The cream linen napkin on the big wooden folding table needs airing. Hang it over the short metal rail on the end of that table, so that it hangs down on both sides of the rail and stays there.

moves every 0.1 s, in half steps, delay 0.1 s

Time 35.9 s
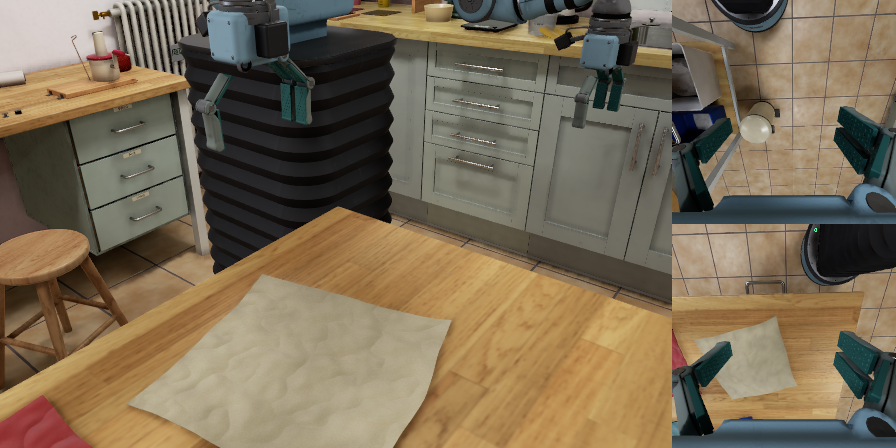C528 R476563417500600500566500575120e433471442 L614586496500600500566500575120e569538535

hold
R500498497
R497492485497498497500
R494484464491496492500
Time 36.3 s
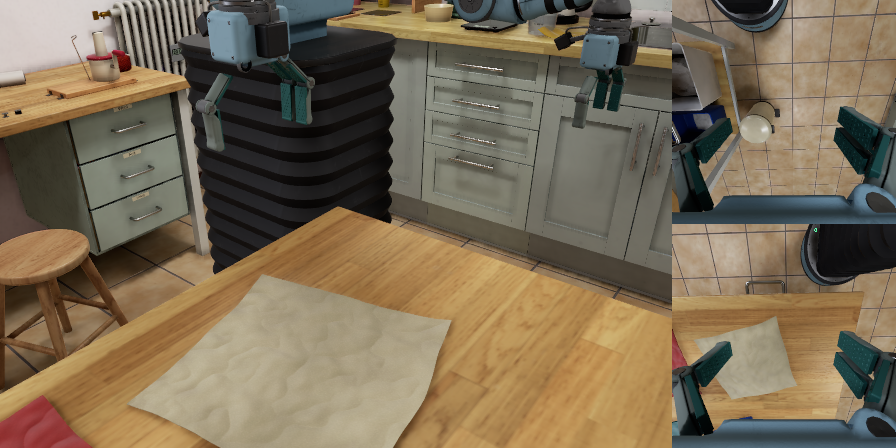C528 R476563416500600500566500575120e433471442 L614586496500600500566500575120e569538535

R487474440485496487500
R478466417477496484500
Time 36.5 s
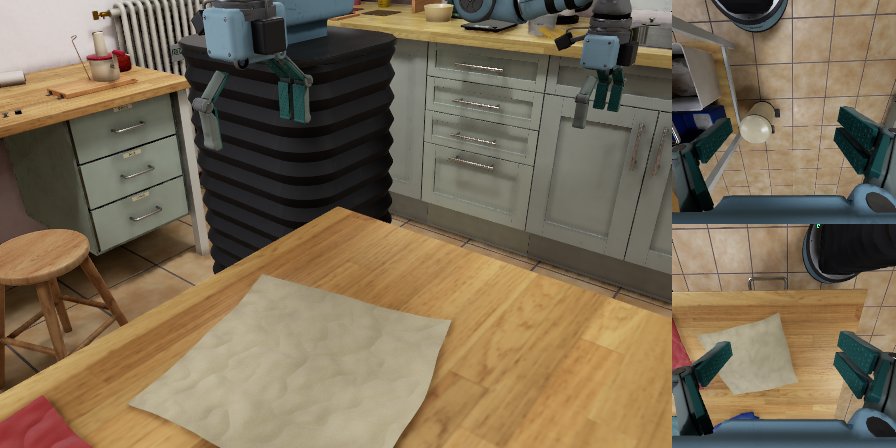C528 R475561412504600496565500576120e427474442 L614586496500600500566500575120e569538535

R465460401473496483500
R452460388468496482500 L499498502
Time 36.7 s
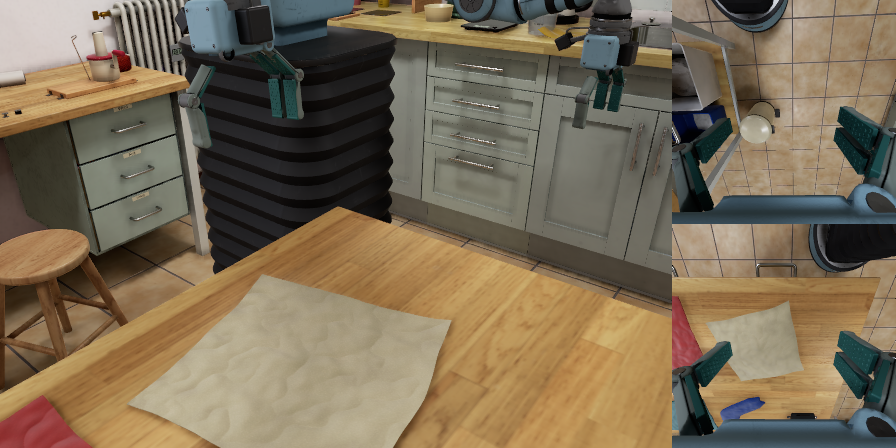C528 R473557403511599488564502577120e419479442 L614586496500600500566500575120e569538535

R438468384467500483500
R428484386467504486500
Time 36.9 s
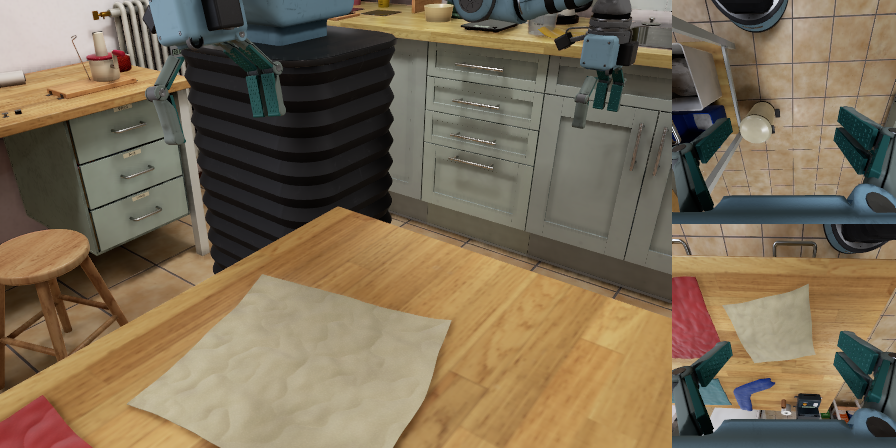C528 R467553391518596478563505578120e410488442 L614586496500600500566500575120e569538535

R423508392470508489500
R430536406478510492500e482638493
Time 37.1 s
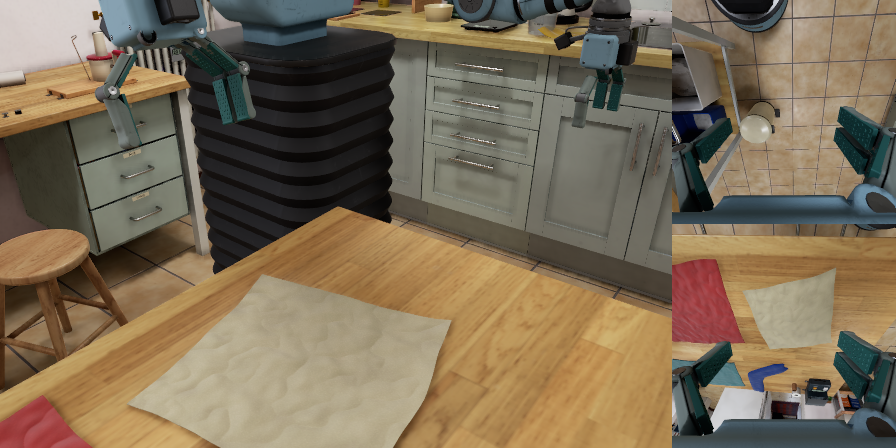C528 R459551379524592468564510576120e405503442 L614586496500600500566500575120e569538535

R450566425488510495500e513630490
R478590445496506499500
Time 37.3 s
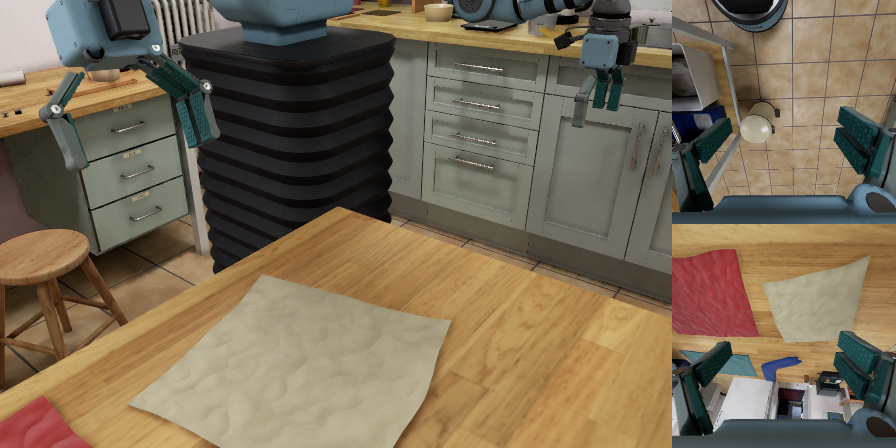C528 R452556370526589463567511574120e405517441 L614586496500600500566500575120e569539535

R518602468504502501500
R556608489510496503500
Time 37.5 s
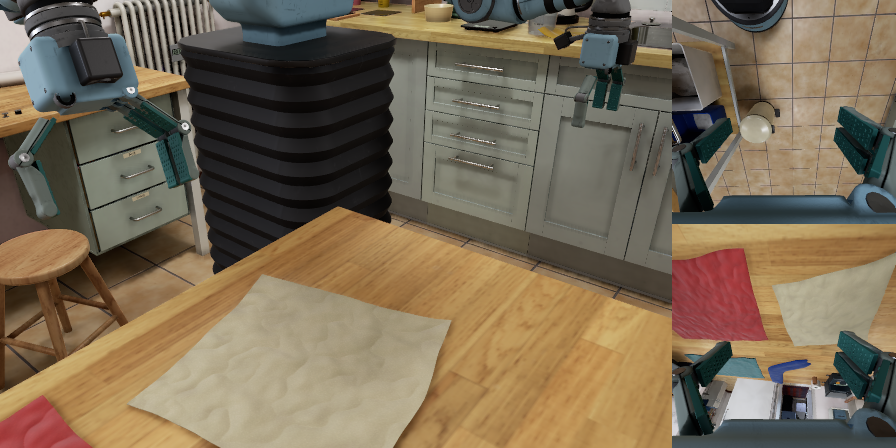C528 R451566365527589463567510573120e412530439 L614586496500600500566500575120e569539535

R590602507515488504500
R610586523516480506500
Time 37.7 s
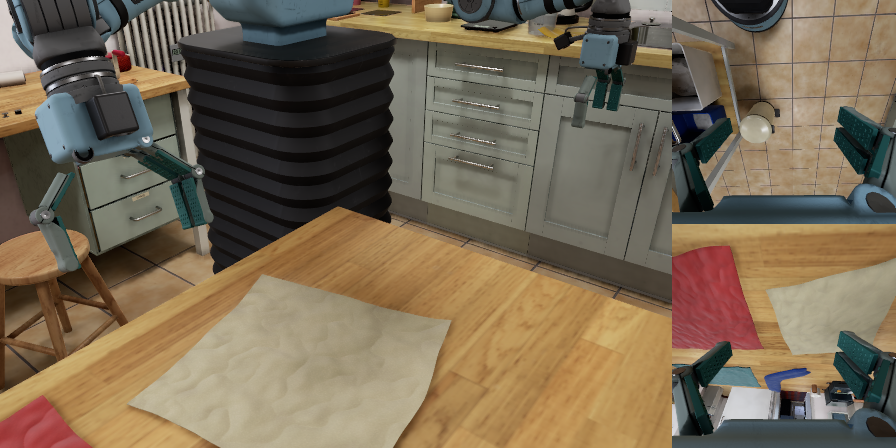C528 R458577365528591469565506576120e424539437 L614586496500600500566500575120e569539535

R618564533516476506500
R614544537516476506500
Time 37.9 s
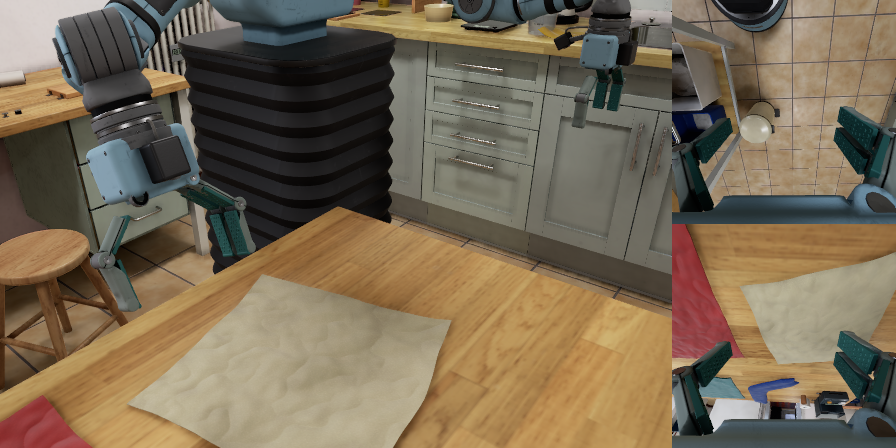C528 R469586367529593477559502581120e436544436 L614586496500600500566500575120e569539535

R602524537512478505500
R581514533507482504500
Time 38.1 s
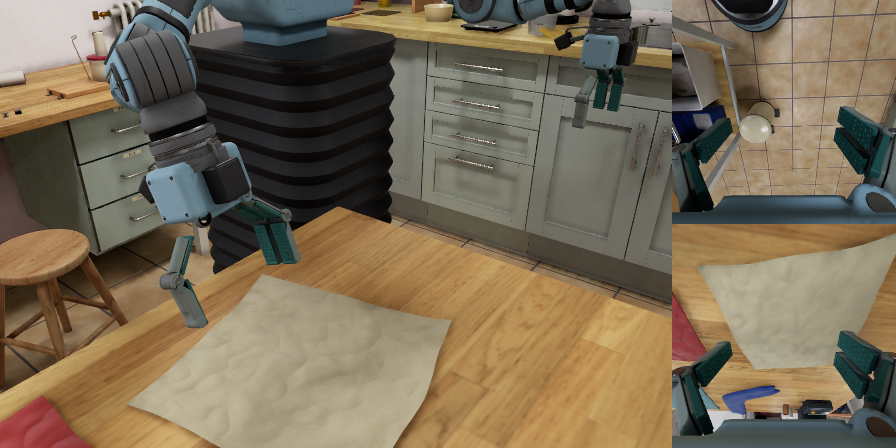C528 R481590371529595485551498586120e446545435 L614586496500600500566500575120e569539535

R553506523506486502500
R525502513
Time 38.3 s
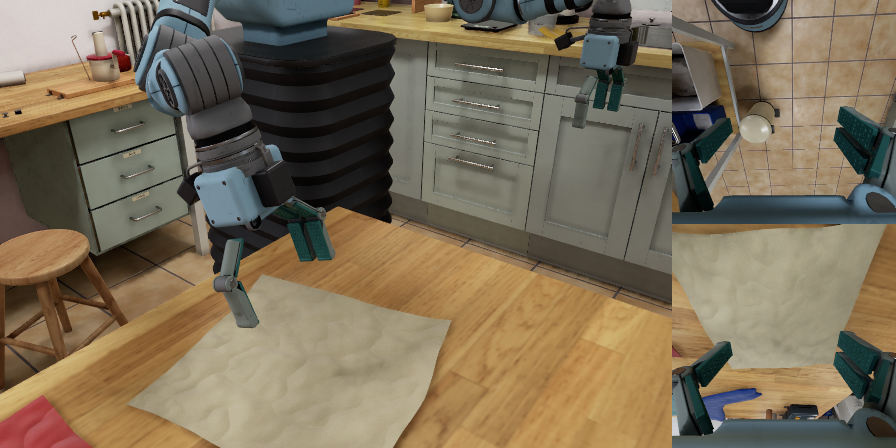C528 R489591374528595489546496589120e451546436 L614586496500600500566500575120e569539535

R507498504
R500500500
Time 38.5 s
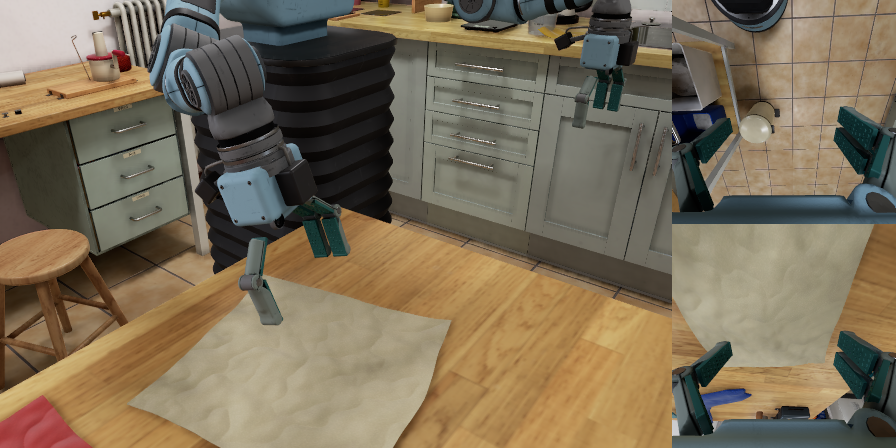C528 R491591375528595491544496590120e452545436 L614586496500600500566500575120e569539535

hold
hold
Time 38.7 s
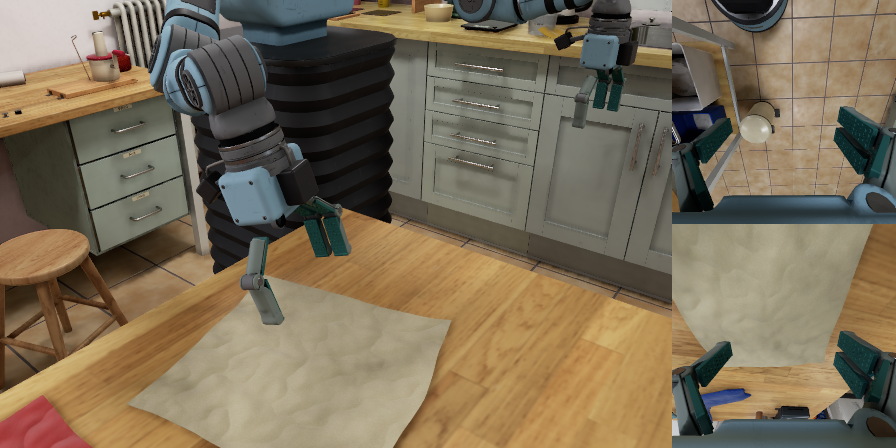C528 R491591375528595491544496590120e452545436 L614586496500600500566500575120e569539535

R500510500500500500491
R500524500500500500469
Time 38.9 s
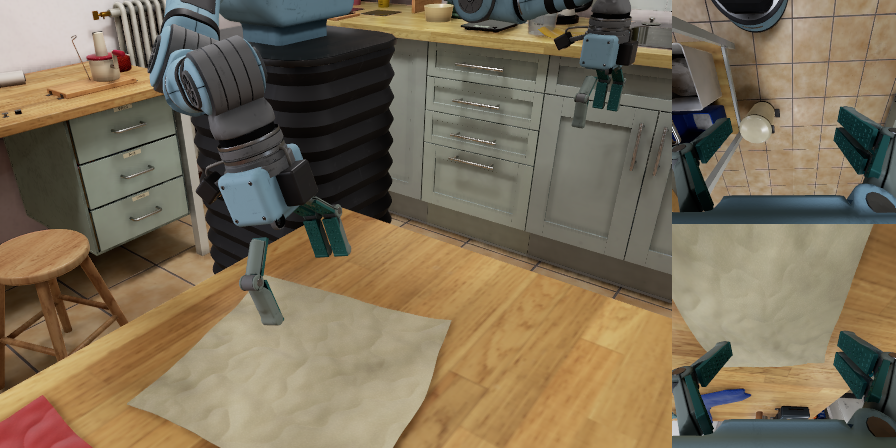C528 R491591375528595491544496590120e452545436 L614586496500600500566500575120e569539535

R500546500 L500500500
R498558499499500502475
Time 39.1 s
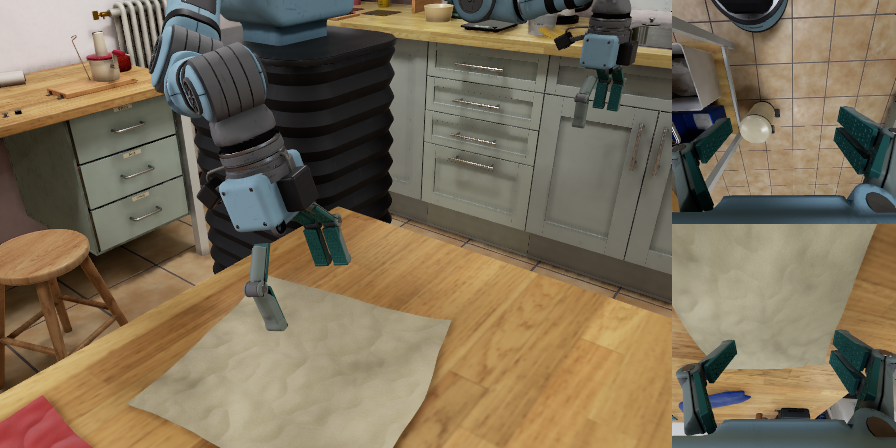C528 R491595375528595491544495590095e453546436 L614586496500600500566500575120e569538535

R498550499
R500532500
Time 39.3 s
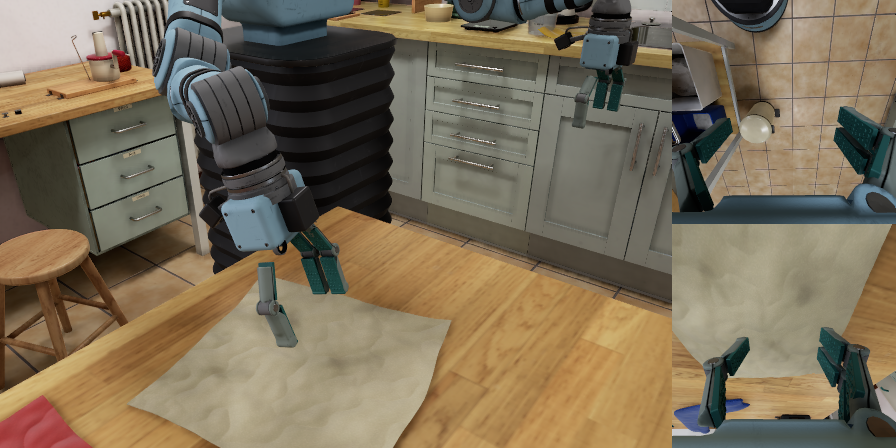C528 R491601375528596491544496590079e454547437 L614586496500600500566500575120e569538535

R500516500
hold
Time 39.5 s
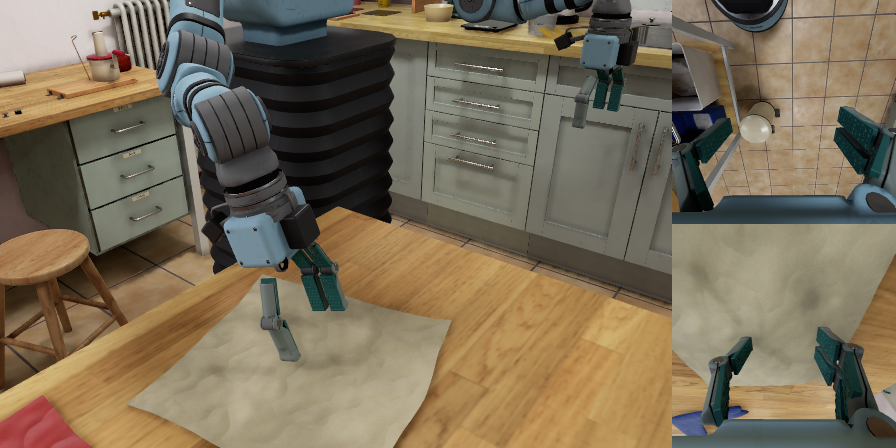C528 R491604375528596491544496590080e455547437 L614586496500600500566500575120e569538535

hold
hold
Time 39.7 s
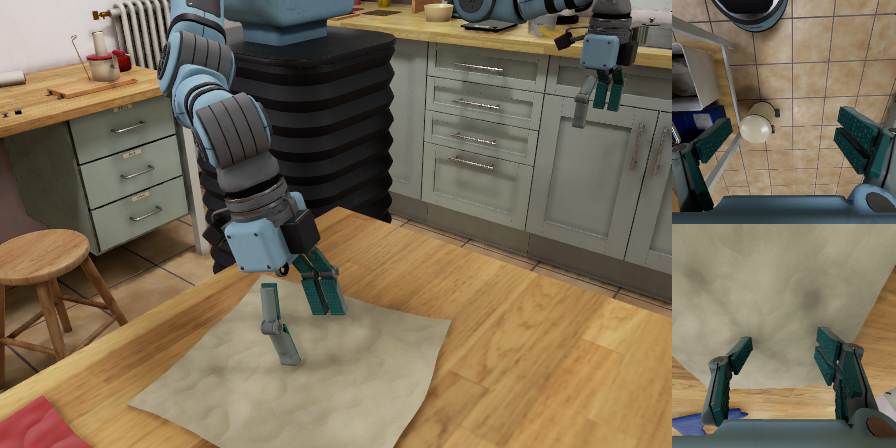C528 R491604375528596491544496590080e455547437 L614586496500600500566500575120e569538535

R500500500
R500504500
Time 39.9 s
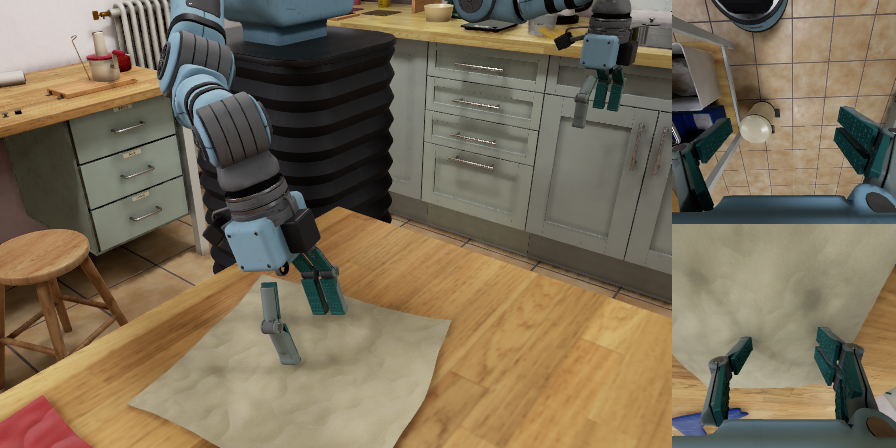C528 R491605375528596490544496590080e455548437 L614586496500600500566500575120e569538535

R500508500
R500510500
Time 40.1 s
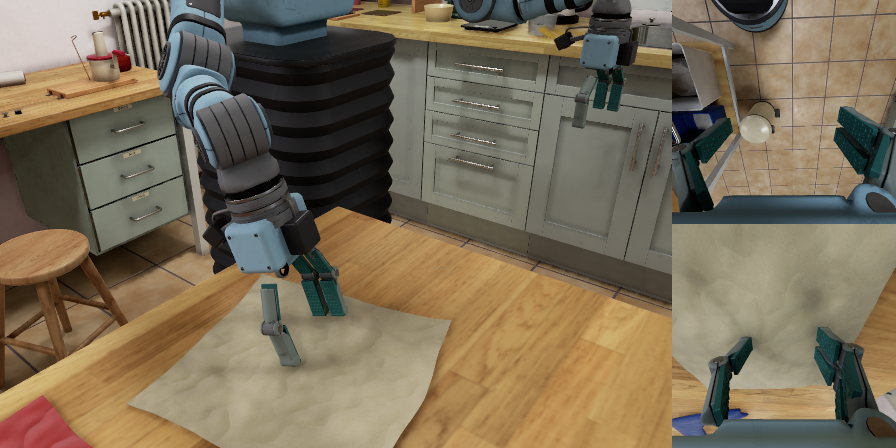C528 R491605375528596490544496590080e455547437 L614586496500600500566500575120e569538535

R500512500
R500512500
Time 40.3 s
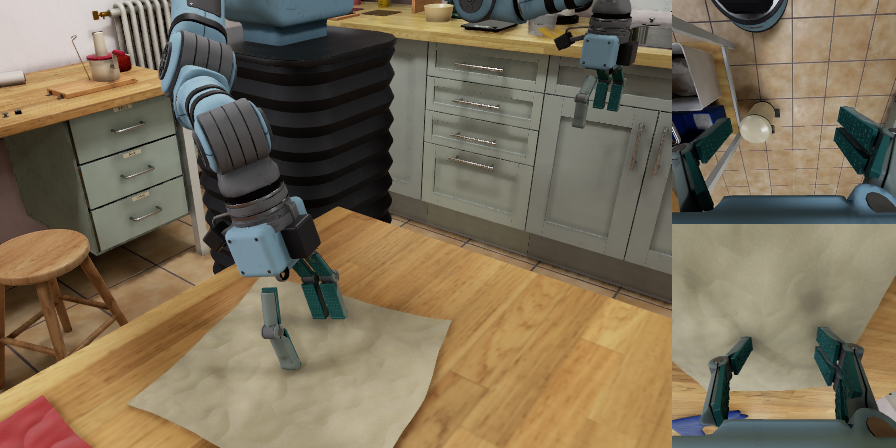C528 R491607375528596491544496590080e455547437 L614586496500600500566500575120e569538535

R500512500
R500500500
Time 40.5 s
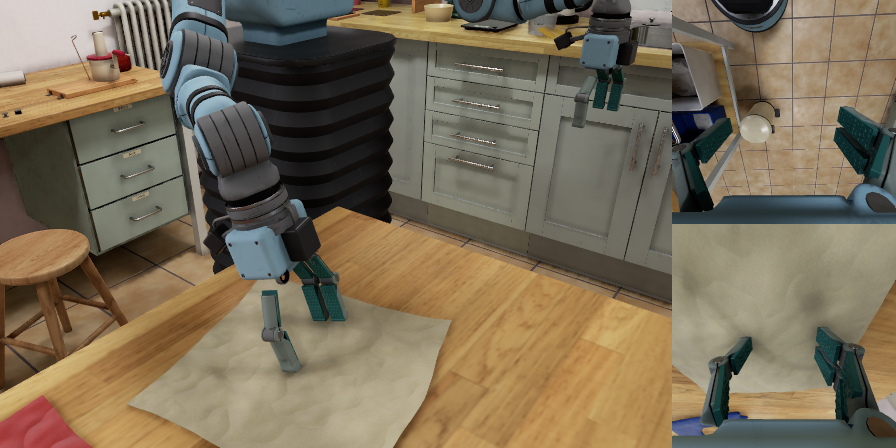C528 R491607375528595491544496590080e456547437 L614586496500600500566500575120e569538535

hold
R500500497
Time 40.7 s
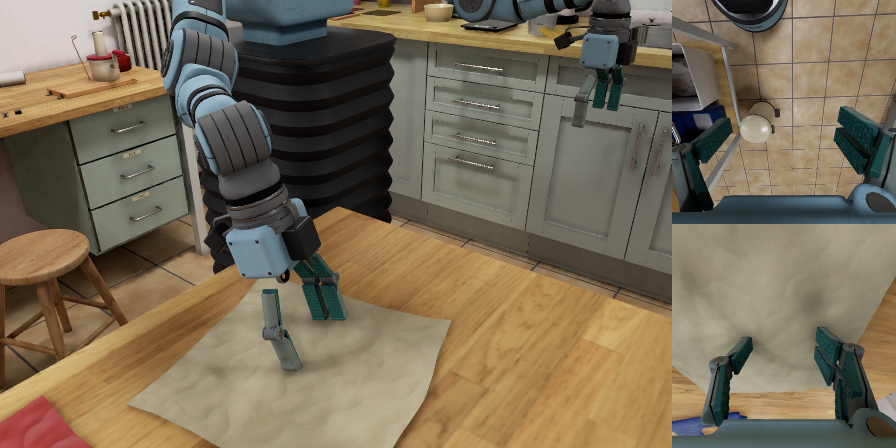C528 R491607375528596491544496590080e455547437 L614586496500600500566500575120e569538535

hold
hold
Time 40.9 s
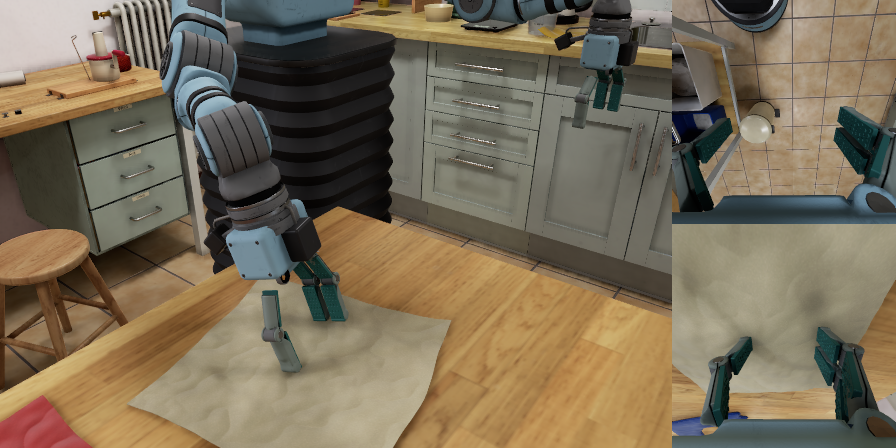C528 R491607375528596491544496590080e455547437 L614586496500600500566500575120e569538535

hold
R500504500
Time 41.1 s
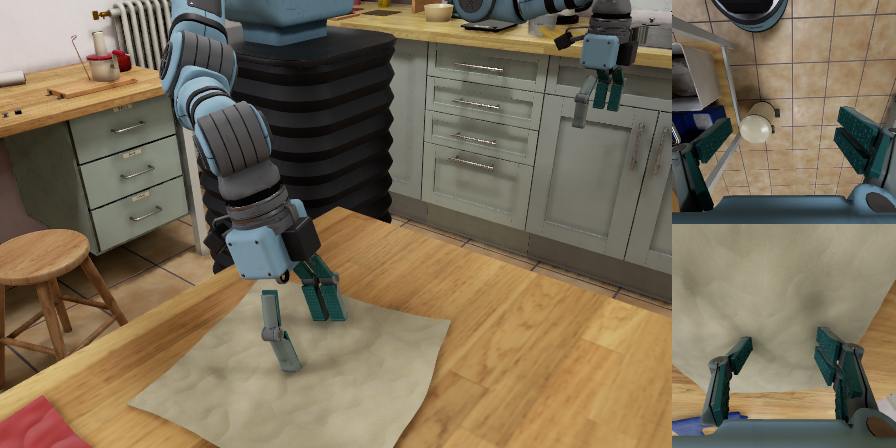C528 R491607375528596490544496590080e455547437 L614586496500600500566500575120e569538535

R500506500
R500506500
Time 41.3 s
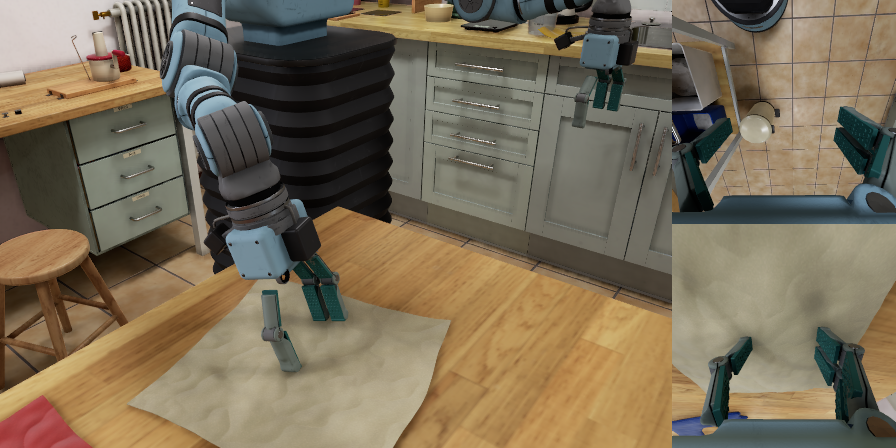C528 R491607375528596491544496590080e456547437 L614586496500600500566500575120e569538535

R500506500500498500500
hold
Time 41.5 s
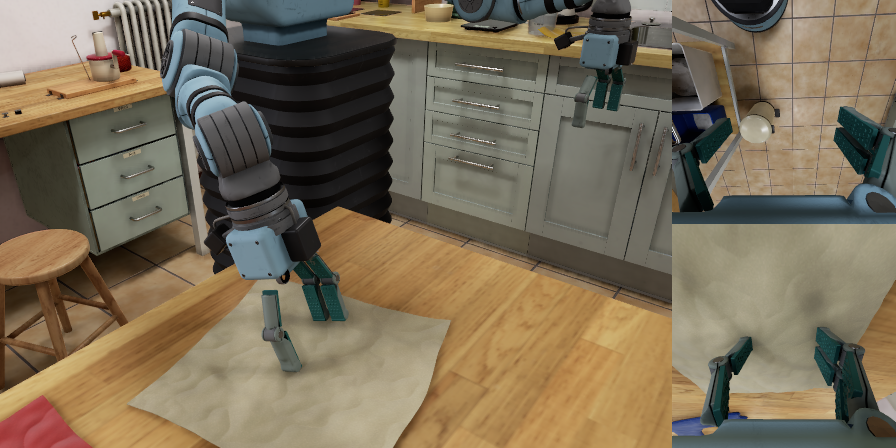C528 R491607375528596491544496590080e456547437 L614586496500600500566500575120e569538535

hold
R498506499500500500488
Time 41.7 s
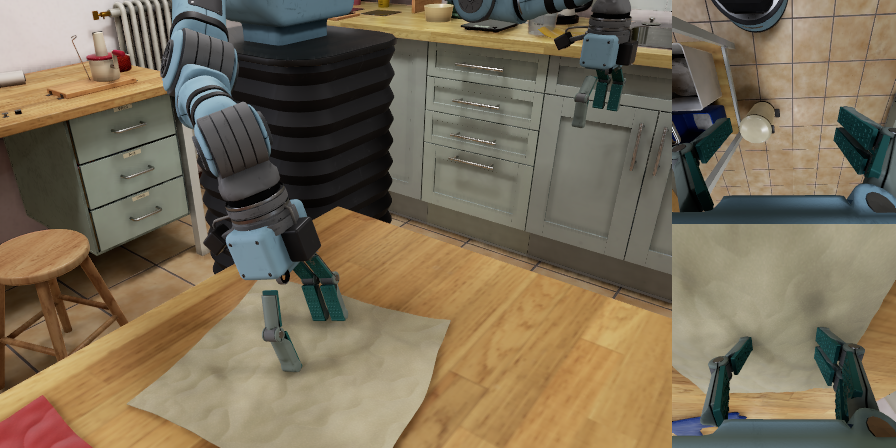C528 R491607375528596491544496590080e456547437 L614586496500600500566500575120e569538535

hold
R500506500501500498477
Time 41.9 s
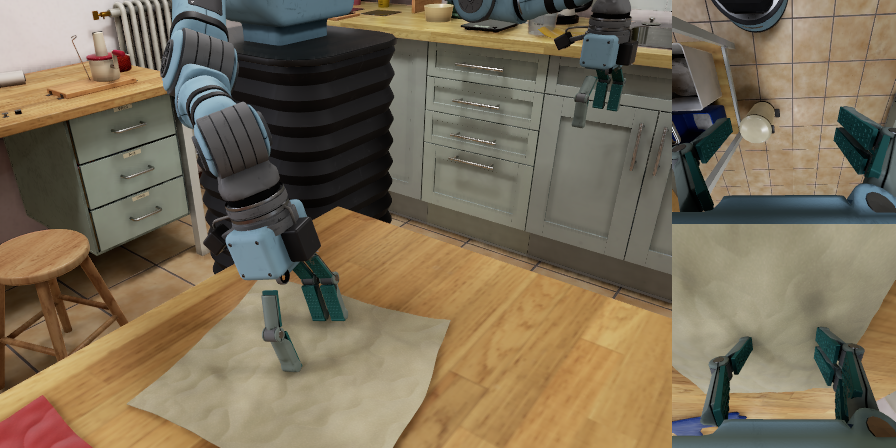C528 R491606375528595491544495590070e456547437 L614586496500600500566500575120e569538535

R502510501
R502512501503500500490
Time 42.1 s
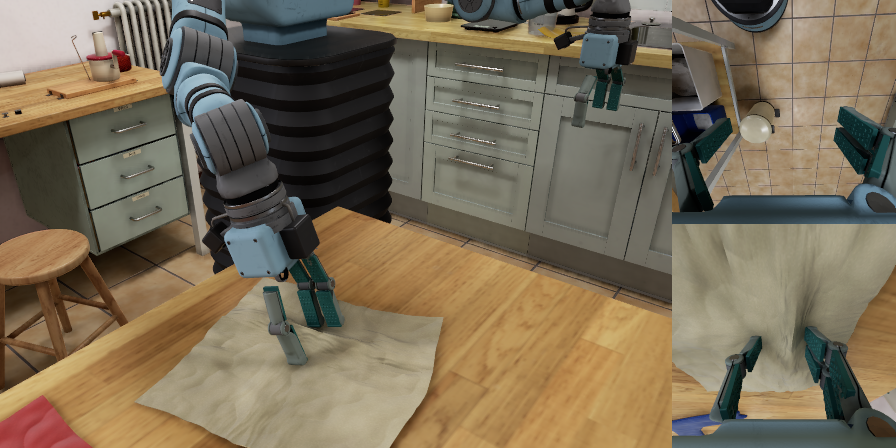C528 R491606375529595491544495590056e456546437 L614586496500600500566500575120e569538535

R503510503503500500490
R502510504504500498490
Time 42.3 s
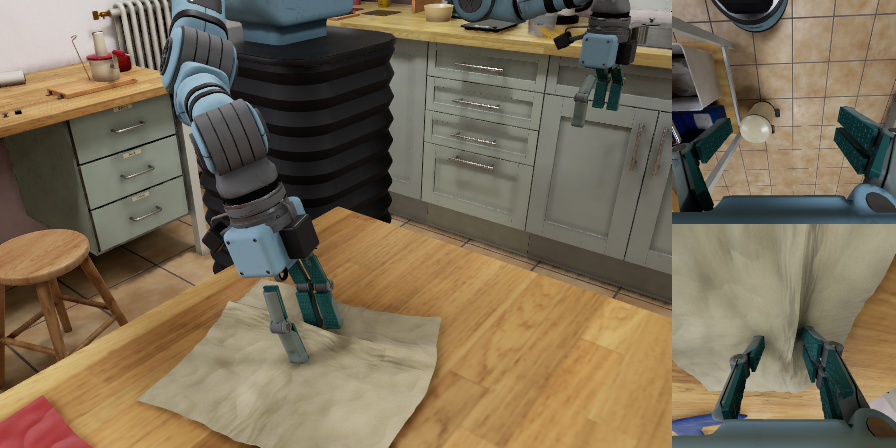C528 R491606375529595492544495590047e456546436 L614586496500600500566500575120e569538535

R502510504504500498490
R502510504505500497490
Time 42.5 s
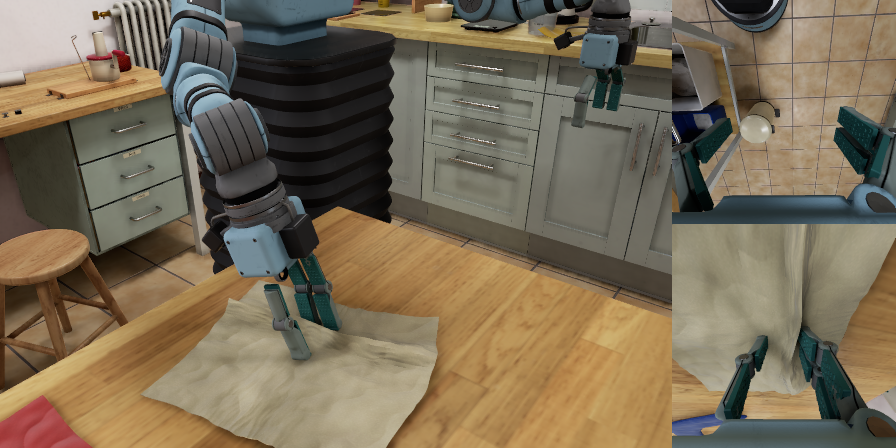C528 R491606375529595493544493590038e456546436 L614586496500600500566500575120e569538535

R503510505505500497490
R503510503507500498490
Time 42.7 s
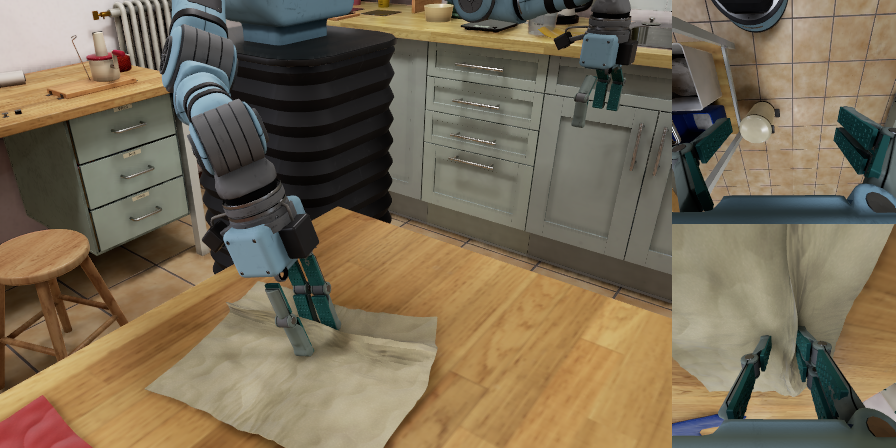C528 R491606376530595494544491589028e456545436 L614586496500600500566500575120e569538535

R502508501504500498490
R502510501501500498490
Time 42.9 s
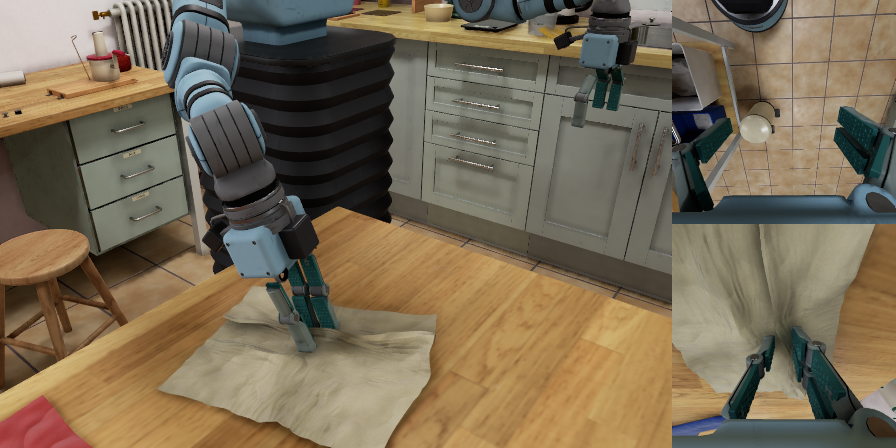C528 R491606376531595496544489589019e457544435 L614586496500600500566500575120e569538535

R502510501500500500480
hold
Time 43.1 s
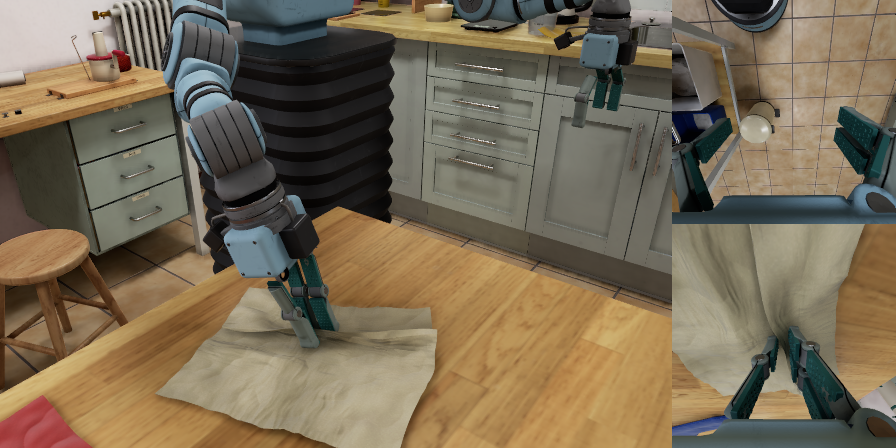C528 R492606377531595496544489589005e457545436 L614586496500600500566500575120e569538535

hold
hold
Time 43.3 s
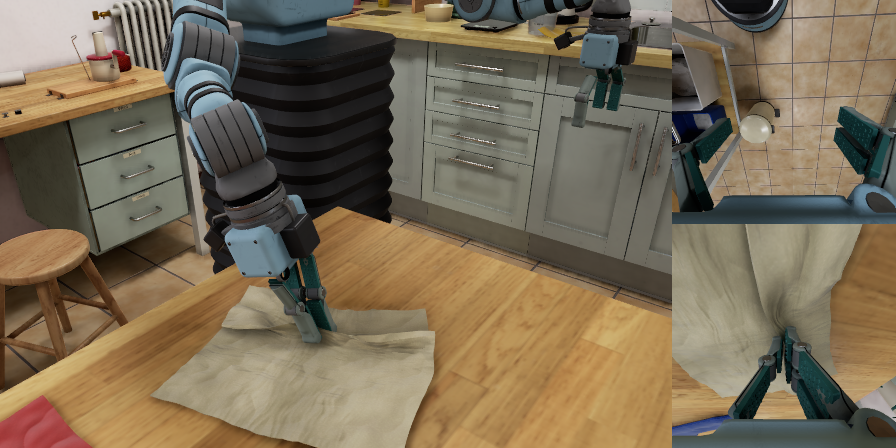C528 R492606377531595496544489589002e457545436 L614586496500600500566500575120e569538535

hold
hold
R500500497496500502500
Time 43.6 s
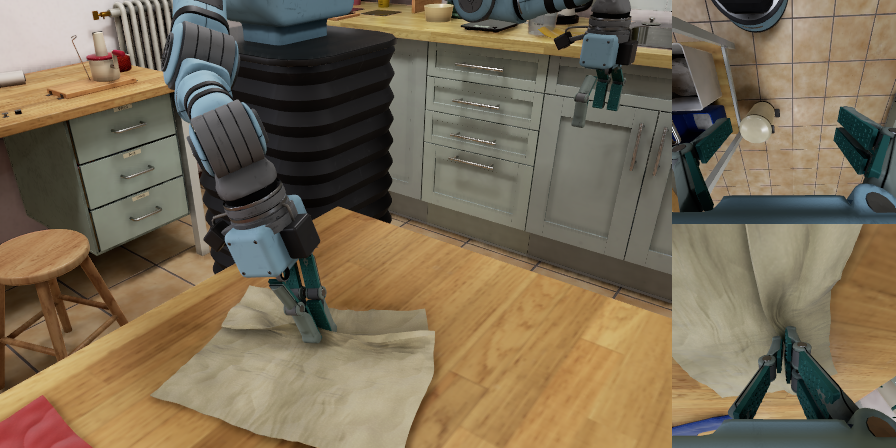C528 R492606377531595496544489589002e457545436 L614586496500600500566500575120e569538535

R501494498493500505500
R502480501488502505500
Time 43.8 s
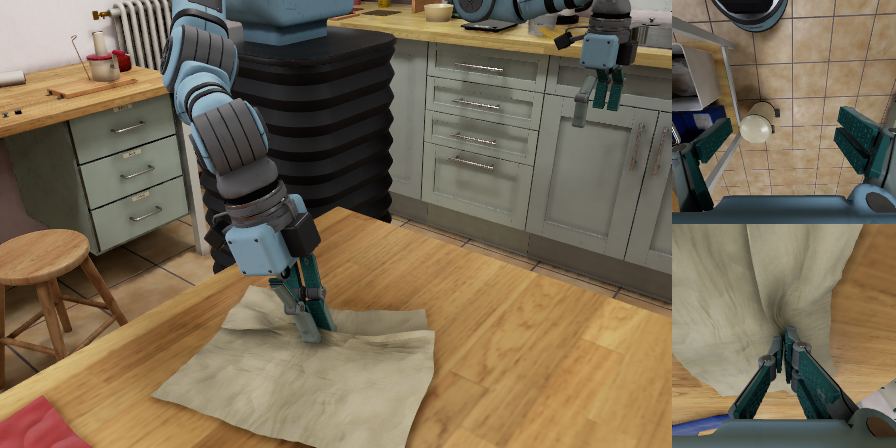C528 R492605376529595494544492589002e455547437 L614586496500600500566500575120e569538535

R503462505482504509500
R506448508476506514500
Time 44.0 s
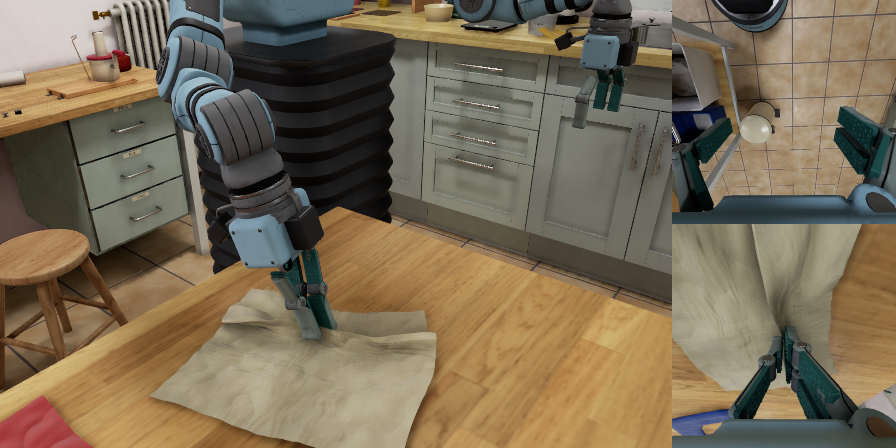C528 R492602377526596487546500589002e452551439 L614586495500600500566500575120e569538535

R508440509472508516500
R512442510470508517500
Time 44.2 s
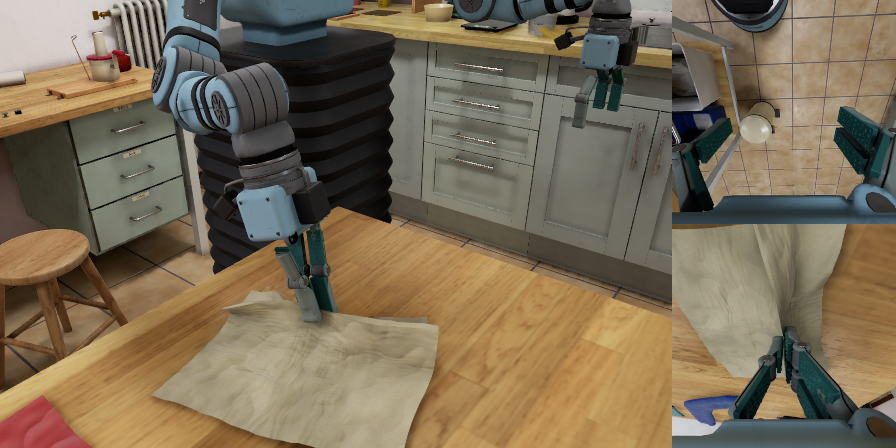C528 R493595378520595476548512587002e450555441 L614586496500600500566500575120e569538535

R521452515472508516500
R540460530481514510500
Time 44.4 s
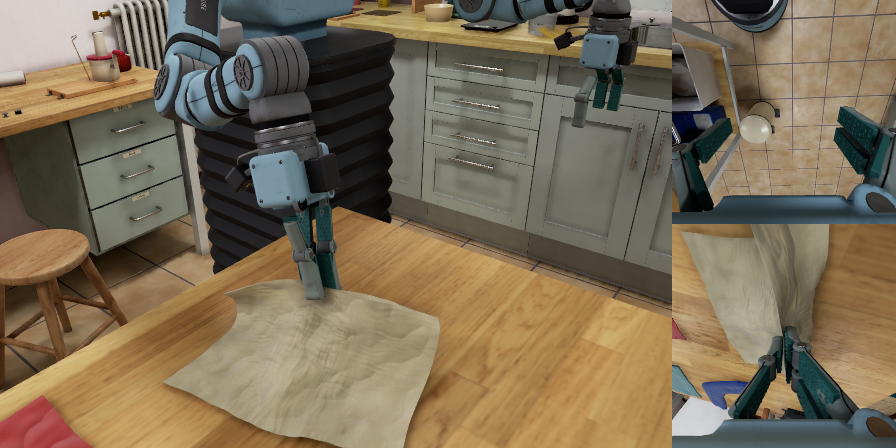C528 R495590379514593465549524584002e452557443 L614586496500600500566500575120e569538535

R559466551491518505500
R573476565496518505500
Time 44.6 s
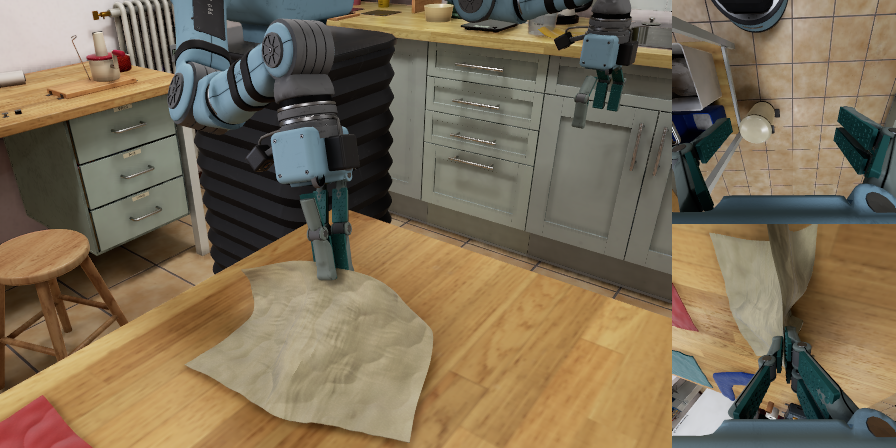C528 R500587384510591461554528579002e458560446 L614586496500600500566500575120e569538535

R578488575499514504500
R574496580500508503500
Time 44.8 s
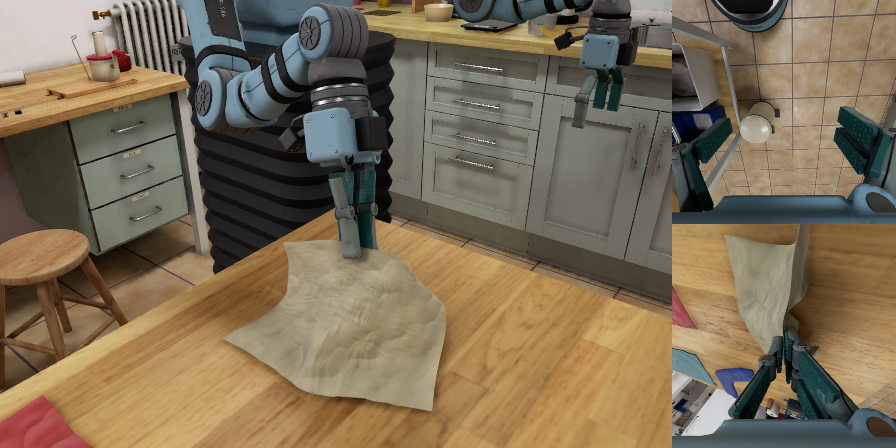C528 R508585392506591460558530576002e468563452 L614586496500600500566500575120e569538535

R573498581500504500500
R570500581
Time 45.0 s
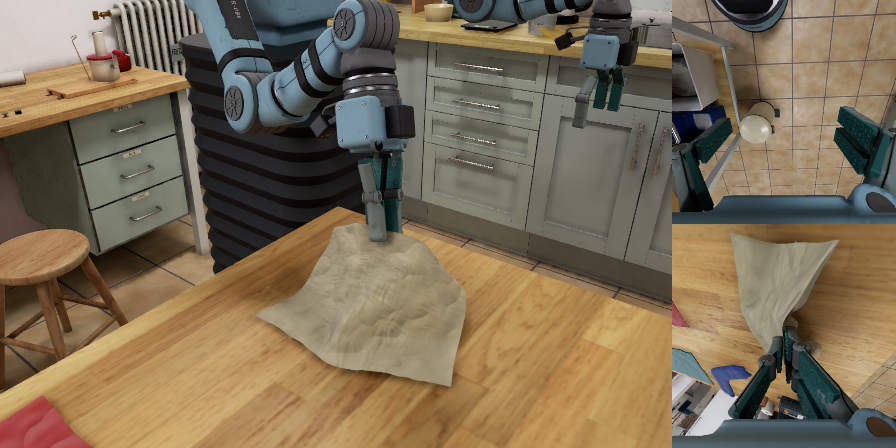C528 R516585400505591459559530575002e475565458 L614586496500600500566500575120e569538535

R569502583501502498500
R569504583
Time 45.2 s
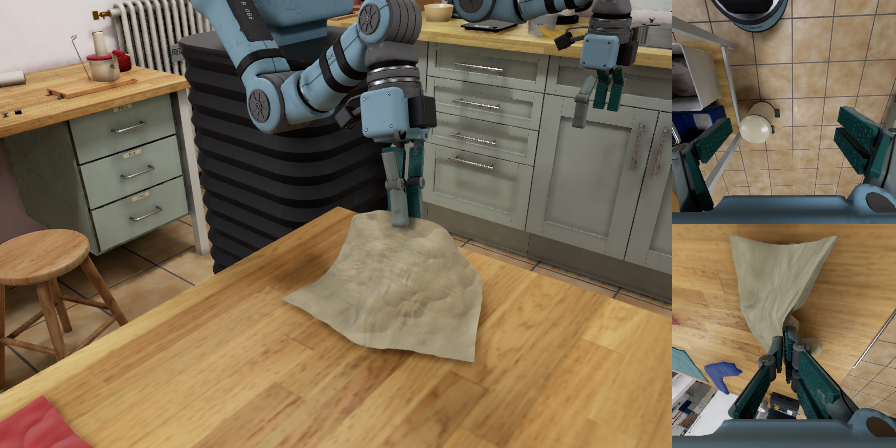C528 R523585409506591459560530575002e483566466 L614586496500600500566500575120e569538535

R568506584503502500500
R568512582505502497500
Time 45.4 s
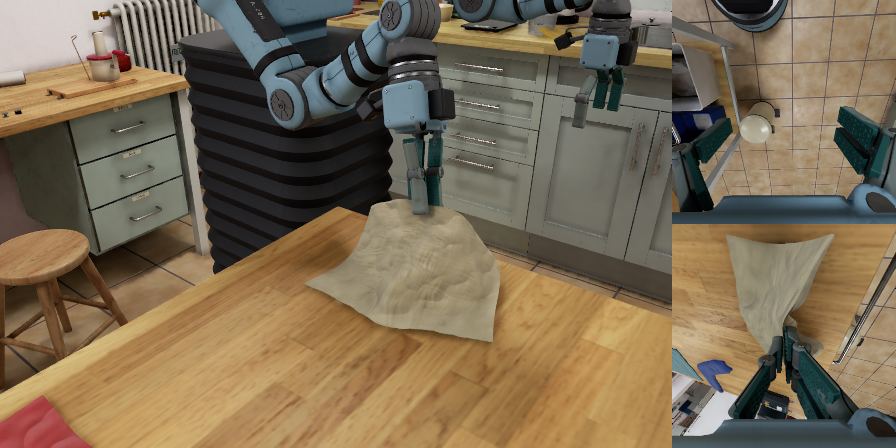C528 R530586417505591459560530574002e489566474 L614586496500600500566500575120e569538535

R568520582508502494500
R553526565509500492500
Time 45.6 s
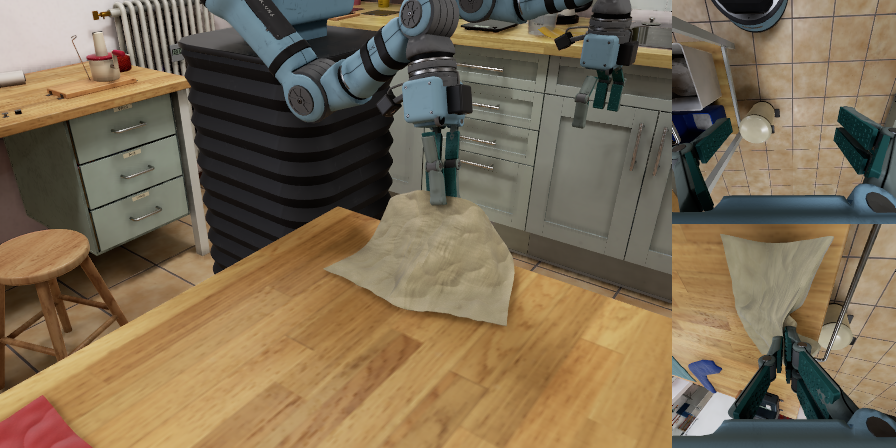C528 R538588426506592462561527574002e494565481 L614586496500600500566500575120e569538535

R526518534
R508506509
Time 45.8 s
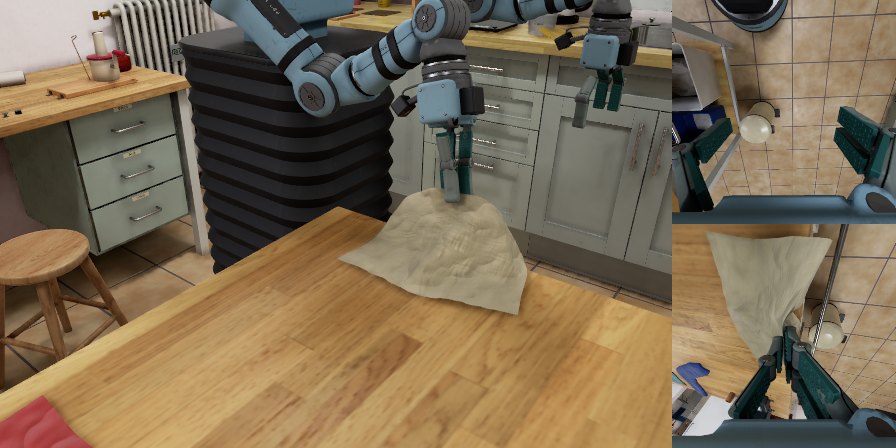C528 R541590431508593464562524575002e496565485 L614586496500600500566500575120e569538535

hold
hold
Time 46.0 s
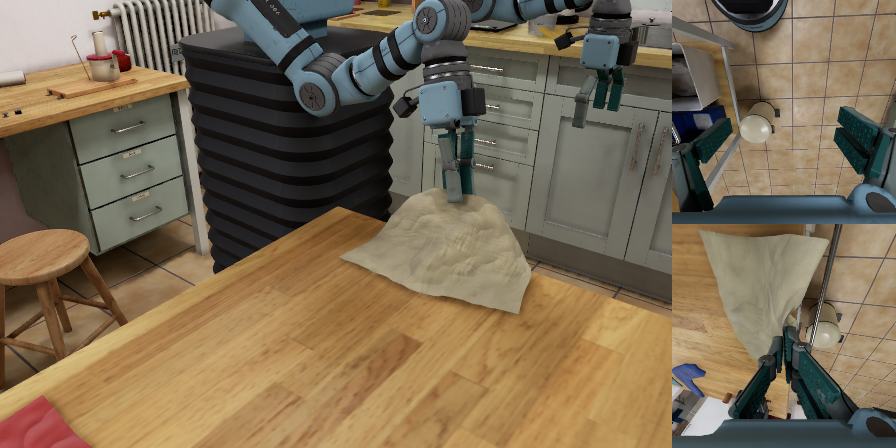C528 R542590431509593464562523575002e496565485 L614586496500600500566500575120e569538535

hold
hold
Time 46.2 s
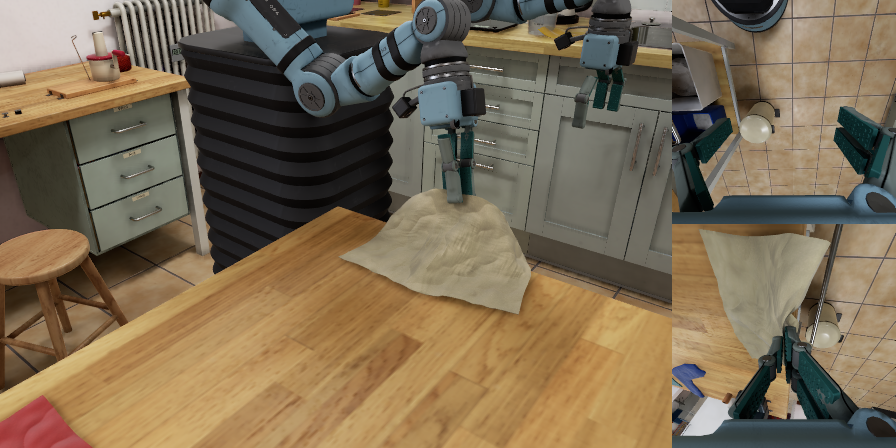C528 R541590431509593464562523575002e496565485 L614586496500600500566500575120e569538535

R502502504504500498500
R509508508507500495500
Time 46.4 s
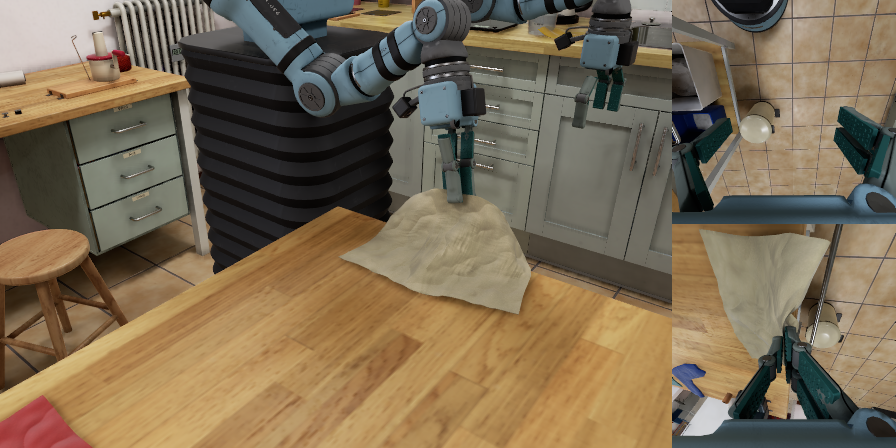C528 R542590431509593465562522576002e496565484 L614586496500600500566500575120e569538535

R520516514511500493500
R528522520518502491500
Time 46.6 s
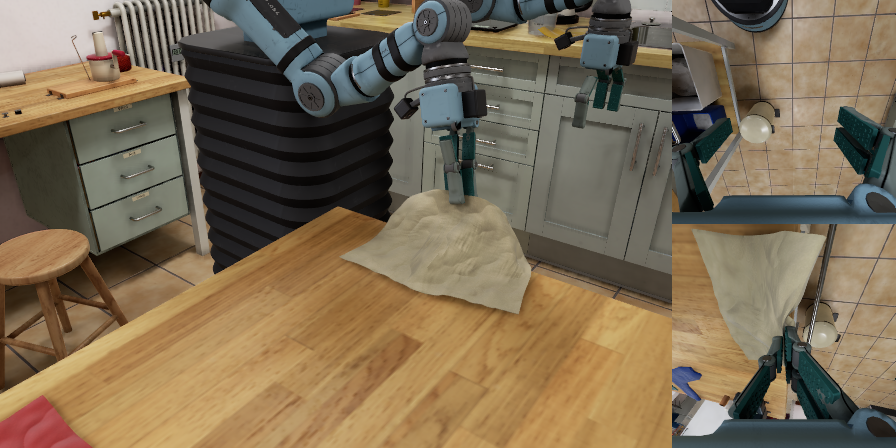C528 R544592432511594468562519576002e496565484 L614586496500600500566500575120e569538535

R534526525523502488500
R537530528526500485500
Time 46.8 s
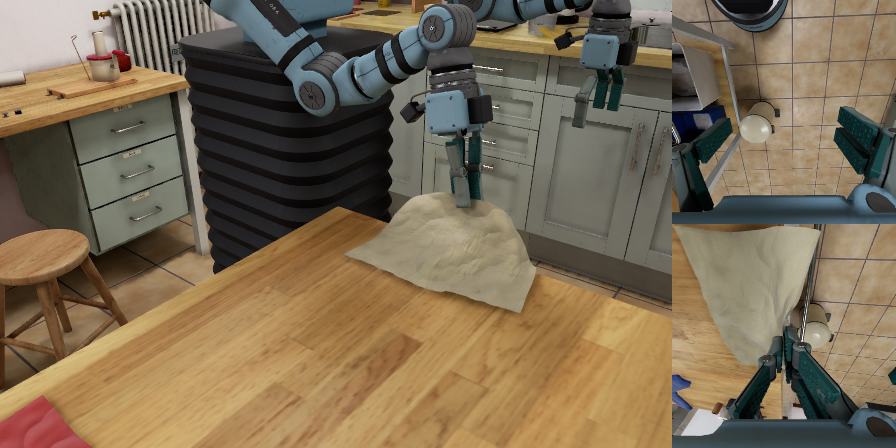C528 R547595435514596475563510577002e496564482 L614586496500600500566500575120e569538535

R540536530524500483500
R540540530521500487500
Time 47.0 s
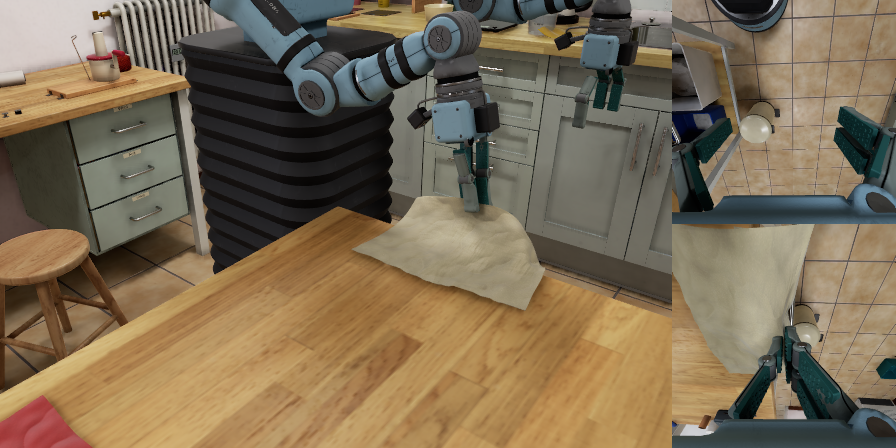C528 R551598438519597484564501577002e496564481 L614586496500600500566500575120e569538535

R539548532516500490500
R540554533514500493500
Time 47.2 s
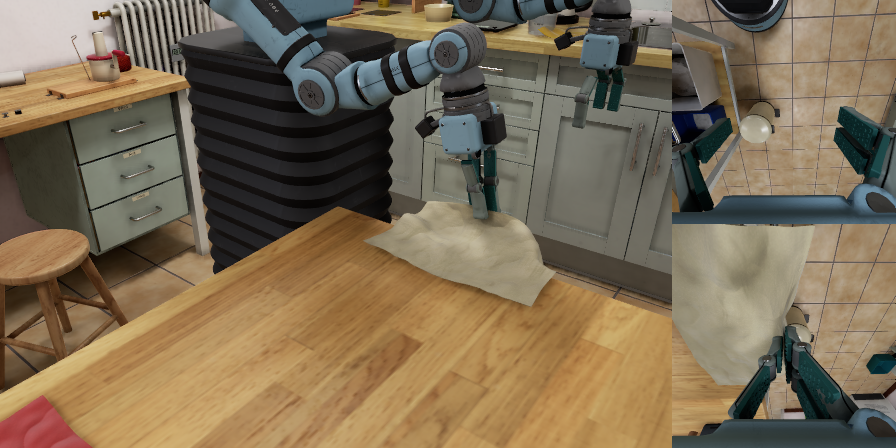C528 R555603441521597490564494577002e496564481 L614586496500600500566500575120e569538535

R534558531509500495500
R527556524507500495500
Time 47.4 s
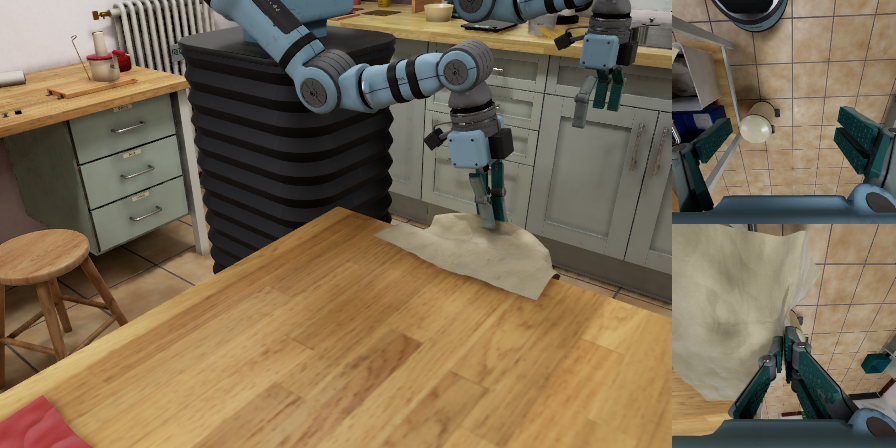C528 R559610444522597493564491576002e497563481 L614586496500600500566500575120e569538535

R519554521
R514552517
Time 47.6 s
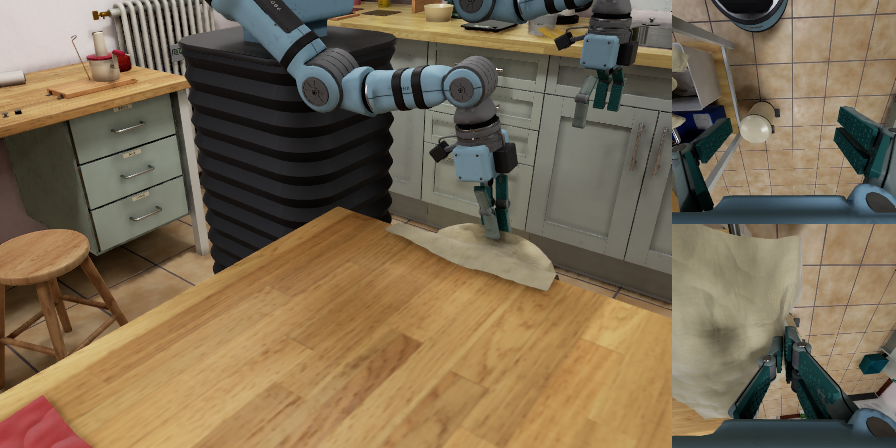C528 R561615446523597495564489576002e497563482 L614586496500600500566500575120e569538535

R511540512
R506524508500498500500
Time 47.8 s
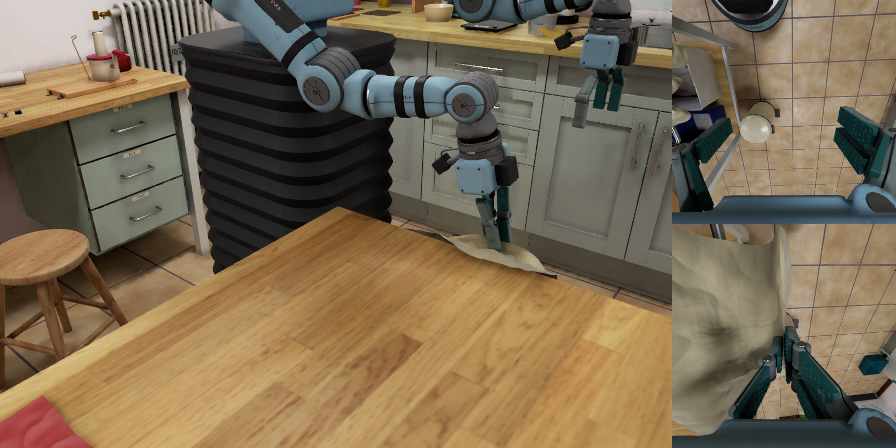C528 R563620447524597495564489576002e498562482 L614586496500600500566500575120e569538535

R502512504
hold
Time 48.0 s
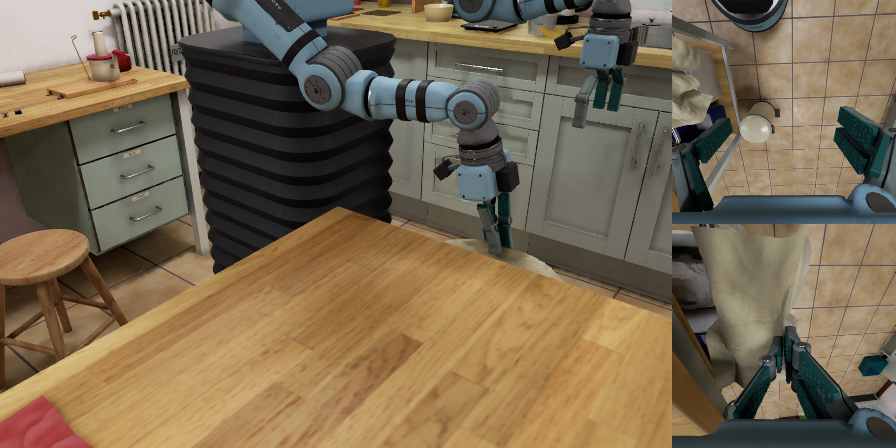C528 R563622448523597495563489577002e498562482 L614586496500600500566500575120e569538535

hold
hold
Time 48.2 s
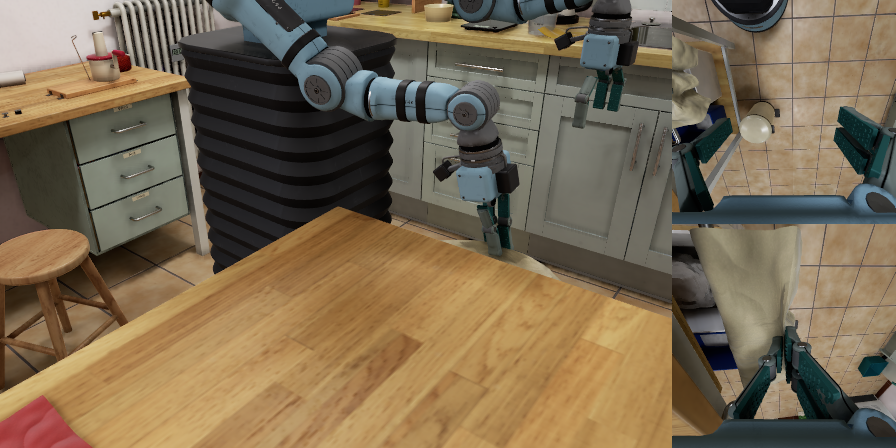C528 R563622448523597495563489577002e498562482 L614586496500600500566500575120e569538535

hold
hold
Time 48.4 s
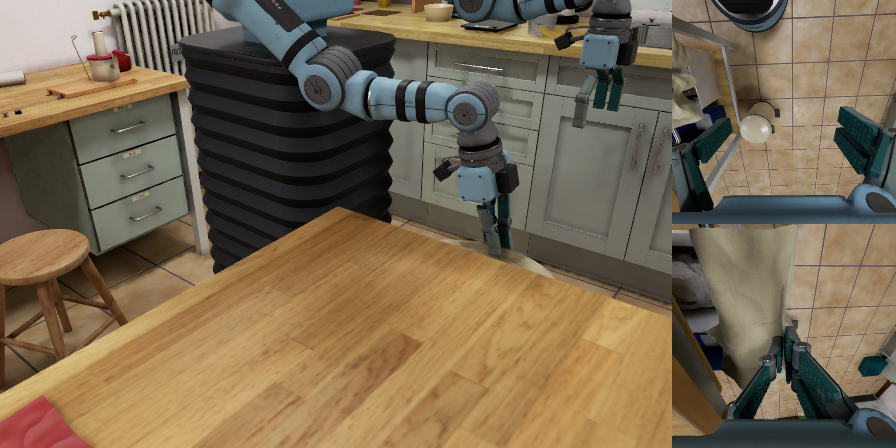C528 R563622448523597495563489577002e498562482 L614586496500600500566500575120e569538535

hold
hold
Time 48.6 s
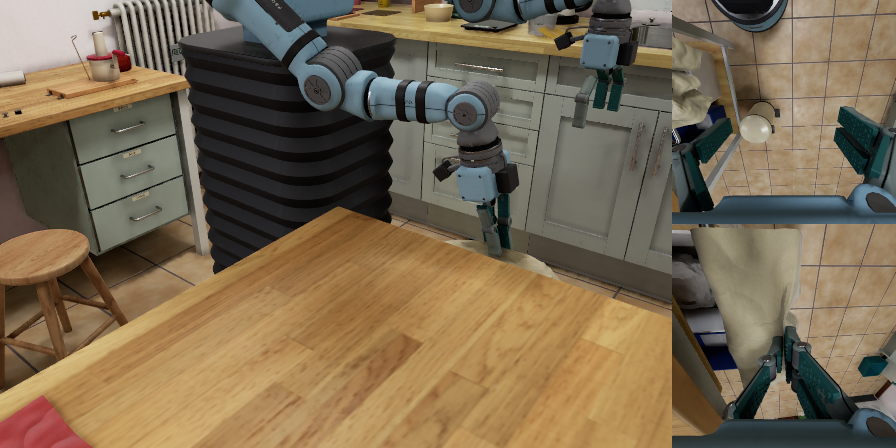C528 R563622448523597495563489577002e498562482 L614586496500600500566500575120e569538535

hold
hold
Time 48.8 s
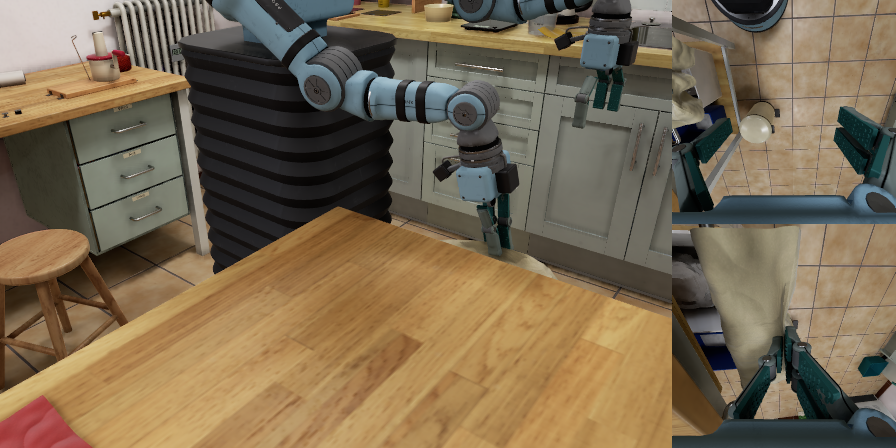C528 R563622448523597495563489577002e498562482 L614586496500600500566500575120e569538535

hold
hold
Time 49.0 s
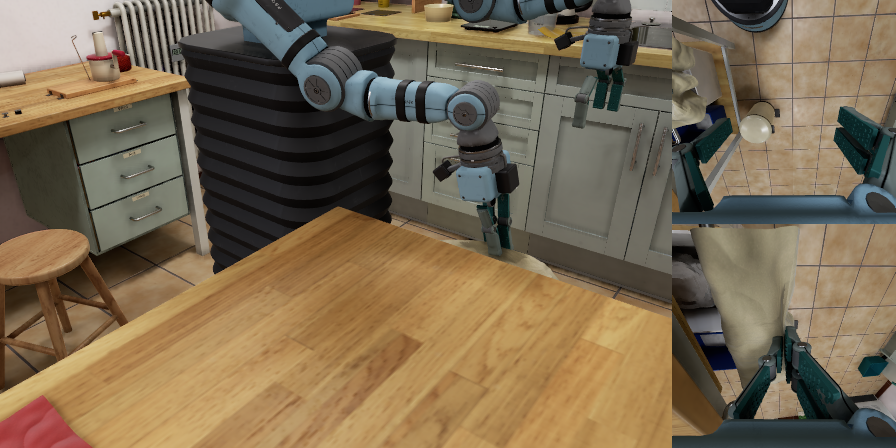C528 R563622448523597495563489577002e498562482 L614586496500600500566500575120e569538535

hold
hold
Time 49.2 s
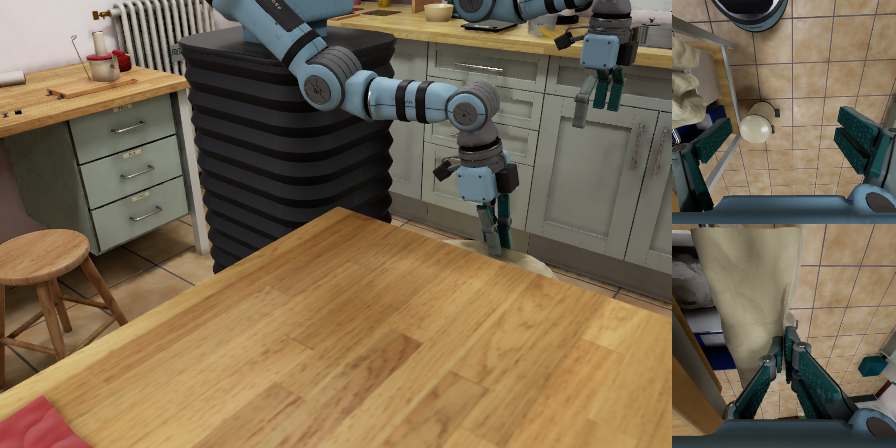C528 R563622448523597495563489577002e498562482 L614586496500600500566500575120e569538535

hold
hold
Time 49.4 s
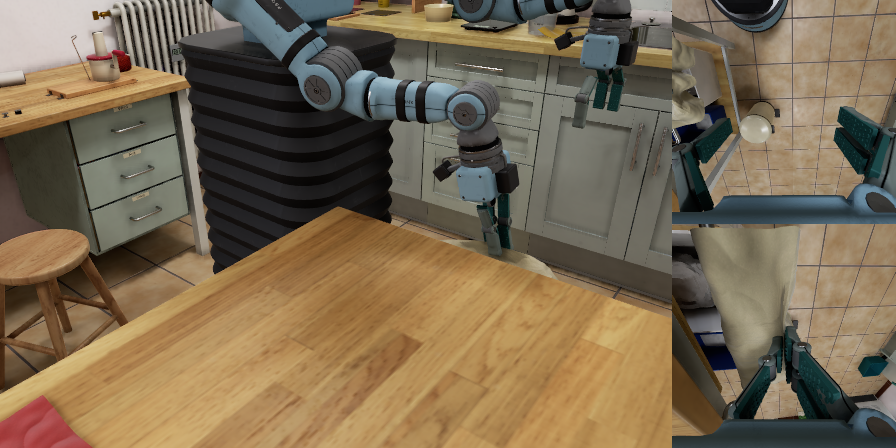C528 R563622448523597495563489577002e498562482 L614586496500600500566500575120e569538535

hold
hold
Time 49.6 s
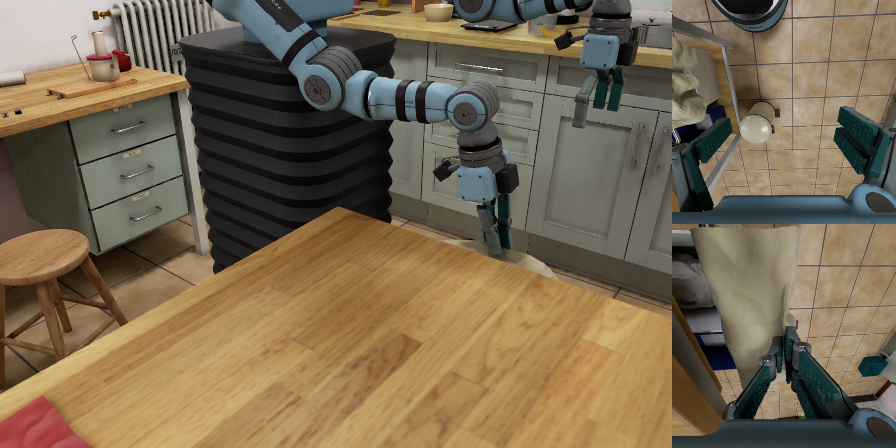C528 R563622448523597495563489577002e498562482 L614586496500600500566500575120e569538535

hold
hold
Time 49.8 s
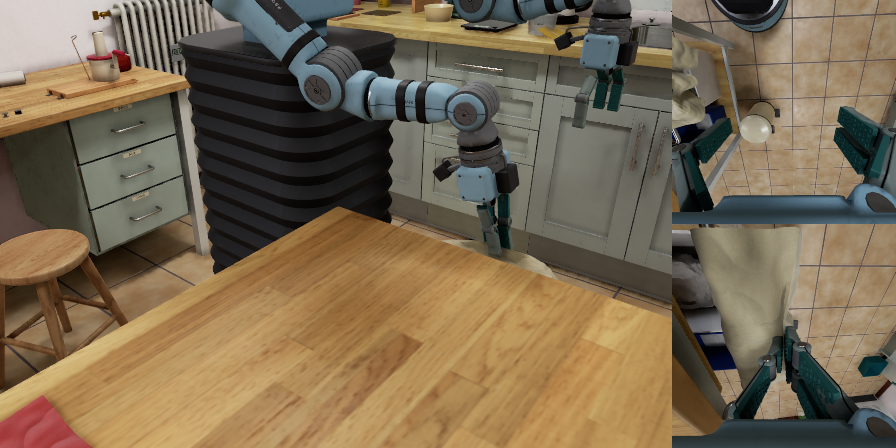C528 R563622448523597495563489577002e498562482 L614586496500600500566500575120e569538535

hold
hold
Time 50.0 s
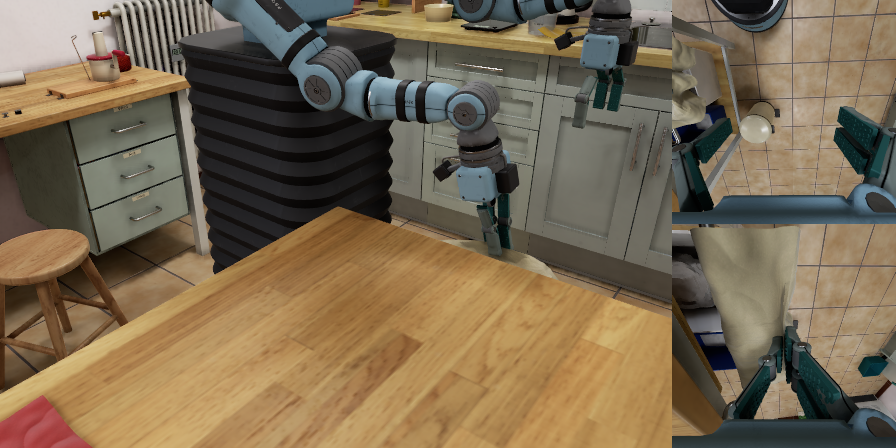C528 R563622448523597495563489577002e498562482 L614586496500600500566500575120e569538535

hold
hold
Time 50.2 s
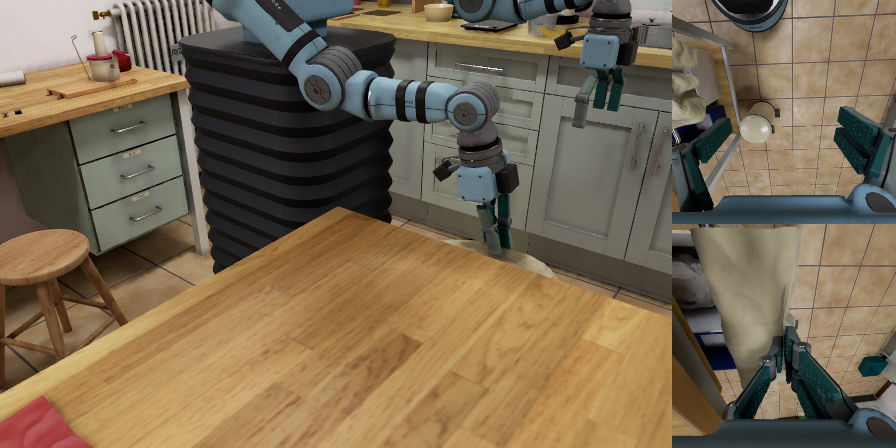C528 R563622448523597495563489577002e498562482 L614586496500600500566500575120e569538535

hold
hold
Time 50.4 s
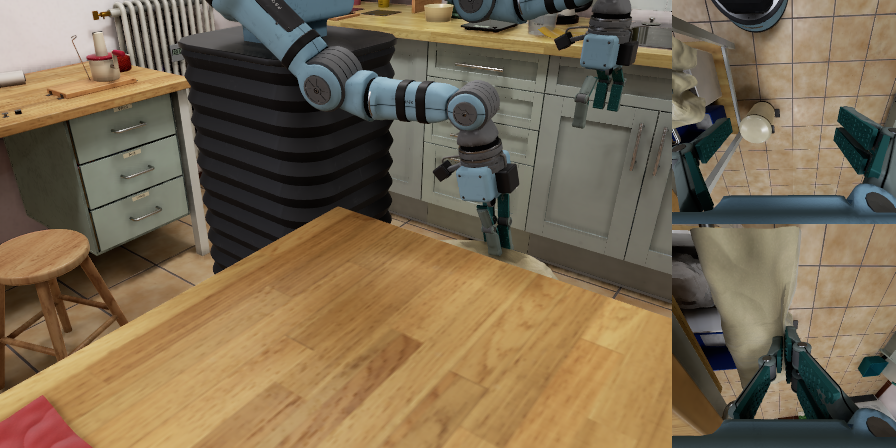C528 R563622448523597495563489577002e498562482 L614586496500600500566500575120e569538535

hold
hold
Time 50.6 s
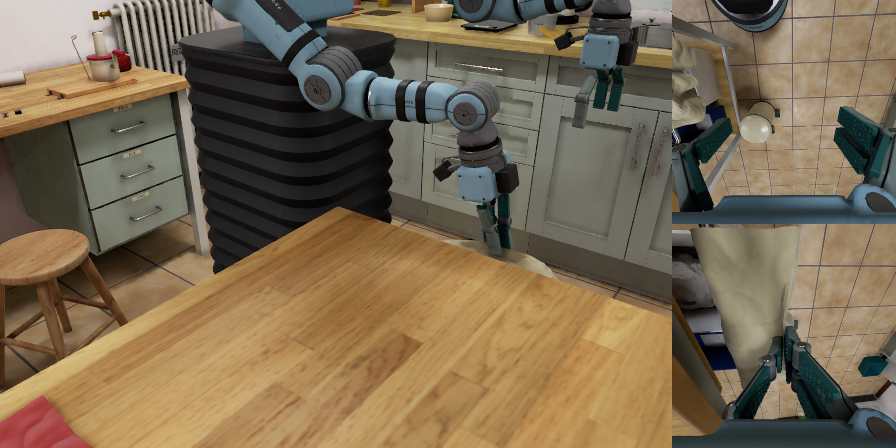C528 R563622448523597495563489577002e498562482 L614586496500600500566500575120e569538535

hold
hold
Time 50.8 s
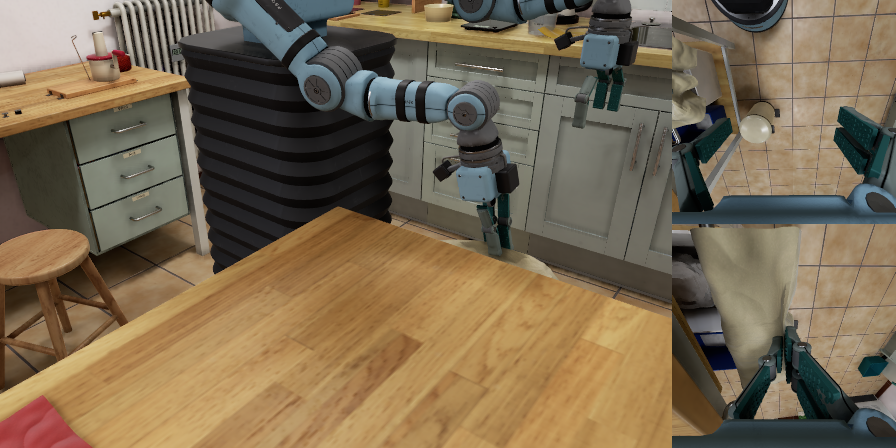C528 R563622448523597495563489577002e498562482 L614586496500600500566500575120e569538535

hold
hold
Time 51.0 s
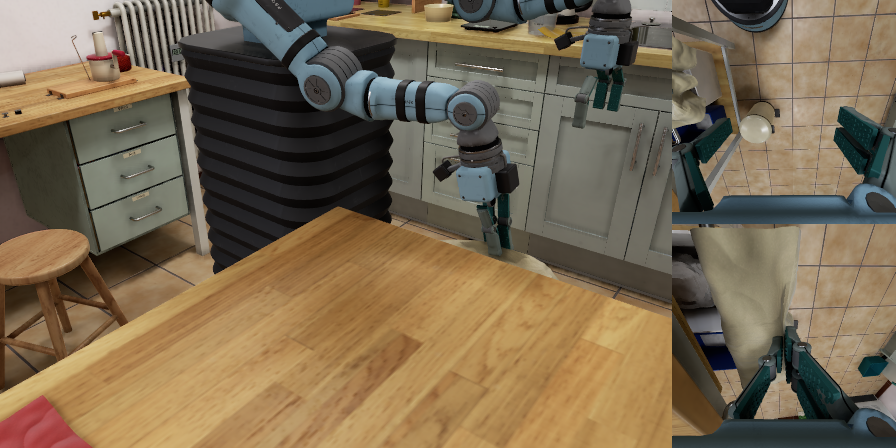C528 R563622448523597495563489577002e498562482 L614586496500600500566500575120e569538535

R497494495497500500500
R493486489495502503500
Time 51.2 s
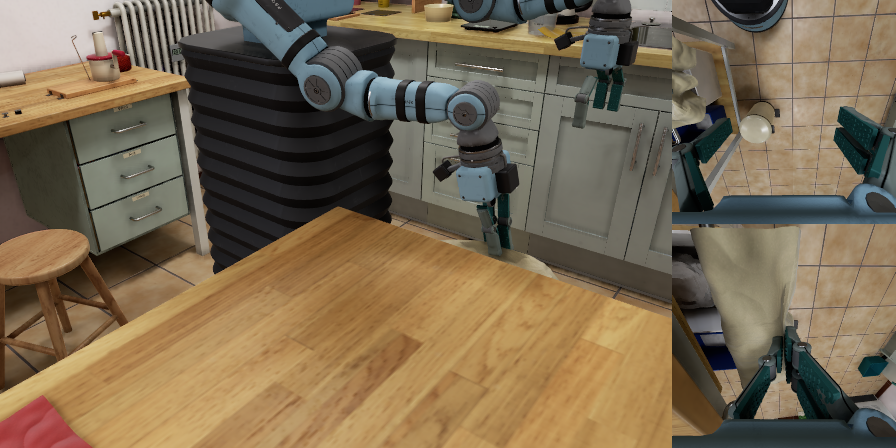C528 R563621447523597494563489577002e498562482 L614586496500600500566500575120e569538535

R484478482492502506500
R479474472488500508500
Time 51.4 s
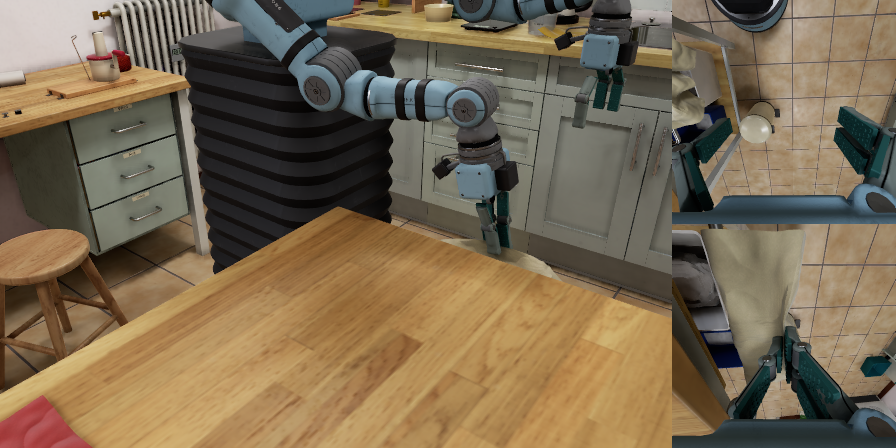C528 R561619446521597492564493577002e498562482 L614586496500600500566500575120e569538535

R477484471487500510500
R479498475485500511500
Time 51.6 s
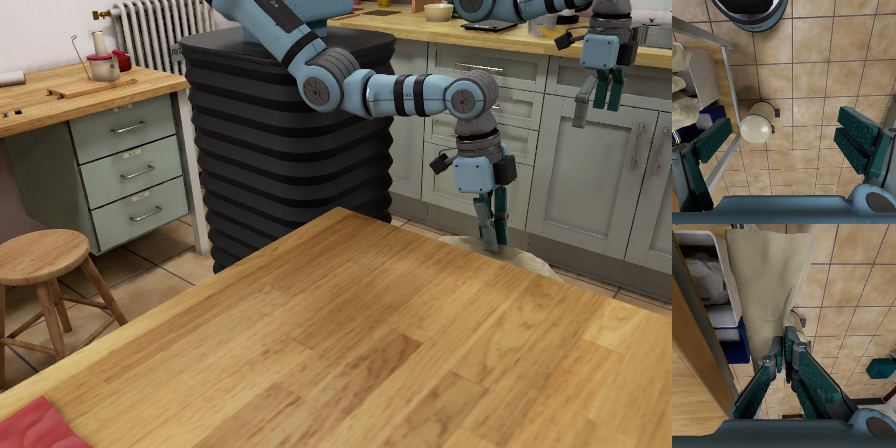C528 R559617443518597487564498577002e498563482 L614586496500600500566500575120e569538535

R487520487490500510500
R498536499493500505500
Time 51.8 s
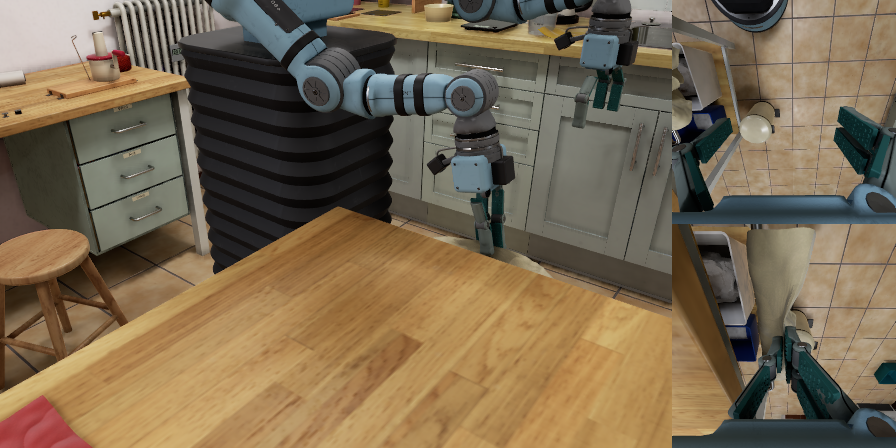C528 R557619441515598483564504577002e498563482 L614586496500600500566500575120e569538535

R505532504
R503522505
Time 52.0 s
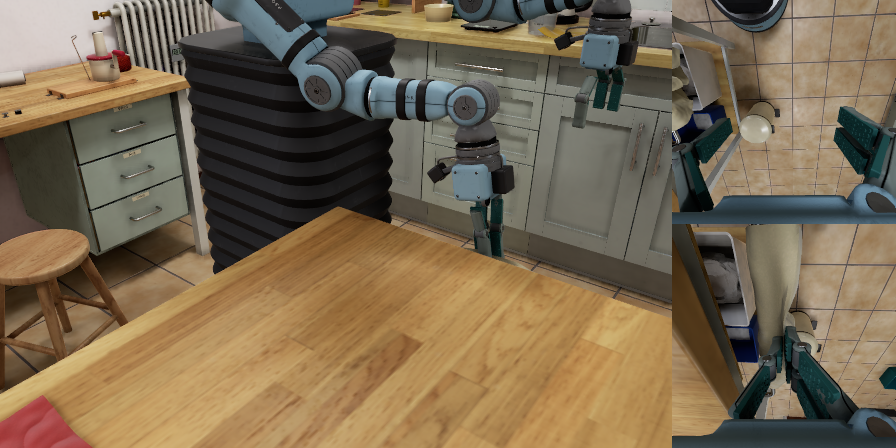C528 R558623441514597482564505577002e498562482 L614586496500600500566500575120e569538535

R500512503
R499504502
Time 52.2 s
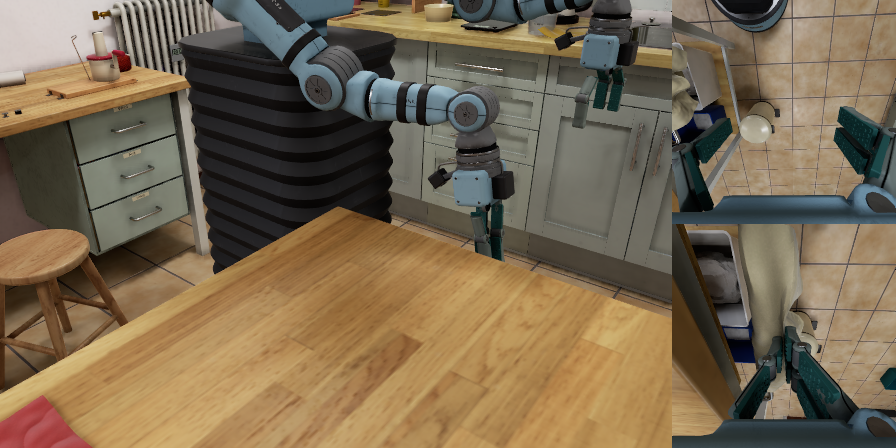C528 R558624441514597482564505577002e498562482 L614586496500600500566500575120e569538535

hold
hold
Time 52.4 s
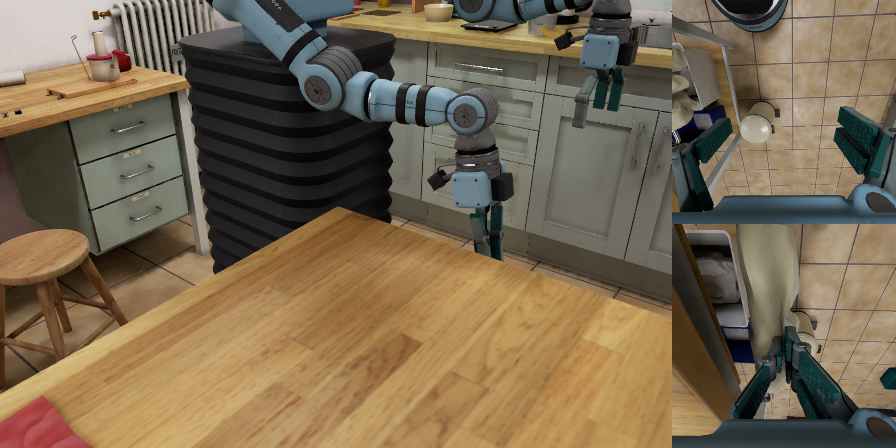C528 R558624442514597482564505577002e498562482 L614586496500600500566500575120e569538535

R500500500500500500524
hold
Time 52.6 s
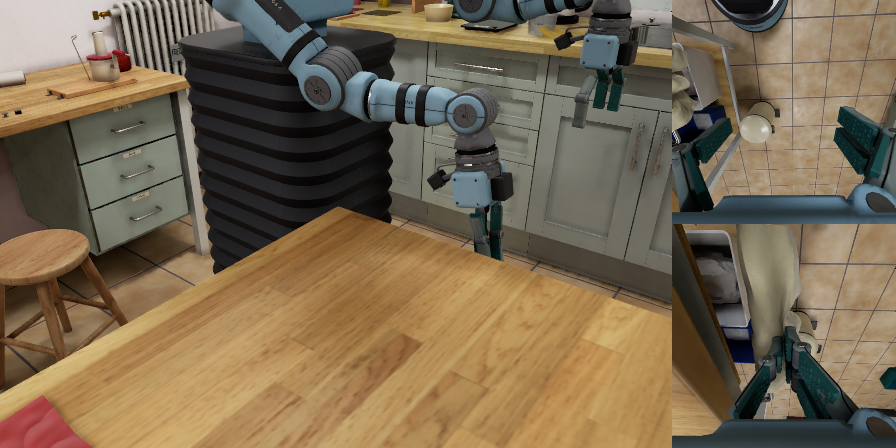C528 R558624442514597482564505577003e498562482 L614586496500600500566500575120e569538535

hold
hold
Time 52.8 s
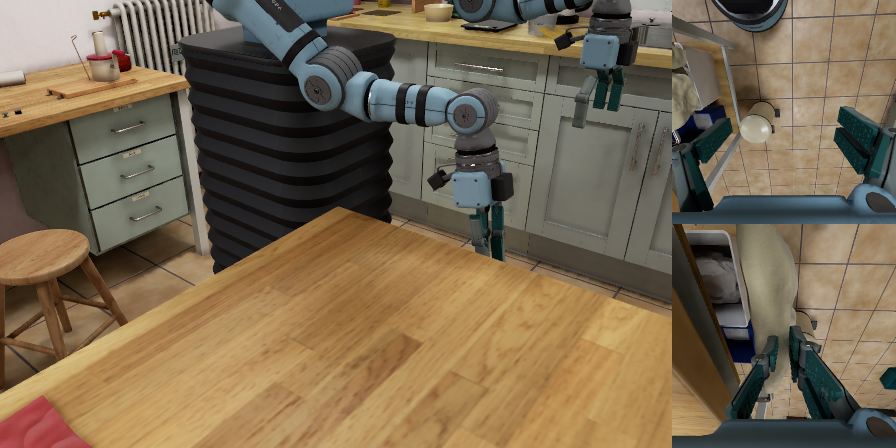C528 R558624442514597482564505577026e498562482 L614586496500600500566500575120e569538535

R500498500500500500504
R500492500
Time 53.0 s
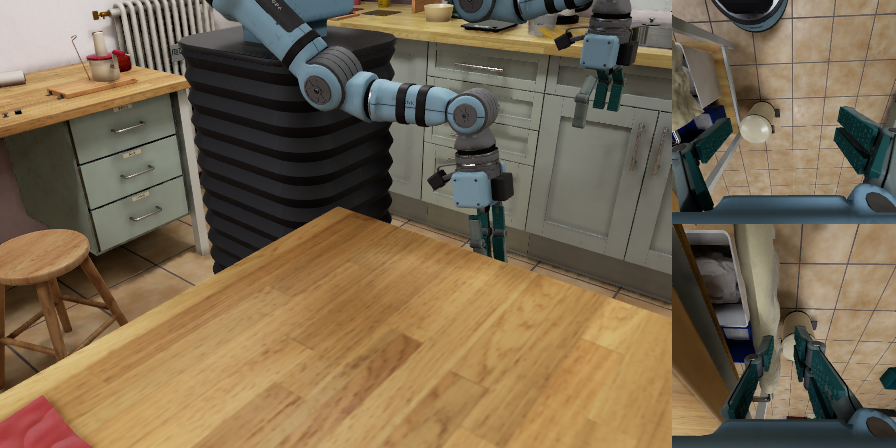C528 R558624441514597482564505577030e498562482 L614586496500600500566500575120e569538535

R502484501504500498511
R502466501507500495500
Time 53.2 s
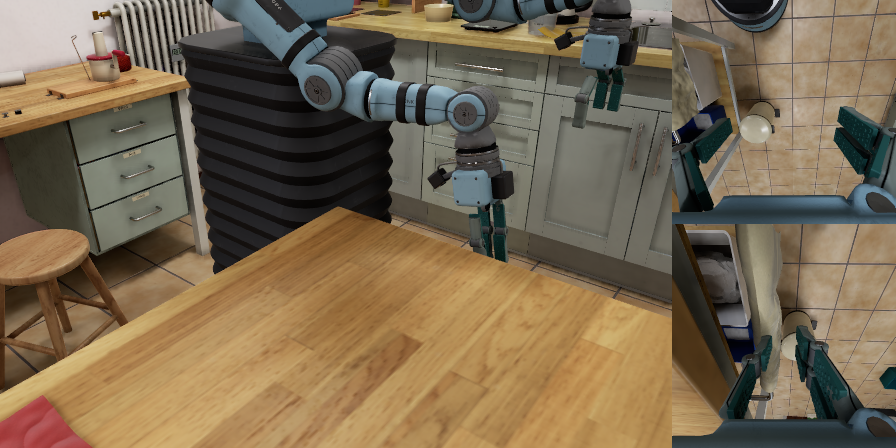C528 R558623442515597483564504577038e498562482 L614586496500600500566500575120e569538535

R500444500511500493540
R497424497511500493538
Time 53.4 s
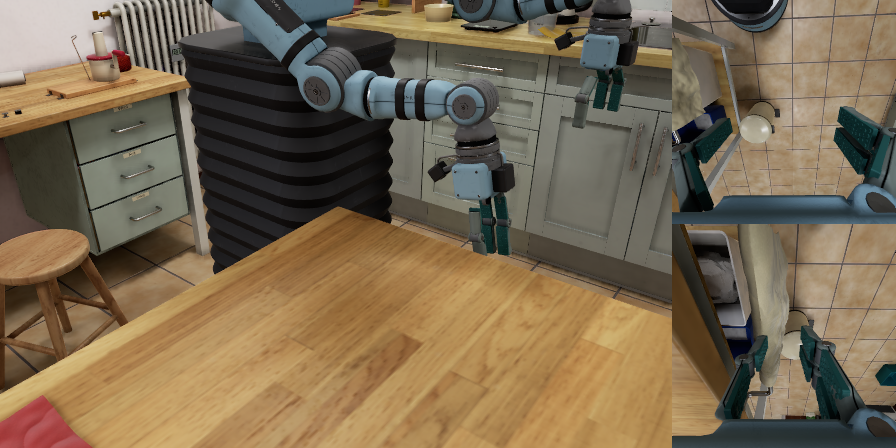C528 R558617442517598486564500577049e497563482 L614586496500600500566500575120e569538535

R492412491509500495540
R490412487508500496540
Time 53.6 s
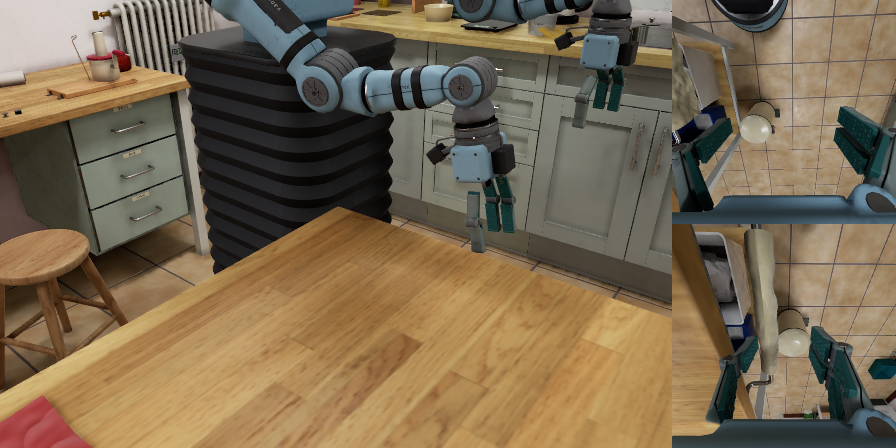C528 R557608441520597489564496577086e497562481 L614586496500600500566500575120e569538535

R487422484505500497534
R489442485
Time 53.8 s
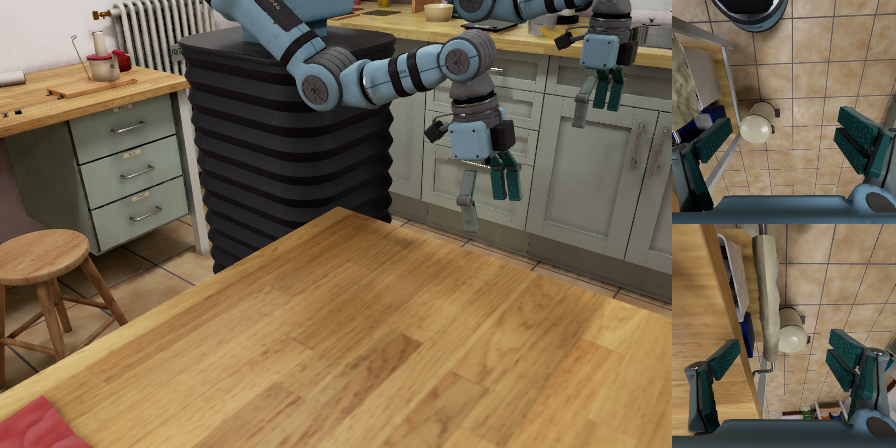C528 R556599439522597491564493577118e497561478 L614586496500600500566500575120e569538535

R492460491503500500500
R497478495
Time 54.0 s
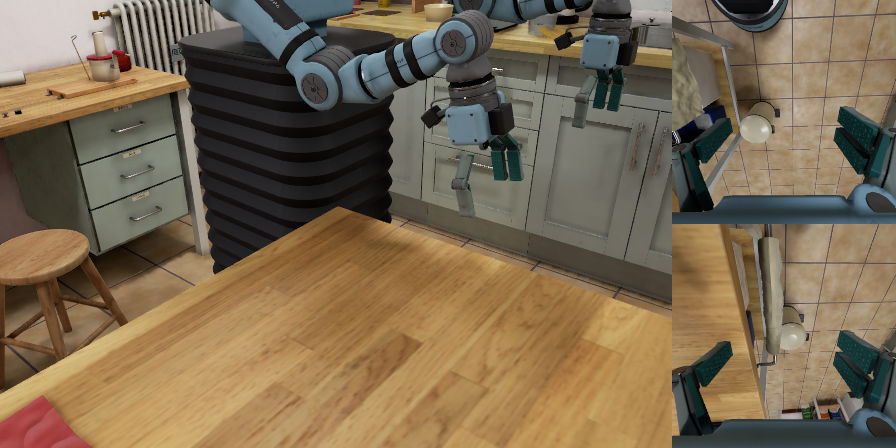C528 R555595438522597492563492577119e498560477 L614586496500600500566500575120e569538535

hold
R500498500
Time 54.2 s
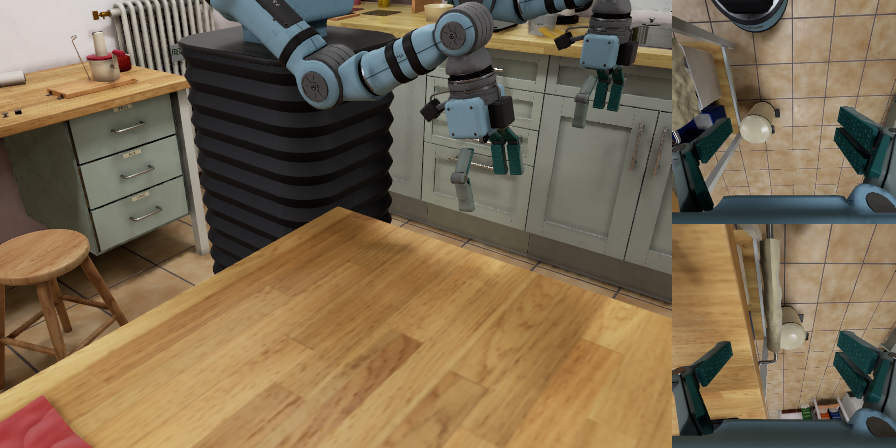C528 R555594438522597492563492577119e498560476 L614586496500600500566500575120e569538535

hold
hold
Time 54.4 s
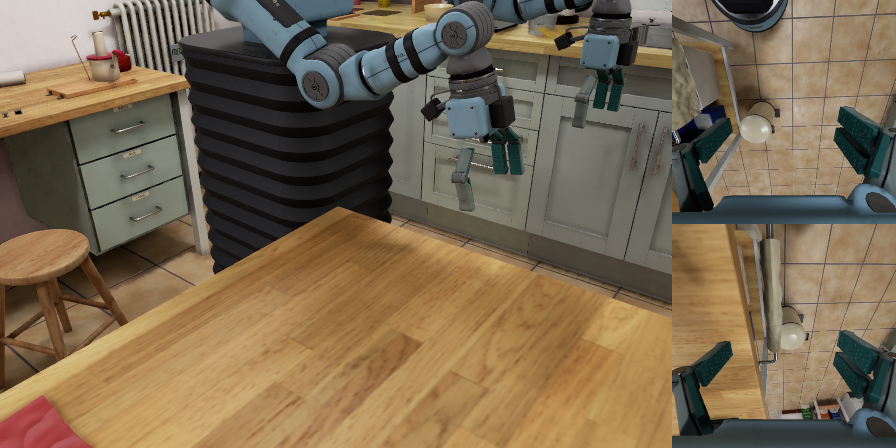C528 R555594438522597492564492577119e498560476 L614586496500600500566500575120e569538535

hold
hold
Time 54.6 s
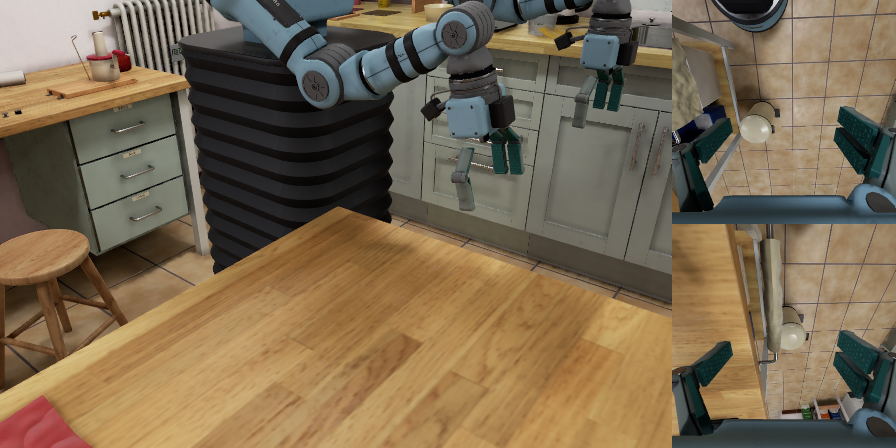C528 R555594438522597492564492577119e498560476 L614586496500600500566500575120e569538535

hold
hold
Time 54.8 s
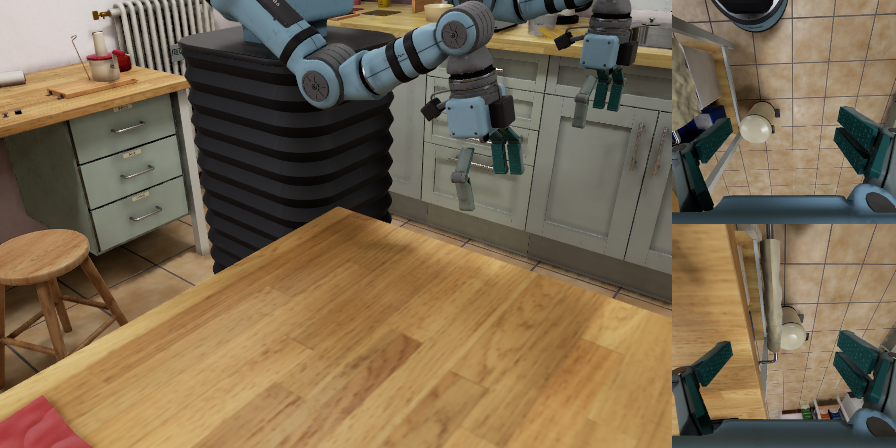C528 R555594438522597492564492577119e498560476 L614586496500600500566500575120e569538535

hold
hold
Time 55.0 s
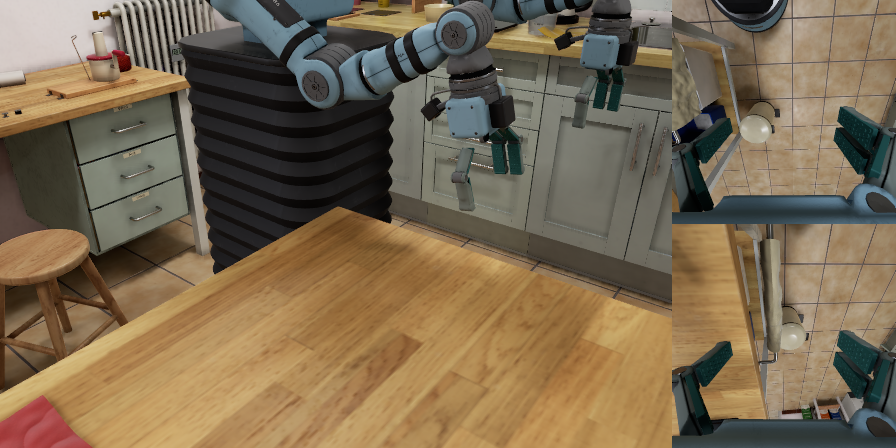C528 R555594438522597492564492577119e498560476 L614586496500600500566500575120e569538535

hold
hold
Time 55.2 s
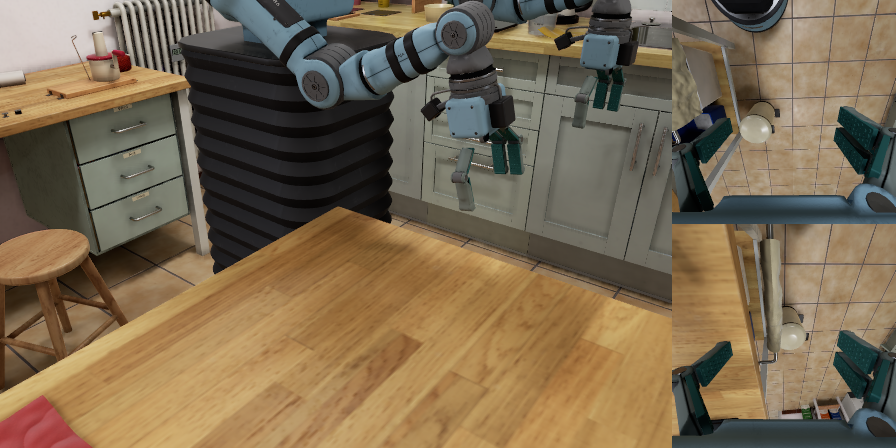C528 R555594438522597492564492577119e498560476 L614586496500600500566500575120e569538535

hold
hold
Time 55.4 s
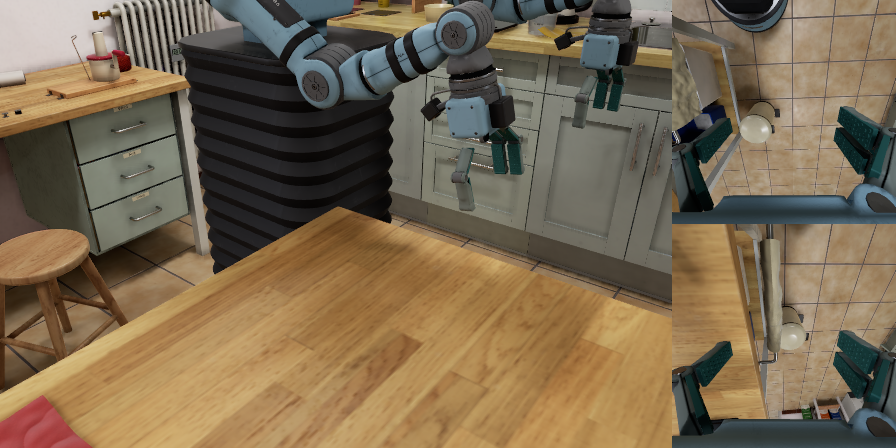C528 R555594438522597492564492577119e498560476 L614586496500600500566500575120e569538535

hold
hold
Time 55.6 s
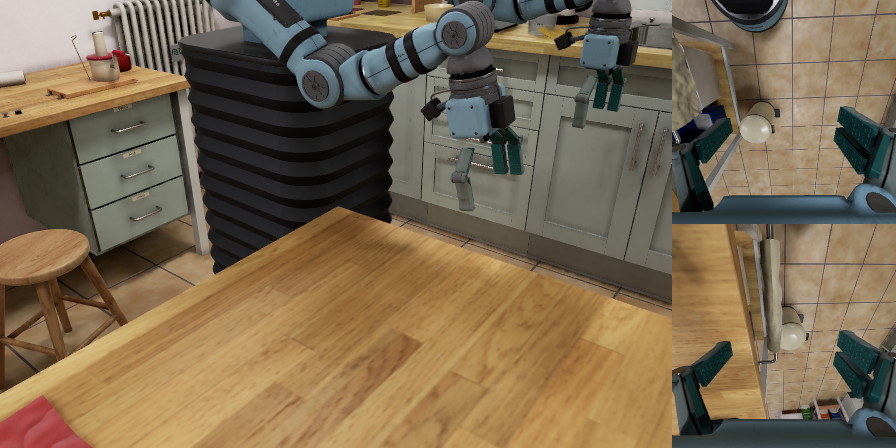C528 R555594438522597492564492577119e498560476 L614586496500600500566500575120e569538535

hold
hold
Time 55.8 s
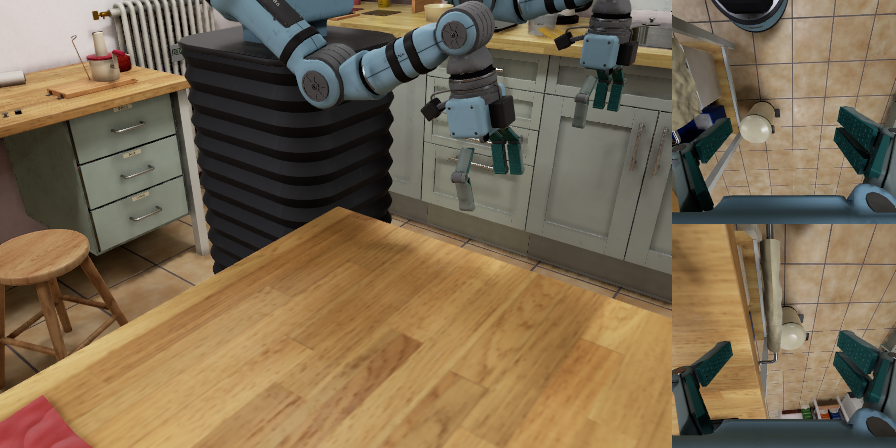C528 R555594438522597492564492577119e498560476 L614586496500600500566500575120e569538535

hold
hold
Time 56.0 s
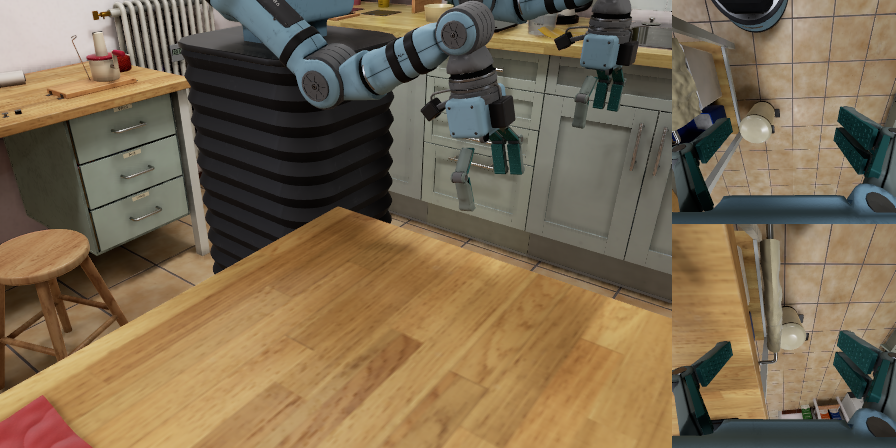C528 R555594438522597492564492577119e498560476 L614586496500600500566500575120e569538535

done
